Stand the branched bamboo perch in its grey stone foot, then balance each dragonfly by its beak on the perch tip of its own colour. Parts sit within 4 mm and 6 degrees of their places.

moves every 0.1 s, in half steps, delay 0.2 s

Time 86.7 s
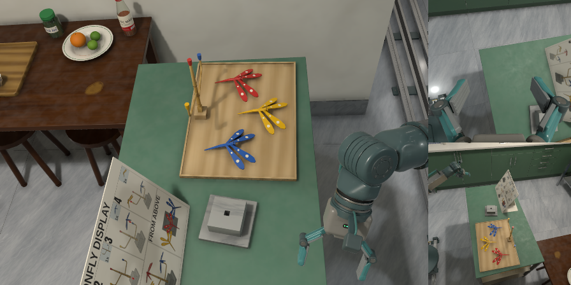C554 R524700321473581448405485526096e562661359

hold
R492502516492504506500
R476504542479512515496
R461506569466522524500
R451508586458528530497
R447508594457532533500
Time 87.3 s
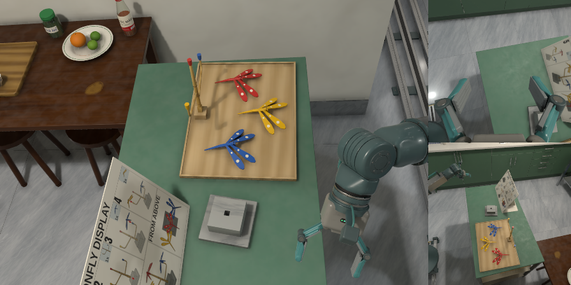C554 R522701324468576444406482530092e563663362

R443510599457536533500
R443508602457540533500
R442508605459544532495
R443510607460548531500
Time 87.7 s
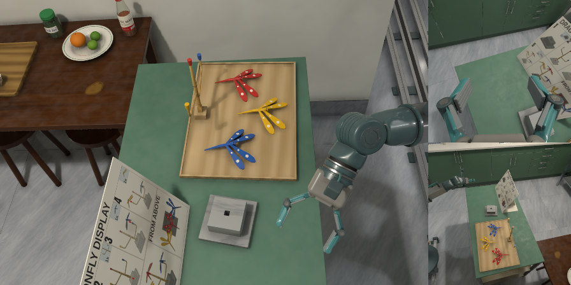C554 R513702340444553436418476552089e568675380

R442510608464550528497
R442512608465552527500
R442510608469554525497
R443512609470556524500
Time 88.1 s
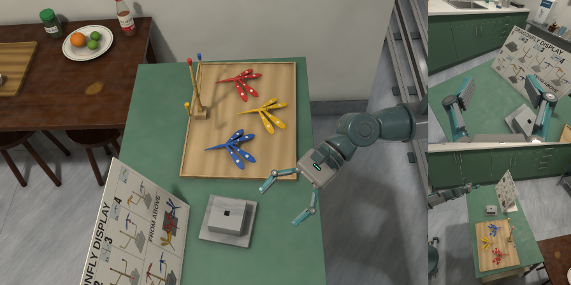C554 R503703358421527445440479577082e572689392

R443512609472558520500
R444514611473560517500
R443514609474560516495
R443512609475562513500
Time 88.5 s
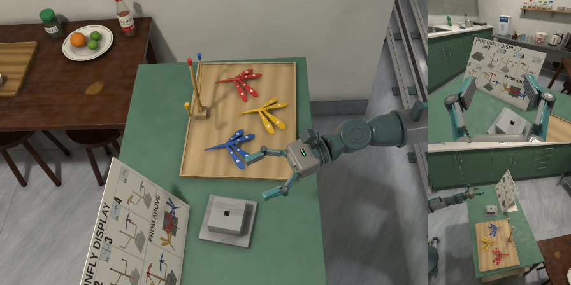C554 R493705377405508470470488595078e573700397

R443514609477562509497
R444518608476564505500
R446518607477564502500
R446516604477564499500
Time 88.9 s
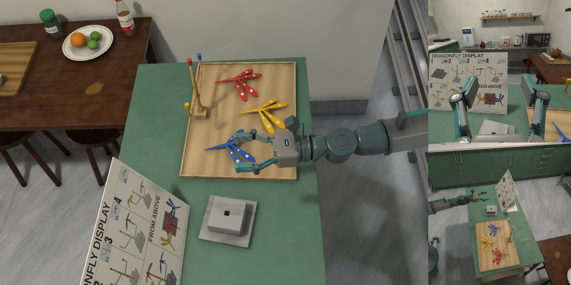C554 R484707396400498505505501600071e567707396

R447514601478564496495
R449514600478564493500
R449514598479564491500
R451514596479562488500
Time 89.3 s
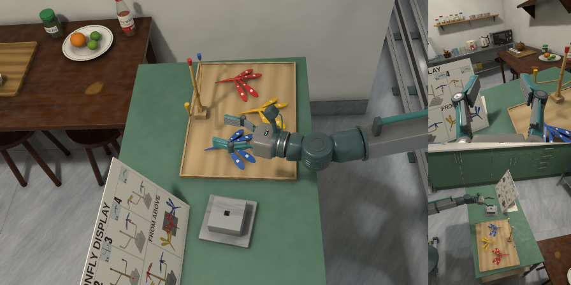C554 R475710414409502541541514590066e554708394

R450514595477562485496
R451512594476560483500
R453514592473560480500
R456514590474558477500
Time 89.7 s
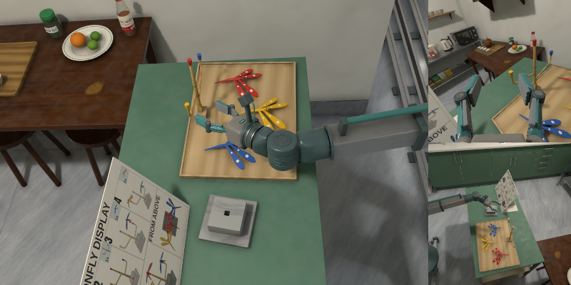C554 R467713431430515570571521567062e535705394

R457514587473556475495
R457512585473554472500
R458512586472554471500
R461512579472550471500
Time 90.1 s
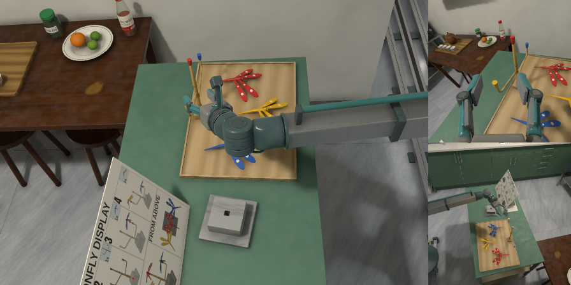C554 R460715447459535585591518537057e511698399

R465510572474544474500
R473508556478534479500
R482506540484524484500
R489504523490514490500
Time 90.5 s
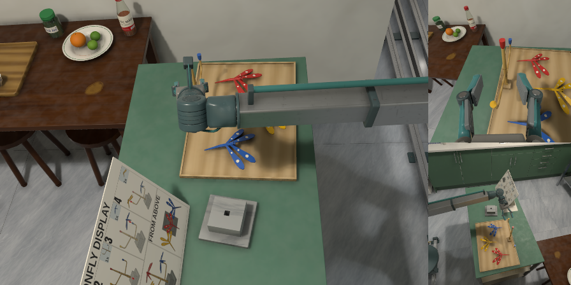C554 R454717460491552585600506508057e486690411

hold
hold
hold
R503512525500500500489
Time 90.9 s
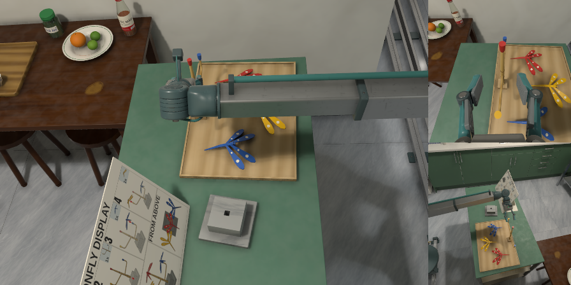C554 R452718464501557582600500499057e476687417

R506526547500500500480
R507536566
R507540566500500500476
R506536560
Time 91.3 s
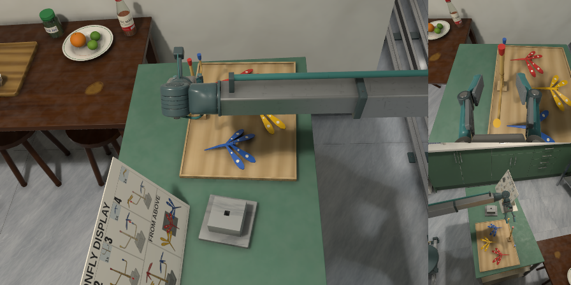C554 R452720469501557582600500499050e477689420

R505534553500500500495
R502528545
R502522533
R500516524
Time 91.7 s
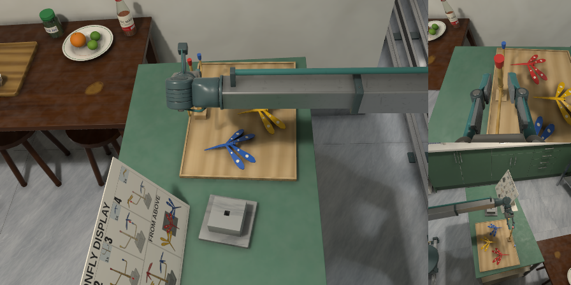C554 R453727479501557582600500499027e478694429

R500510514
R500506507
hold
R500500500500500500473
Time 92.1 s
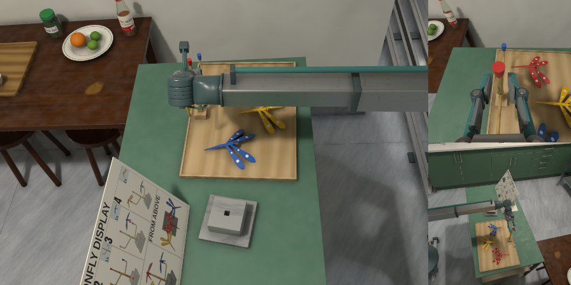C554 R454729483501557582600500499027e478697434

hold
hold
hold
hold
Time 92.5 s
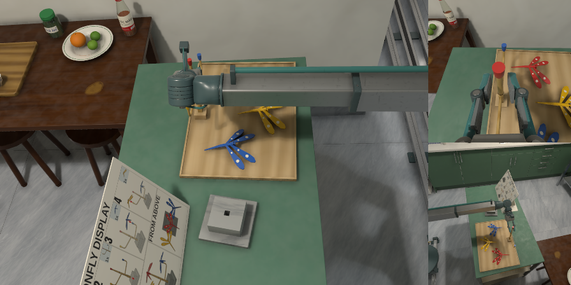C554 R454729483501557582600500499024e478698434

hold
hold
hold
hold
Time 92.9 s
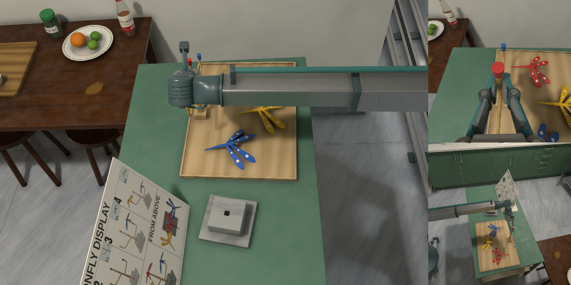C554 R454729483501557582600500499008e478698434

hold
R500480500
R500458500
R500440497501496502500
R501436492503492505500
R502444482509484509500
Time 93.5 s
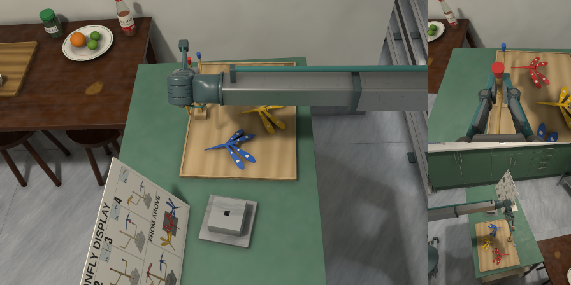C554 R454727483501557582600500499008e478695434

R504456470515474514500
R506472457521462519500
R507484448525452524500
R509492440526446526500
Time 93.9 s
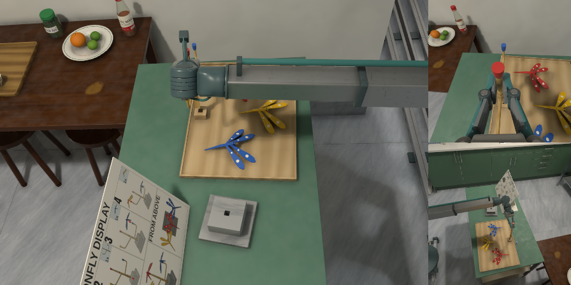C554 R454717480492554584600504507008e483688431

R510496434526442526500
R509496430526440523500
R509494430526438523500
R510494427527438520500
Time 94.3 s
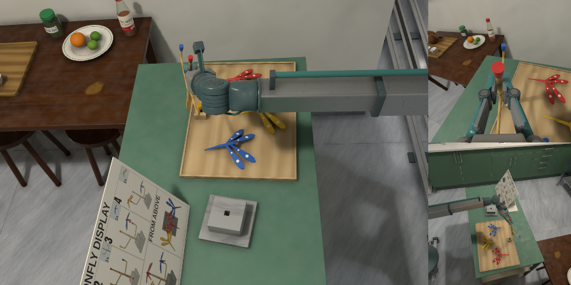C554 R455715471461538584592514536008e502694422

R511496426526436519500
R512496423523436515500
R512496423524434513500
R512496420521434509500
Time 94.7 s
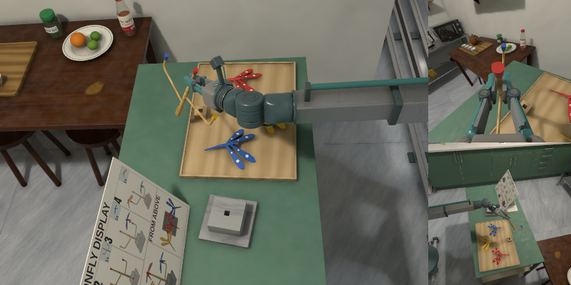C554 R456714459430520568571516568008e521703419

R512496420521434509500
R514494419521432505500
R515496421521432502500
R514496419520432501500
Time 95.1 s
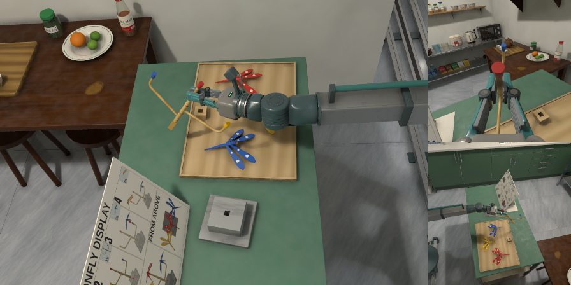C554 R458713445408507539539510591008e536708422

R514496419519432499500
R515498421519432496500
R515500421521432492500
R516500422522434489500
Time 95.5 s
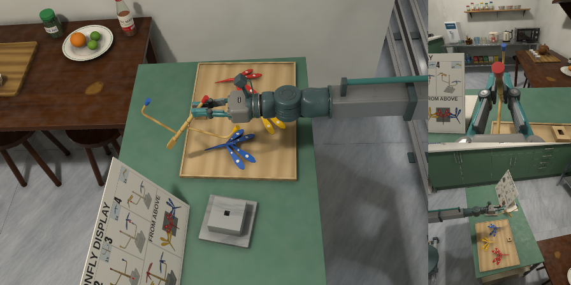C554 R461712431400504501501498600008e543710428

R514500424521434488500
R514500424521434485500
R514500424520434483500
R514500426521436481500
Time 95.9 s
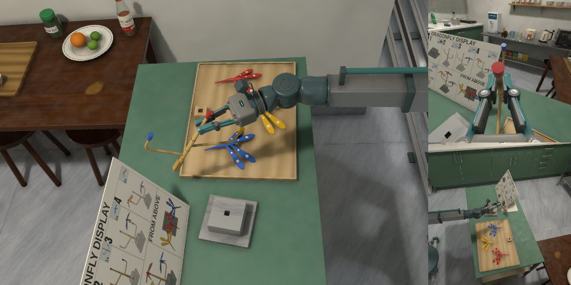C554 R464712418407511464463487592008e542706435

R515502428521438478500
R515502431523438477500
R515504431523438474500
R514504434524440471500
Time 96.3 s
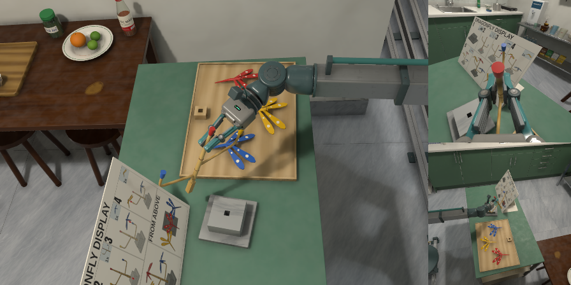C554 R467713404428526435431483570008e532699438

R513504435522442469500
R511504443521448471500
R509504450519454474500
R505500465515466480500
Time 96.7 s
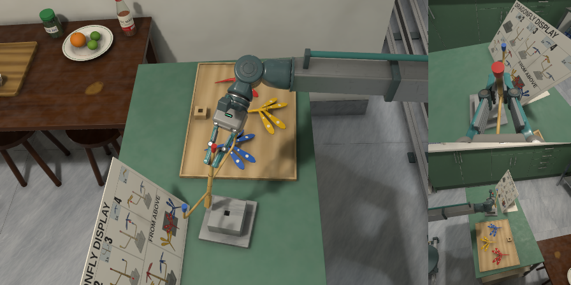C554 R470714393460545420409489540008e518690435

R504500475510476486500
hold
R499500496502494496500
hold
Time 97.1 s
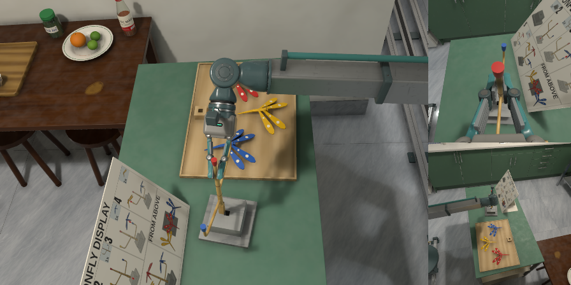C554 R471714386485557419402498518008e505685430

hold
R500500500
hold
R501502502
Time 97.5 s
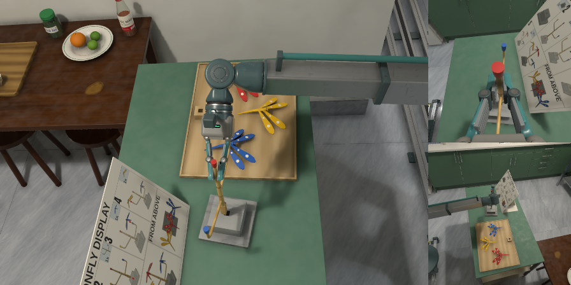C554 R472715385488558419401500515008e503684429

R504506502
R506508505
R508510504
R506510505
R505512504
R502514503
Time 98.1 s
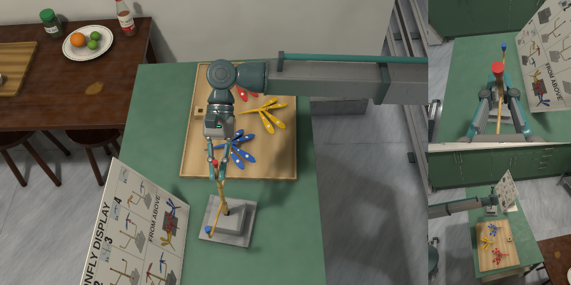C554 R472716386488558419401500515008e504685430

R501516502
R500514500
R500514500
R500514500
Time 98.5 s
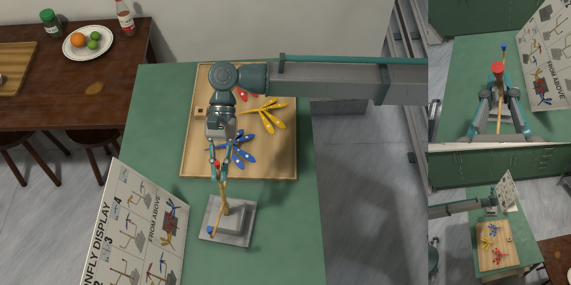C554 R473718386488557419401500515008e505687430

R500514500
R500514500
R500514500
R500516500
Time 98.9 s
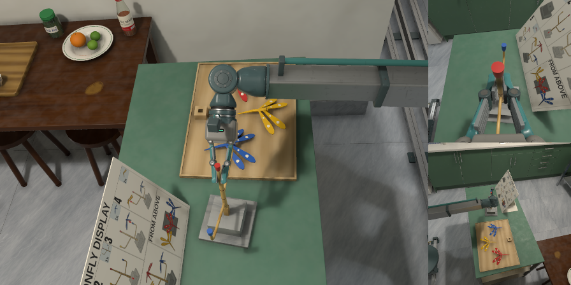C554 R473720386488558419401500515008e505690430

R500516500
R500516500
R500514500
R500514500
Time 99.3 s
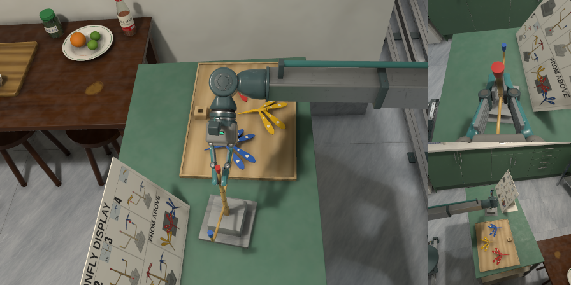C554 R473723386488558419401500515008e505692430

R500514500
R500514500
R500514500
R500514500
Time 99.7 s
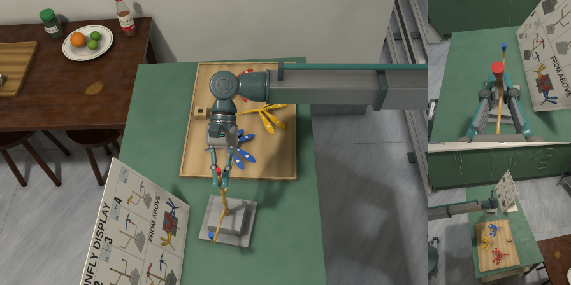C554 R473726386488558419401500515008e505694430

R500510500
hold
hold
hold
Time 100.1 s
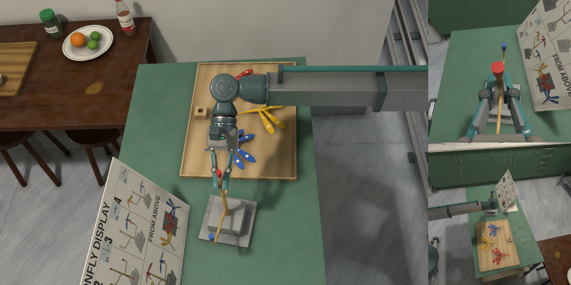C554 R473728386488558419401500515008e505696430

R500500500500500500528
hold
hold
hold
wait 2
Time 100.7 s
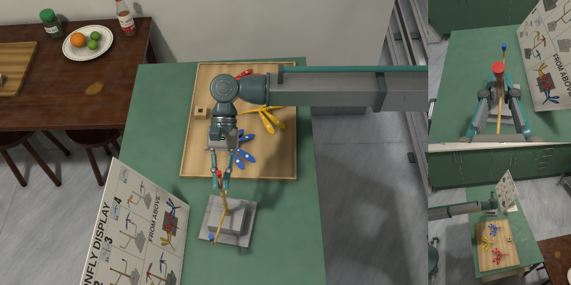C554 R473728386488557419401500515015e505696430

hold
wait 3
R503482522
R508466549500504500500
R514452576501512502500
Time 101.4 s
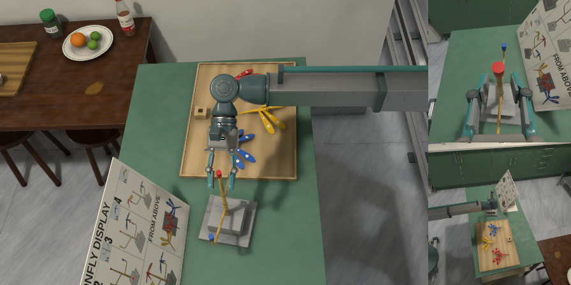C554 R473728386488557419401500515036e505696430

R522452590501524502503
R529462600503538500500
R536474607502550499506
R541490613503560498500
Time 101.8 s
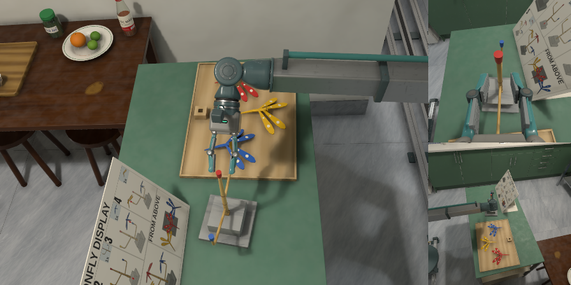C554 R475721396483558420402499521036e509690439

R539506614503566498500
R533528612503568498503
R526548606503570498505
R515568597503570498500
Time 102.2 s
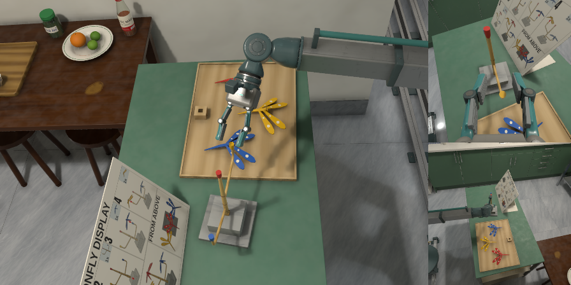C554 R481719415459559431414500551042e529687449

R505584587502570496503
R492598575502570496500
R484610563502570496500
R478614552502570496500
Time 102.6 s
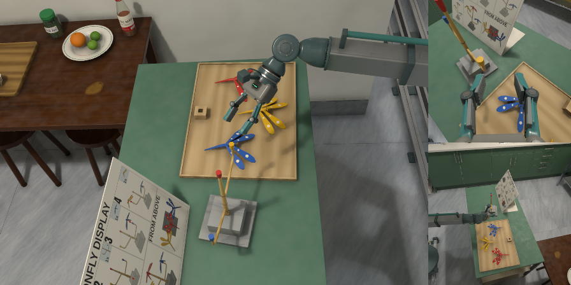C554 R485728432436561453441500581051e545695453

R474614543502568496504
R473604534502560496500
R476590525503552498500
R483566517502538499500
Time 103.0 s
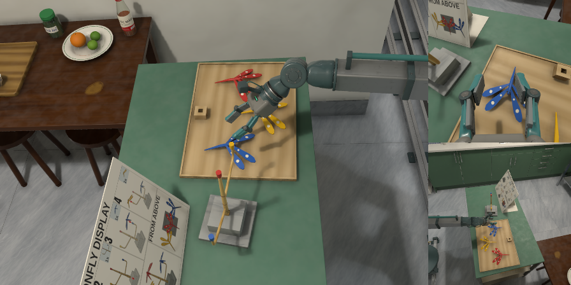C554 R482747442425563482477501597054e549710447

R487544509502526499500
R492524503
hold
R498502501500502500500
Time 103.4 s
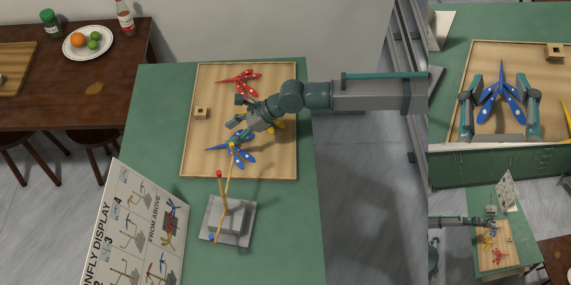C554 R479760446423564501502501600054e547721441

R500500500
hold
hold
R486514500502500499488
R471528501500500497477
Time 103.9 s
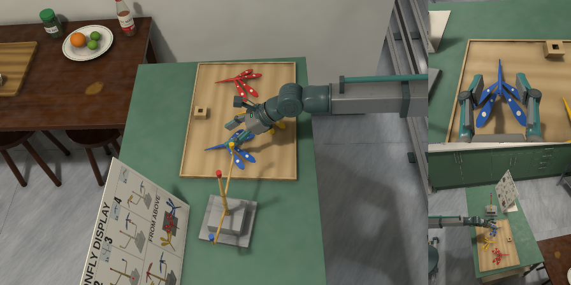C554 R478761446423564504505500600054e546722440

R461540501
R461542501500500500480
R468538500500500500500
R476532500
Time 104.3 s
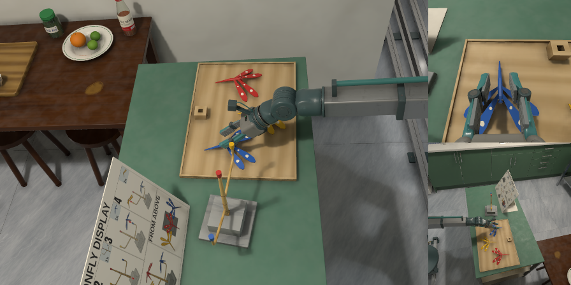C554 R473765446424565504505500600026e542724440

R483526500
R490520500500500500497
R494514499
R497510500
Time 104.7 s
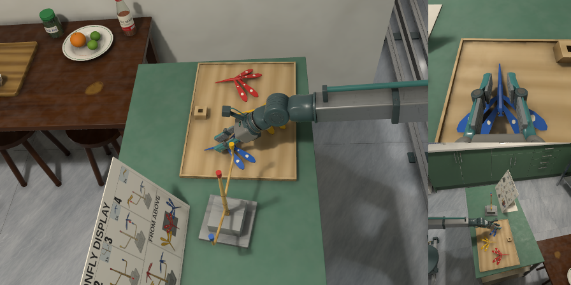C554 R469771446424565504505500600024e537730440

R497506500
hold
R500500500500500500478
R500500500
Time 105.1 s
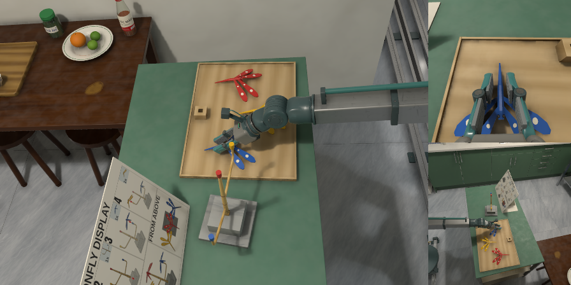C554 R469772446424565504505500600022e536732440

hold
hold
hold
hold
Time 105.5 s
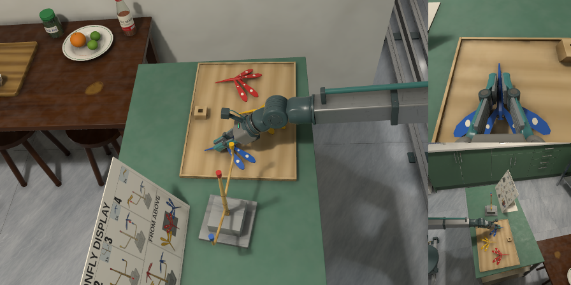C554 R469772446424565504505500600007e536732440

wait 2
R506476498
R513448498501500502500
R523418494502500506500
R532402490501500509500
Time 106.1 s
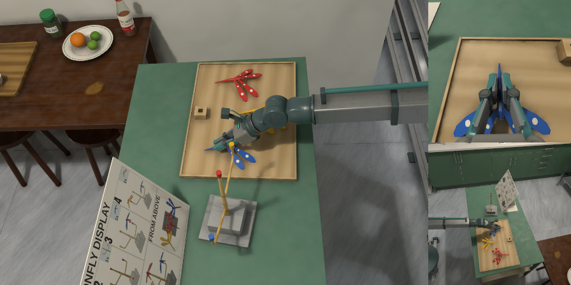C554 R469772446424565504505500600007e536731440

R535390480501500512500
R538382473502498513500
R533378464502496516500
R526378457502496516500
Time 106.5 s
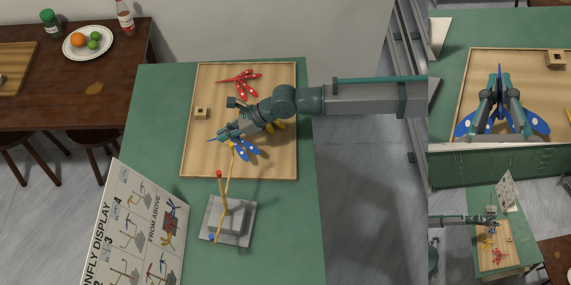C554 R473757445421562504505499600007e543719438

R517382448502494516500
R510382441502494516500
R504386433502492516500
R500388427500490514500
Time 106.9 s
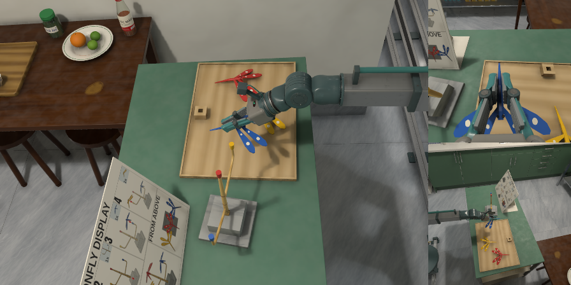C554 R478736438416555503503499600007e551705433

R492394420500490514500
R487398413500488514500
R482406410499488513500
R479410405499486513500
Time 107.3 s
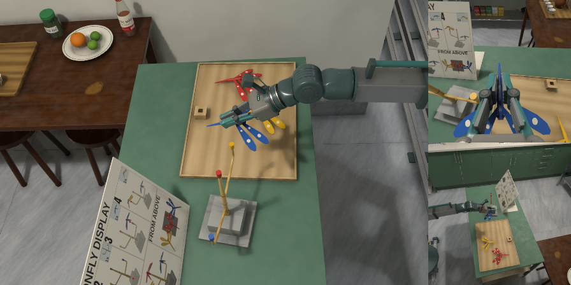C554 R478717426412547499498498600007e553692424

R474418398498486511500
R471426393500486510500
R467436388499486508500
R465446385497486507500
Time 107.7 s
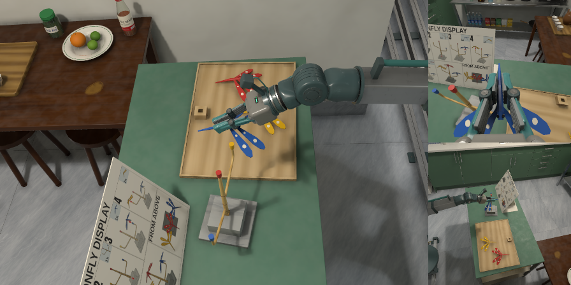C554 R475701410409541493491498600007e552682414

R462460380498486504500
R458472378500486503500
R458492378500486500500
R456510379499486498500
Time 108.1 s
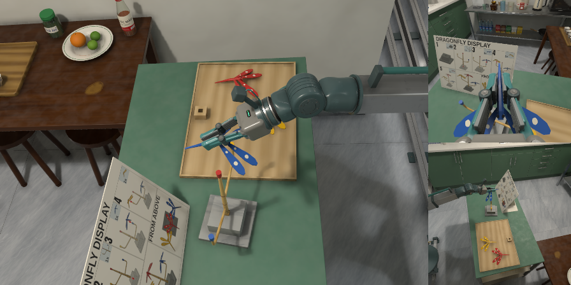C554 R469692391408537485483498599007e546675401

R459534387499488496500
R459554394500488493500
R462576409501490492500
R466594424502492489500
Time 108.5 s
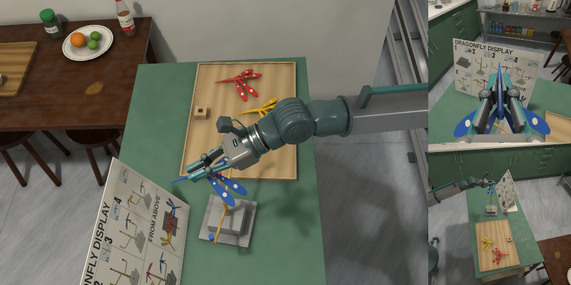C554 R462692370410538478476498597007e537675387

R468610442501494487500
R473616458502496486500
R478612476501498487500
R485600486502498489500
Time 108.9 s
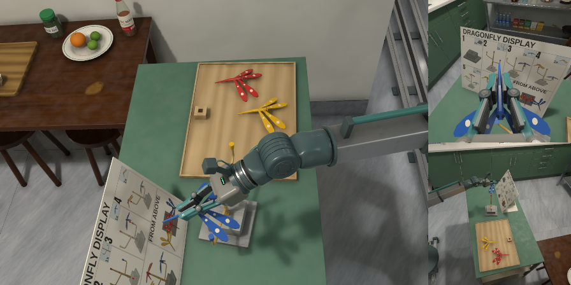C554 R456706356413543474471499596007e529685376

R491576494501498492500
R493552497503500493500
R496528501
hold
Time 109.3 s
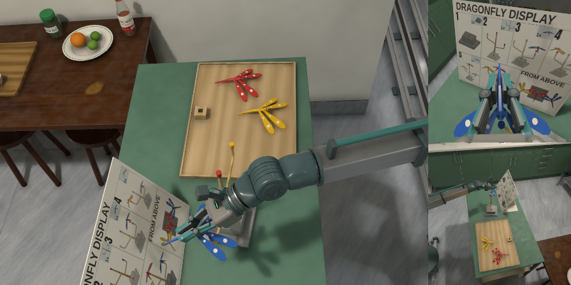C554 R452724353417548473470500595007e524697374

hold
hold
R506506501
R511516502
R514522502
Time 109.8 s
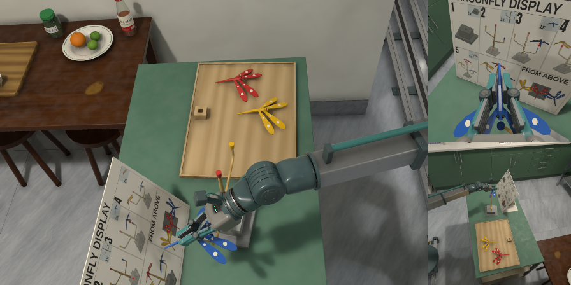C554 R452728353418550474470500595007e523700373

R512522504
R508516501499498498500
R506512501
R503508500
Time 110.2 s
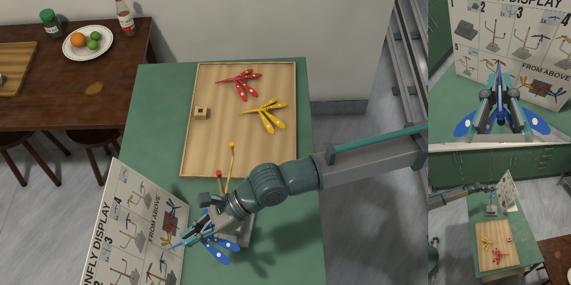C554 R454730353418550474470500595007e525702374

R501506502500500500500
hold
hold
hold
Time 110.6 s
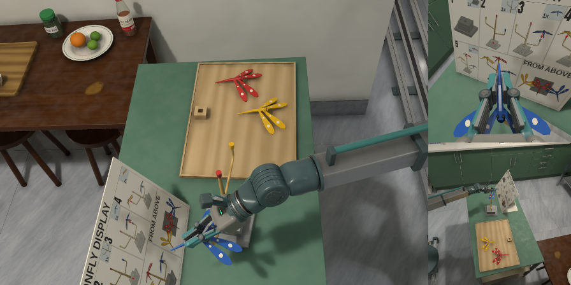C554 R454732353418551473469501595007e525703374

R500500500500500500525
hold
hold
hold
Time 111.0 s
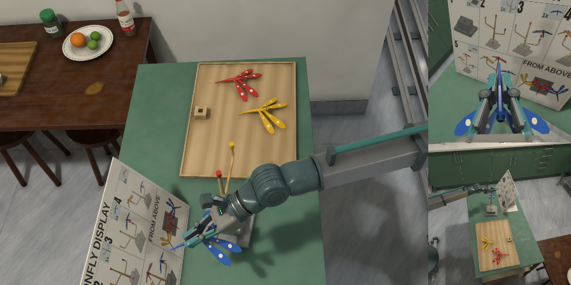C554 R454732354418551473469501595011e525704374

hold
hold
hold
hold
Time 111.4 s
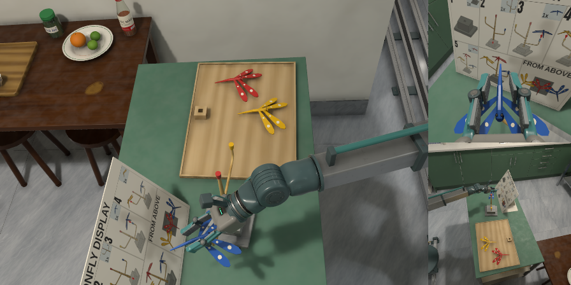C554 R454732354418551473469501595032e525704374

R506474505
R514448512500500503500
R526420526499502506500
R533410540500504507503
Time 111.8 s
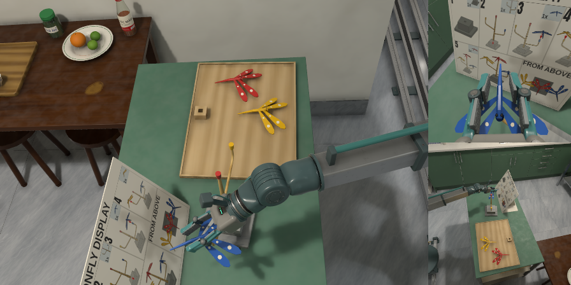C554 R455731354418550473469501595032e526703374

R541408557499506508500
R547410572499506508504
R554420587499506508500
R558430596500508510500
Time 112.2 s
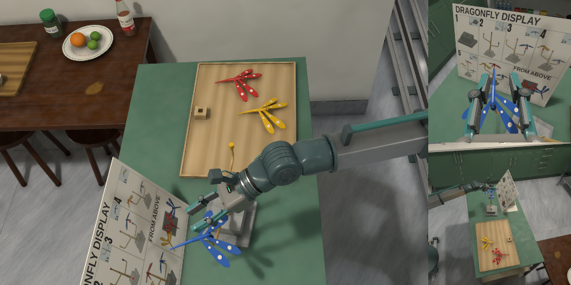C554 R460716361415547475471500596035e532692379

R561450606500510507500
R562464611500512507504
R561484616501512504500
R562500618501512502500
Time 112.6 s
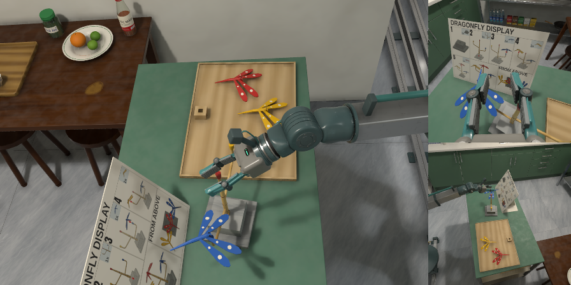C554 R470704377412543479476499597038e543684391

R558516620502514499500
R556528620500514497503
R549542617501514494500
R546554617501514494500
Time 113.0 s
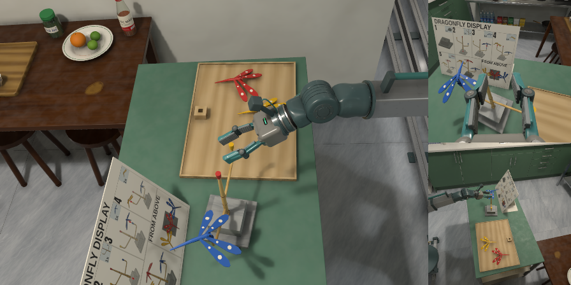C554 R481704397410542485483498599042e555683405

R542564615501514492500
R540570611501514492503
R535574608502514489500
R529580607501514487500
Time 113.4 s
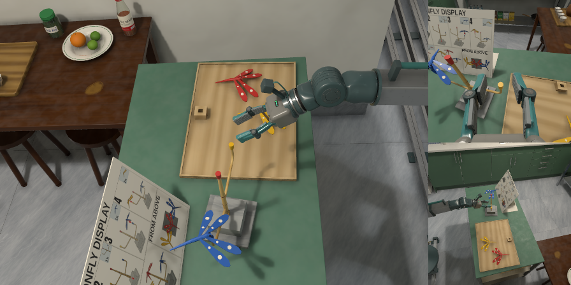C554 R489713417411545493491498600045e563689419

R526584606501514487500
R525588605499514488504
R524588603499514488500
R524588603498514487500
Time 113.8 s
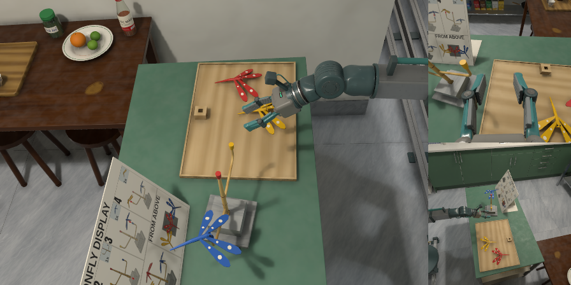C554 R494727435414551499499499600048e567698431

R524588603498514487500
R526588602498514487503
R529586602498514487500
R530582601499514488500
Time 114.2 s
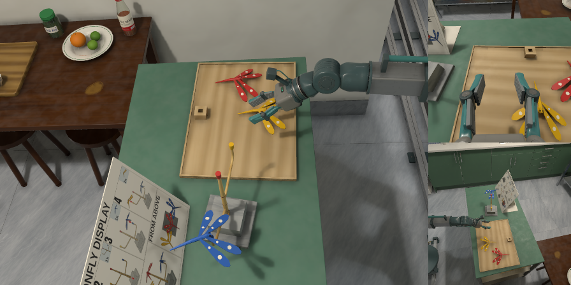C554 R498742453418557505506500600052e569708443

R530574594499512488500
R527562584499512491500
R522546563
R516530543499506496500
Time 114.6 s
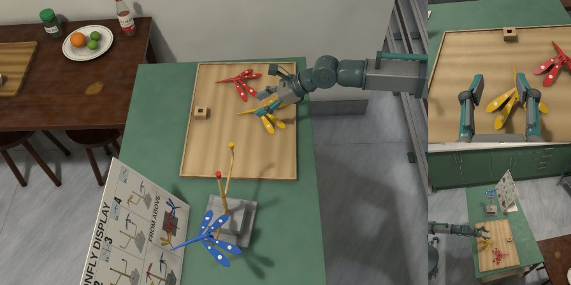C554 R503756470422562511514500599053e571717455

R510516525
R505508511500502497500
hold
hold
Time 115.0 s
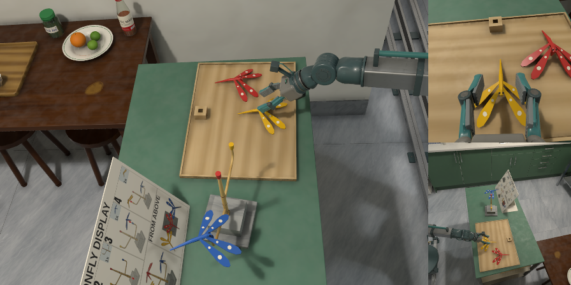C554 R506761477424564513517500599053e572721461

hold
R484512502500500500489
R471526504500500500478
R459536505
R460538506500500500472
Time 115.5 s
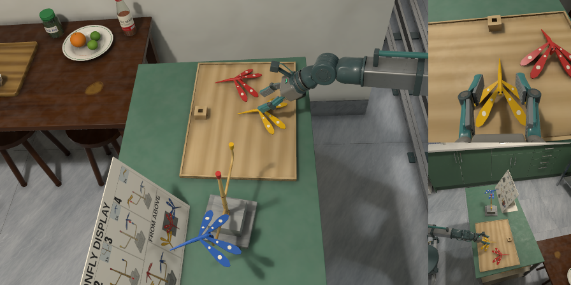C554 R505761477424564513517500599053e572722461

R466534504
R473532504500500500489
R482528503
R490522503
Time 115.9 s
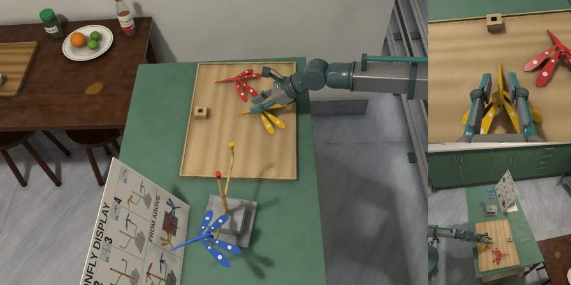C554 R499767478424564513517500599025e565727462

R496514501
R497508500
hold
hold
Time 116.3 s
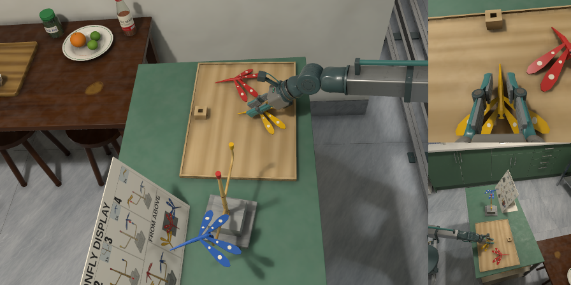C554 R496772478425564513517500599023e563731463

R500500500500500500477
hold
hold
hold
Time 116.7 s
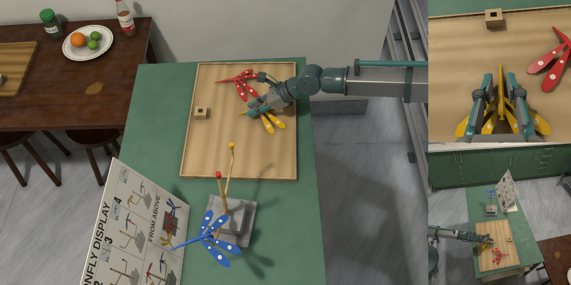C554 R496772478425564513517500599023e562731463

hold
hold
hold
hold
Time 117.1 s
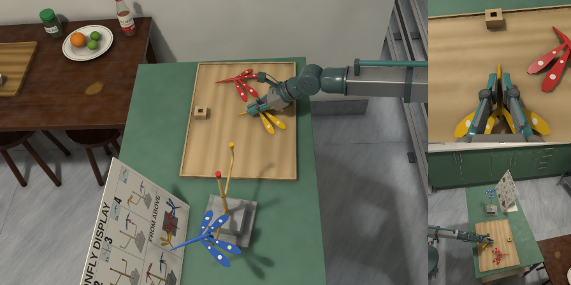C554 R496772478425564513517500599007e562731463

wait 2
R501478494499500506500
R501454484500498514500
R502428469501496526500
R504416453504494537500
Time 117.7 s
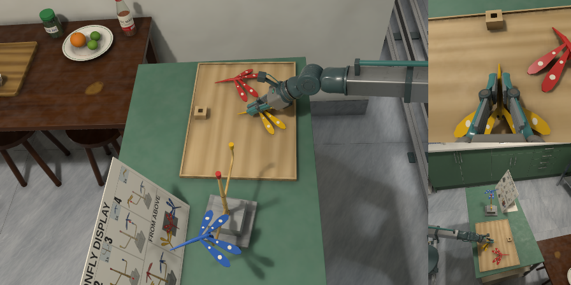C554 R496771478424563513517501599007e563731463

R504408440504498547500
R505404430505502553500
R507400427507508554500
R506400425508514553500
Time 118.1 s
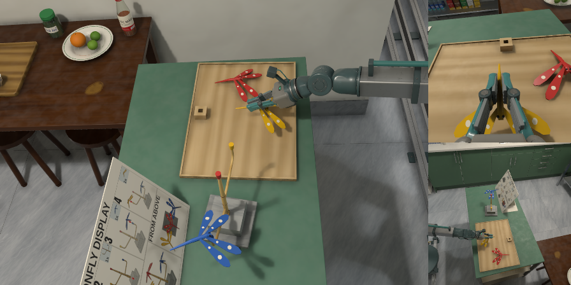C554 R497756470412546512515502599007e569727457

R504410433507516544500
R502426444503518532500
R499438454502518523500
R499442457503518518500
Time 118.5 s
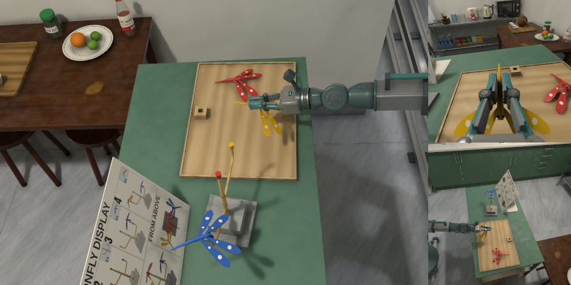C554 R498741458404518520521503598007e576726443

R495432447502522516500
R493418434499530516500
R480408421495536511500
R470410413490540503500
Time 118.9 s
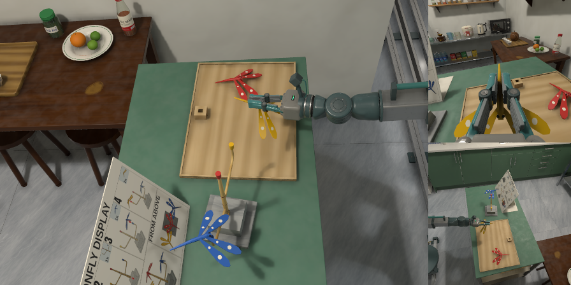C554 R497730450405507531531505595007e576723432

R451426414486540490500
R437446418482538478500
R422472428480534465500
R414496441477528457500
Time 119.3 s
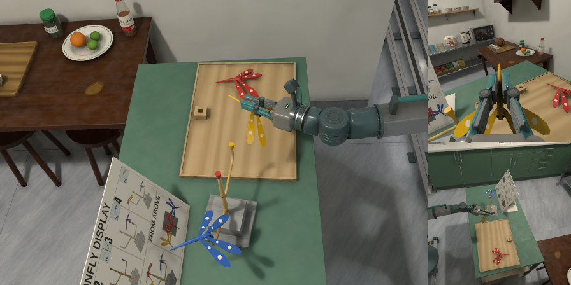C554 R492715436415509551552511585007e567711411

R415512457478522455500
R425522470479516456500
R443522482483510463500
R460516489488506472500
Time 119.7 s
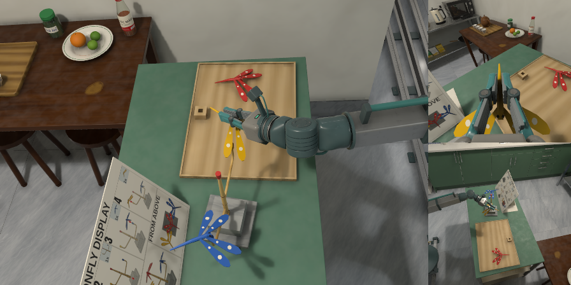C554 R478714427429535562567506574007e545697395

R477510495493504483500
R489504498494502492500
hold
hold
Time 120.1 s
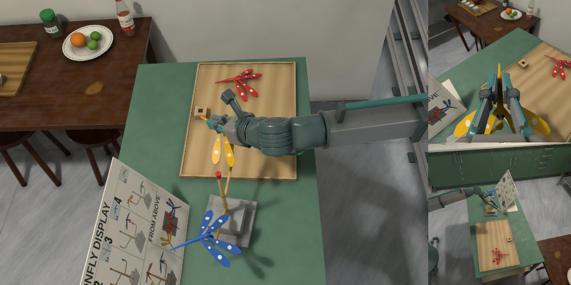C554 R471717425439550561571500571007e531691393

hold
R502508496
R506516491503500500500
R506522488
R507522490
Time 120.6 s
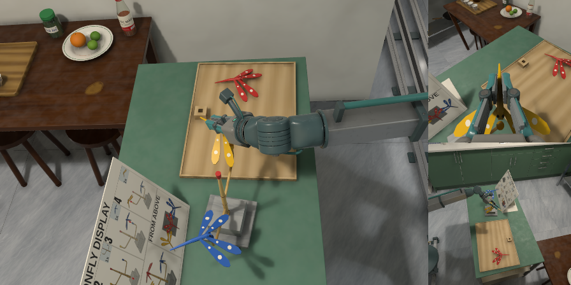C554 R471717425439551561571501571007e530690393

R504518492500498500500
R504514495
hold
R502504499
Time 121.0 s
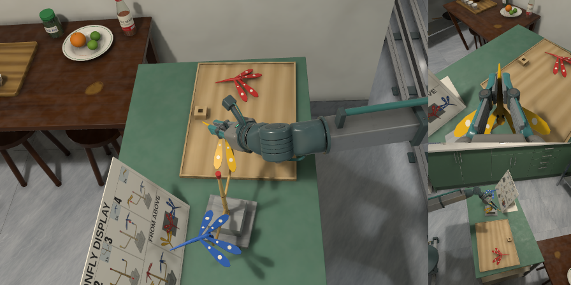C554 R472720423439550561571500571007e531694391

R500502500
hold
hold
hold
R500500500500500500525
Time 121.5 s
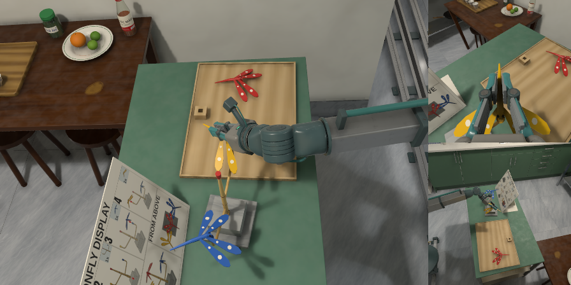C554 R472722423438550561570500571007e532695391

hold
hold
hold
hold
hold
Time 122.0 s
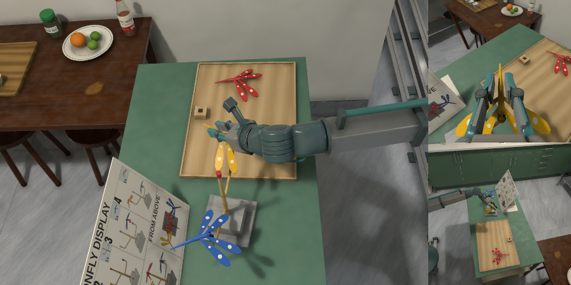C554 R472722423438550561570500571023e532695391

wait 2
R502478503502500503500
R504458509504500509500
R505446528508500519500
R507452551512498528504
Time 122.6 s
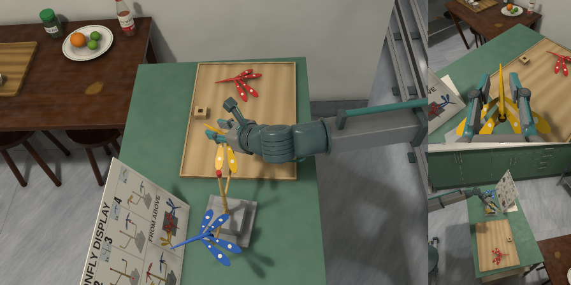C554 R472721423438550561570500571032e532694391

R506468581518494536500
R508482605523488543506
R511500620525482541500
R516514623524478537503
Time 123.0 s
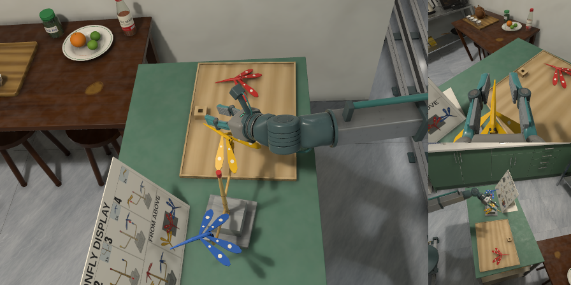C554 R473713430432537563569505572032e537694397

R519532624522472528500
R521544623519470521500
R521556620515466511500
R523566616511466502505
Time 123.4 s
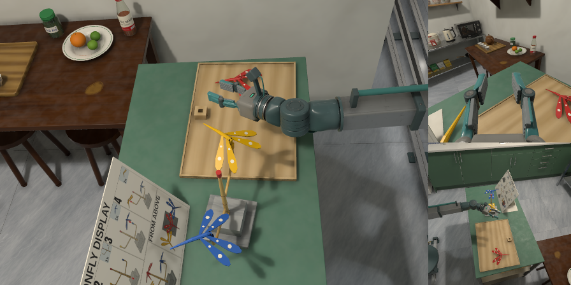C554 R475714450419512558559509580041e546707417

R523572609507466493500
R520574601502468486500
R517564579500476483500
R510544552498484487500
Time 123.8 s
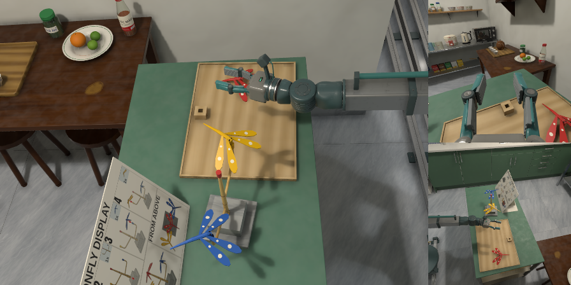C554 R479724470409505541541504591046e555719442

R506526530499490491500
R502518520498494494503
R504518519500494493503
R505520521499496491503
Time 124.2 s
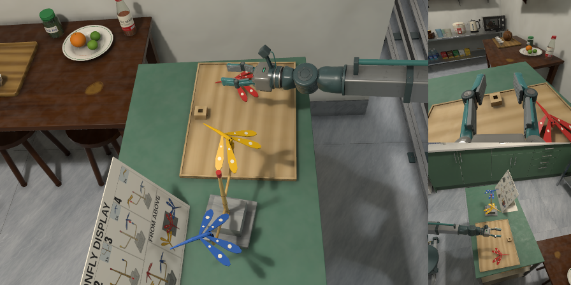C554 R481733481405512530530502595046e559723457

R505520521499496491500
R505520521499496491500
R504518519499496491500
R505518521499496491500
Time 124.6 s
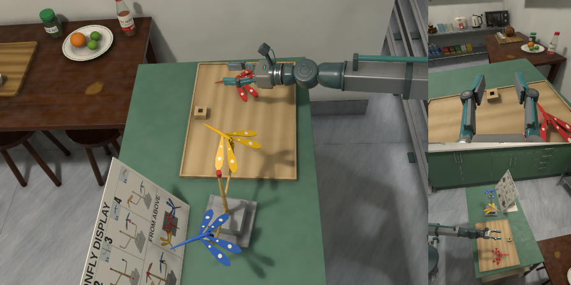C554 R482736484405516527527501596049e559724461

R506528533498492487500
R509552557494490475500
R515574583491488460504
R518586598489490449500
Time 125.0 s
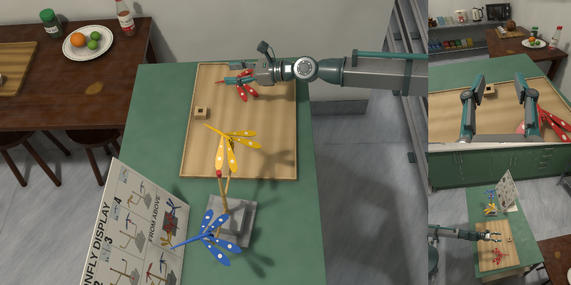C554 R483739488405521524525501597049e560724466

R519584597489494446500
R520574587490500451500
R517558572492504457500
R513540552494504467500
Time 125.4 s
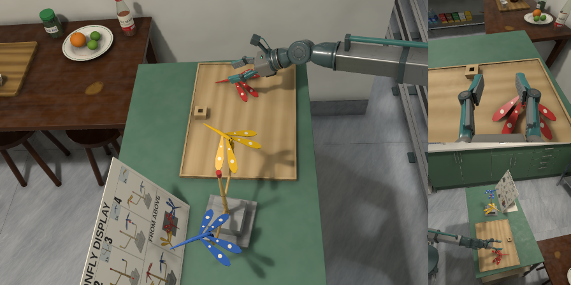C554 R485752502412545516519501598053e557724483

R508524531498504480503
R503512515
hold
hold
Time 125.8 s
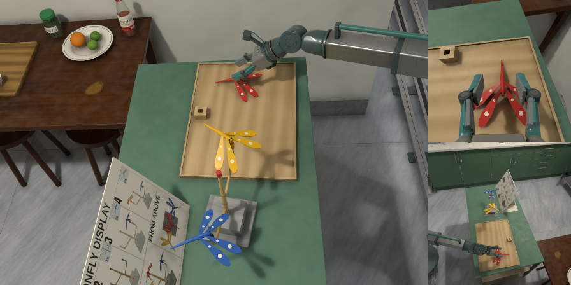C554 R487760513424563516520501598053e553722492

hold
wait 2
R484512502500498500486
R469526505500498500475
R459536507
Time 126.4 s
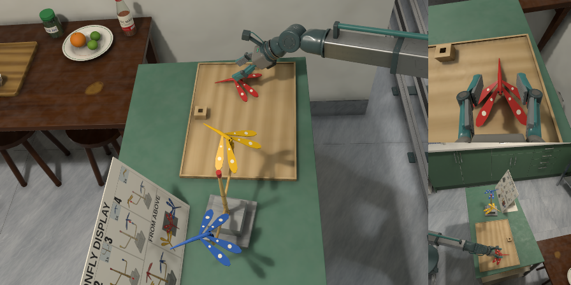C554 R488761513425564516521500598056e552722493

R459538507500500500471
R467536506
R475534503500500500492
R482528503
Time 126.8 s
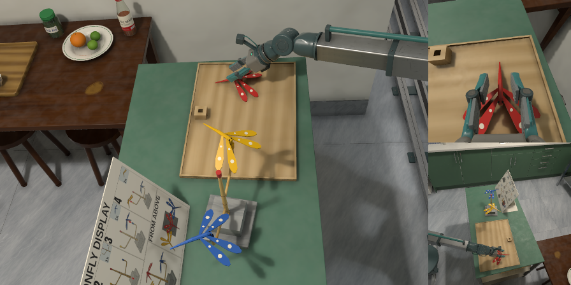C554 R482766514425564516520500598030e547726494

R488520501
R494512502
R497510500
hold
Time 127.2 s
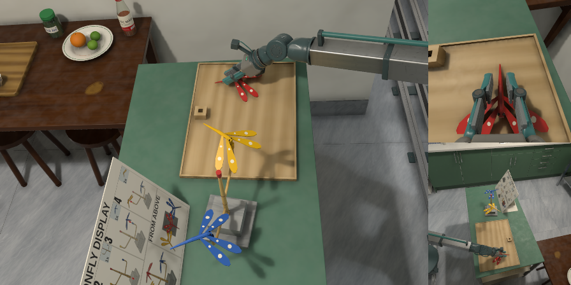C554 R478771515425564516520500598022e543731495

hold
R500500500
R500500500499500498478
hold
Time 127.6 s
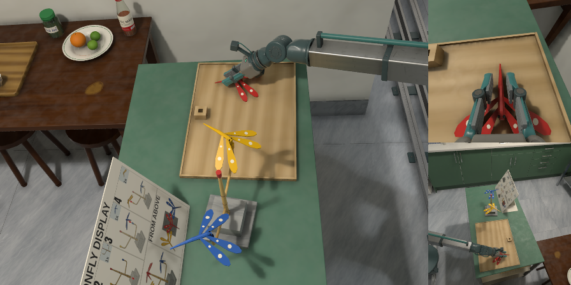C554 R478772515425564516520500598022e543732495

hold
hold
hold
hold
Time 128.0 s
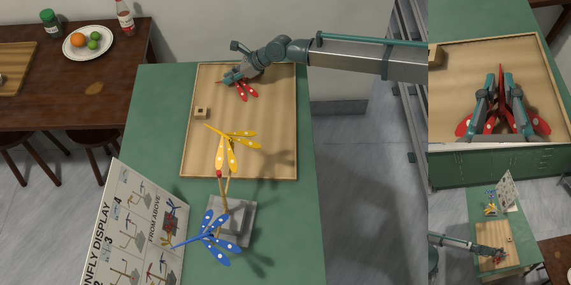C554 R478772515425565515520500598009e543732495

hold
hold
hold
hold
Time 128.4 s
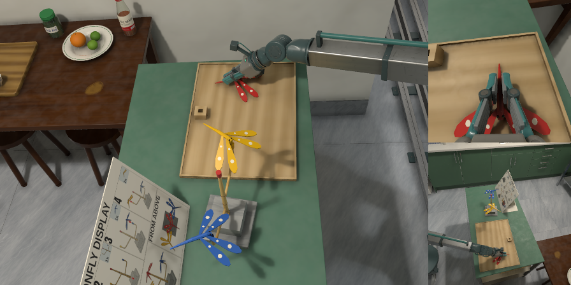C554 R478772515425565515520500598007e543732495

R500476493502498506500
R498450484503496510500
R498420467504494519500
R496404453505492528500
R496394439507492537500
R496392429510494542500
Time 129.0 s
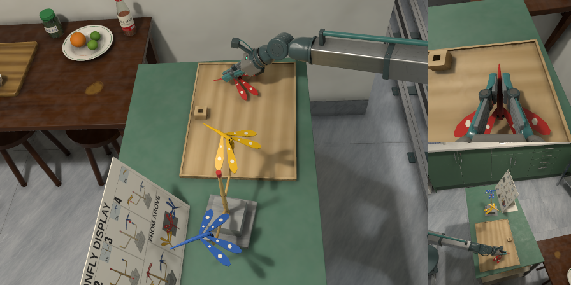C554 R478766513422561515519500598007e544728493

R496388422510496542500
R495388417510500542500
R494390416509502540500
R495394413508504539500
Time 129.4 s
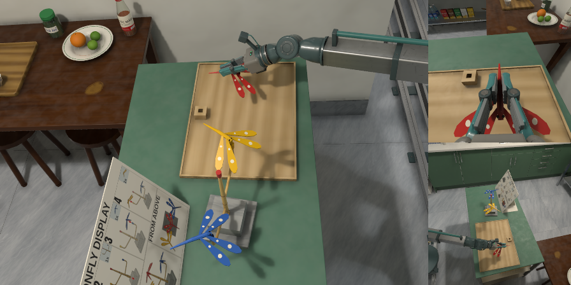C554 R477748501410541514515499599007e551721483

R495398410508506536500
R496400407508508531500
R493402404505510528500
R493406400503512525500
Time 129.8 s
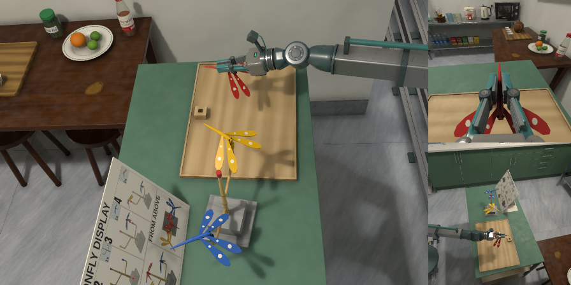C554 R476729487403520517517497599007e554716468

R492412395502512520500
R492414393500512517500
R490418389498512511500
R491424387496512505500
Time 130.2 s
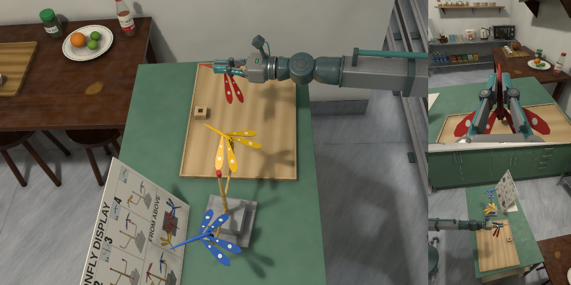C554 R475714471403505524524498597007e554710451

R488432383496512501500
R489442380493510497500
R486450377491508494500
R484460374489504488500
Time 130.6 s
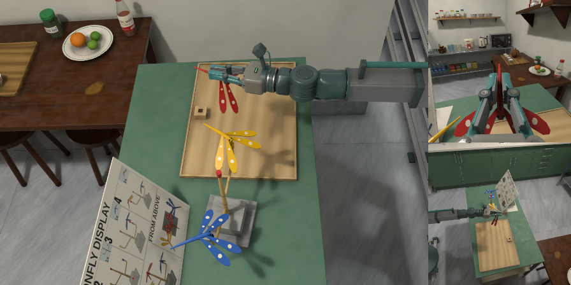C554 R473701452405500531531501595007e552701431

R480470372490502483500
R478482369491500477500
R475494368490498473500
R472508368490494468500
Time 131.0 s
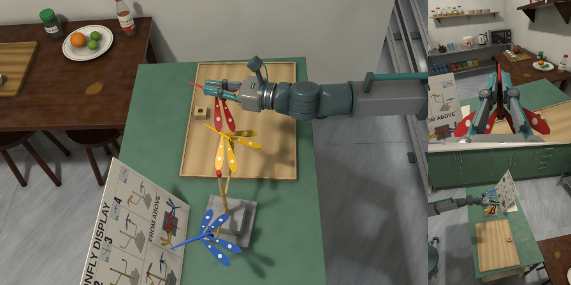C554 R471693431406507534535504594007e549691411

R469524373489492464500
R466538379491488460500
R465548395491488460500
R467548413493486463500
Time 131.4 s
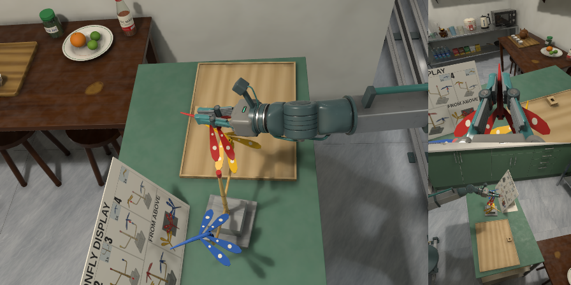C554 R466693408409525532533503594007e543682394

R475540437494488470500
R483530458495492479500
R491518480496496488500
hold
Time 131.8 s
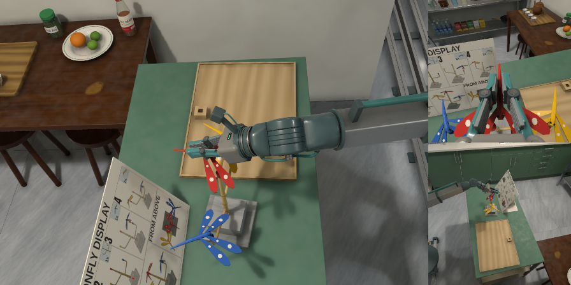C554 R461701392414546524527501596007e534679383

hold
R500500500
hold
hold
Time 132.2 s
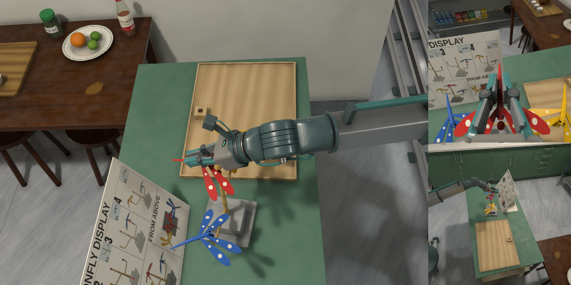C554 R459704390416551522525501597007e531678382

R506508498
R510516497
R512522496
R511520495503500500500
R508518497
R506514498
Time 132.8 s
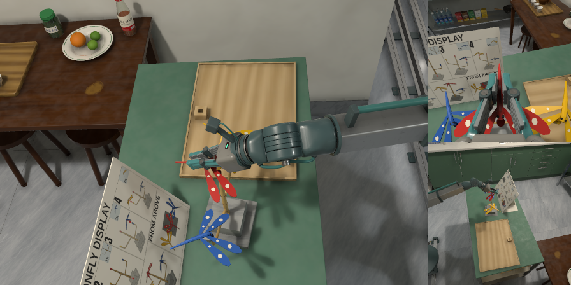C554 R461706389416550522525501597007e533680382

hold
R500504500
R499502498
hold
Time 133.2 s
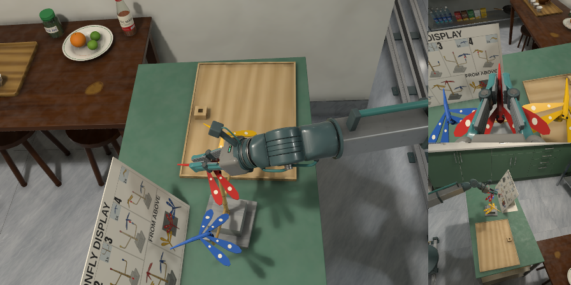C554 R462708389416550522525500597007e534683381

hold
hold
R500500500500500500525
hold
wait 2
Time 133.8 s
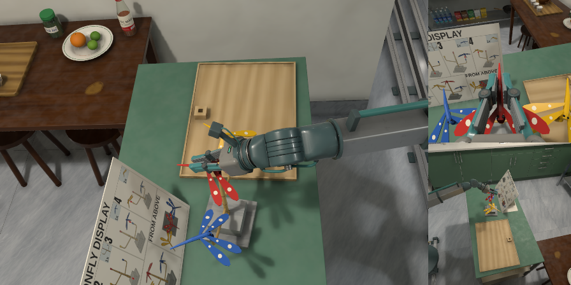C554 R462708389416550522525500597011e534683381

hold
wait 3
R509478499
R518456497500500500506
R531434492
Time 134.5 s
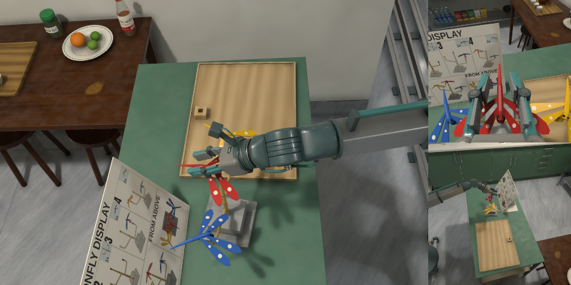C554 R462708389416550522526500597032e534683381

R542426490500500500513
R551418486
R560414484500500500511
R566412483
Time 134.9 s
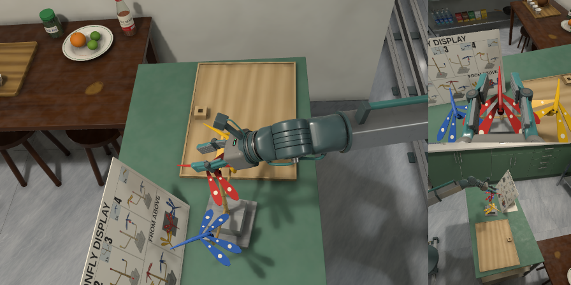C554 R466699388416550522525500597042e538675380

R567414484500500500508
R560424484
R551434486
R537452491
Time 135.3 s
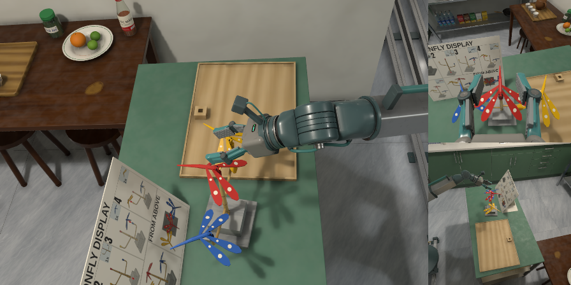C554 R476685385416550522525500597058e548663378

R525470494
R513482498
hold
R502498499
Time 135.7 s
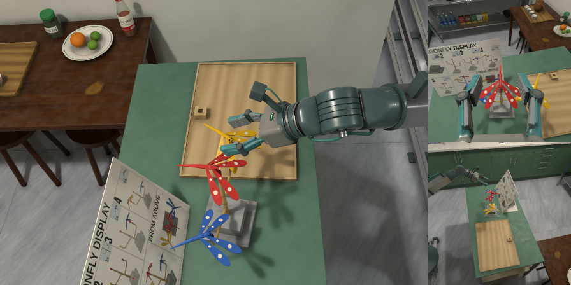C554 R484675383416550522525500597058e555655376

hold
hold
hold
hold
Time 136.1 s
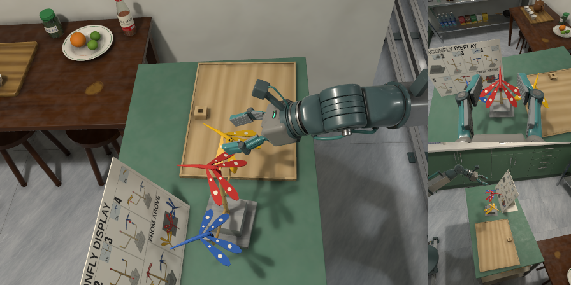C554 R485674383416550522525500597058e555654376

hold
hold
hold
hold
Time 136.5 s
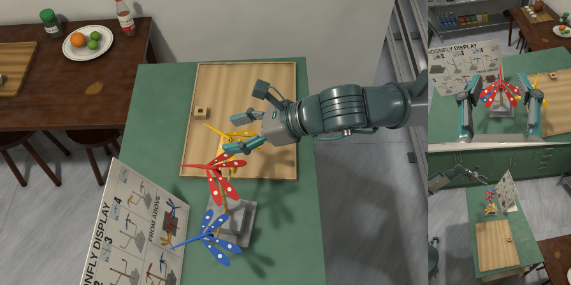C554 R485674383416550522525500597058e555654376

hold
hold
hold
hold
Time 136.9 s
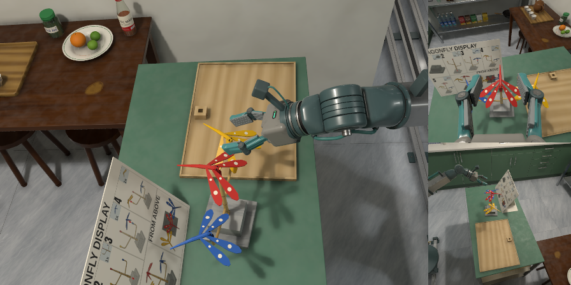C554 R485674383416550522525500597058e555654376

done
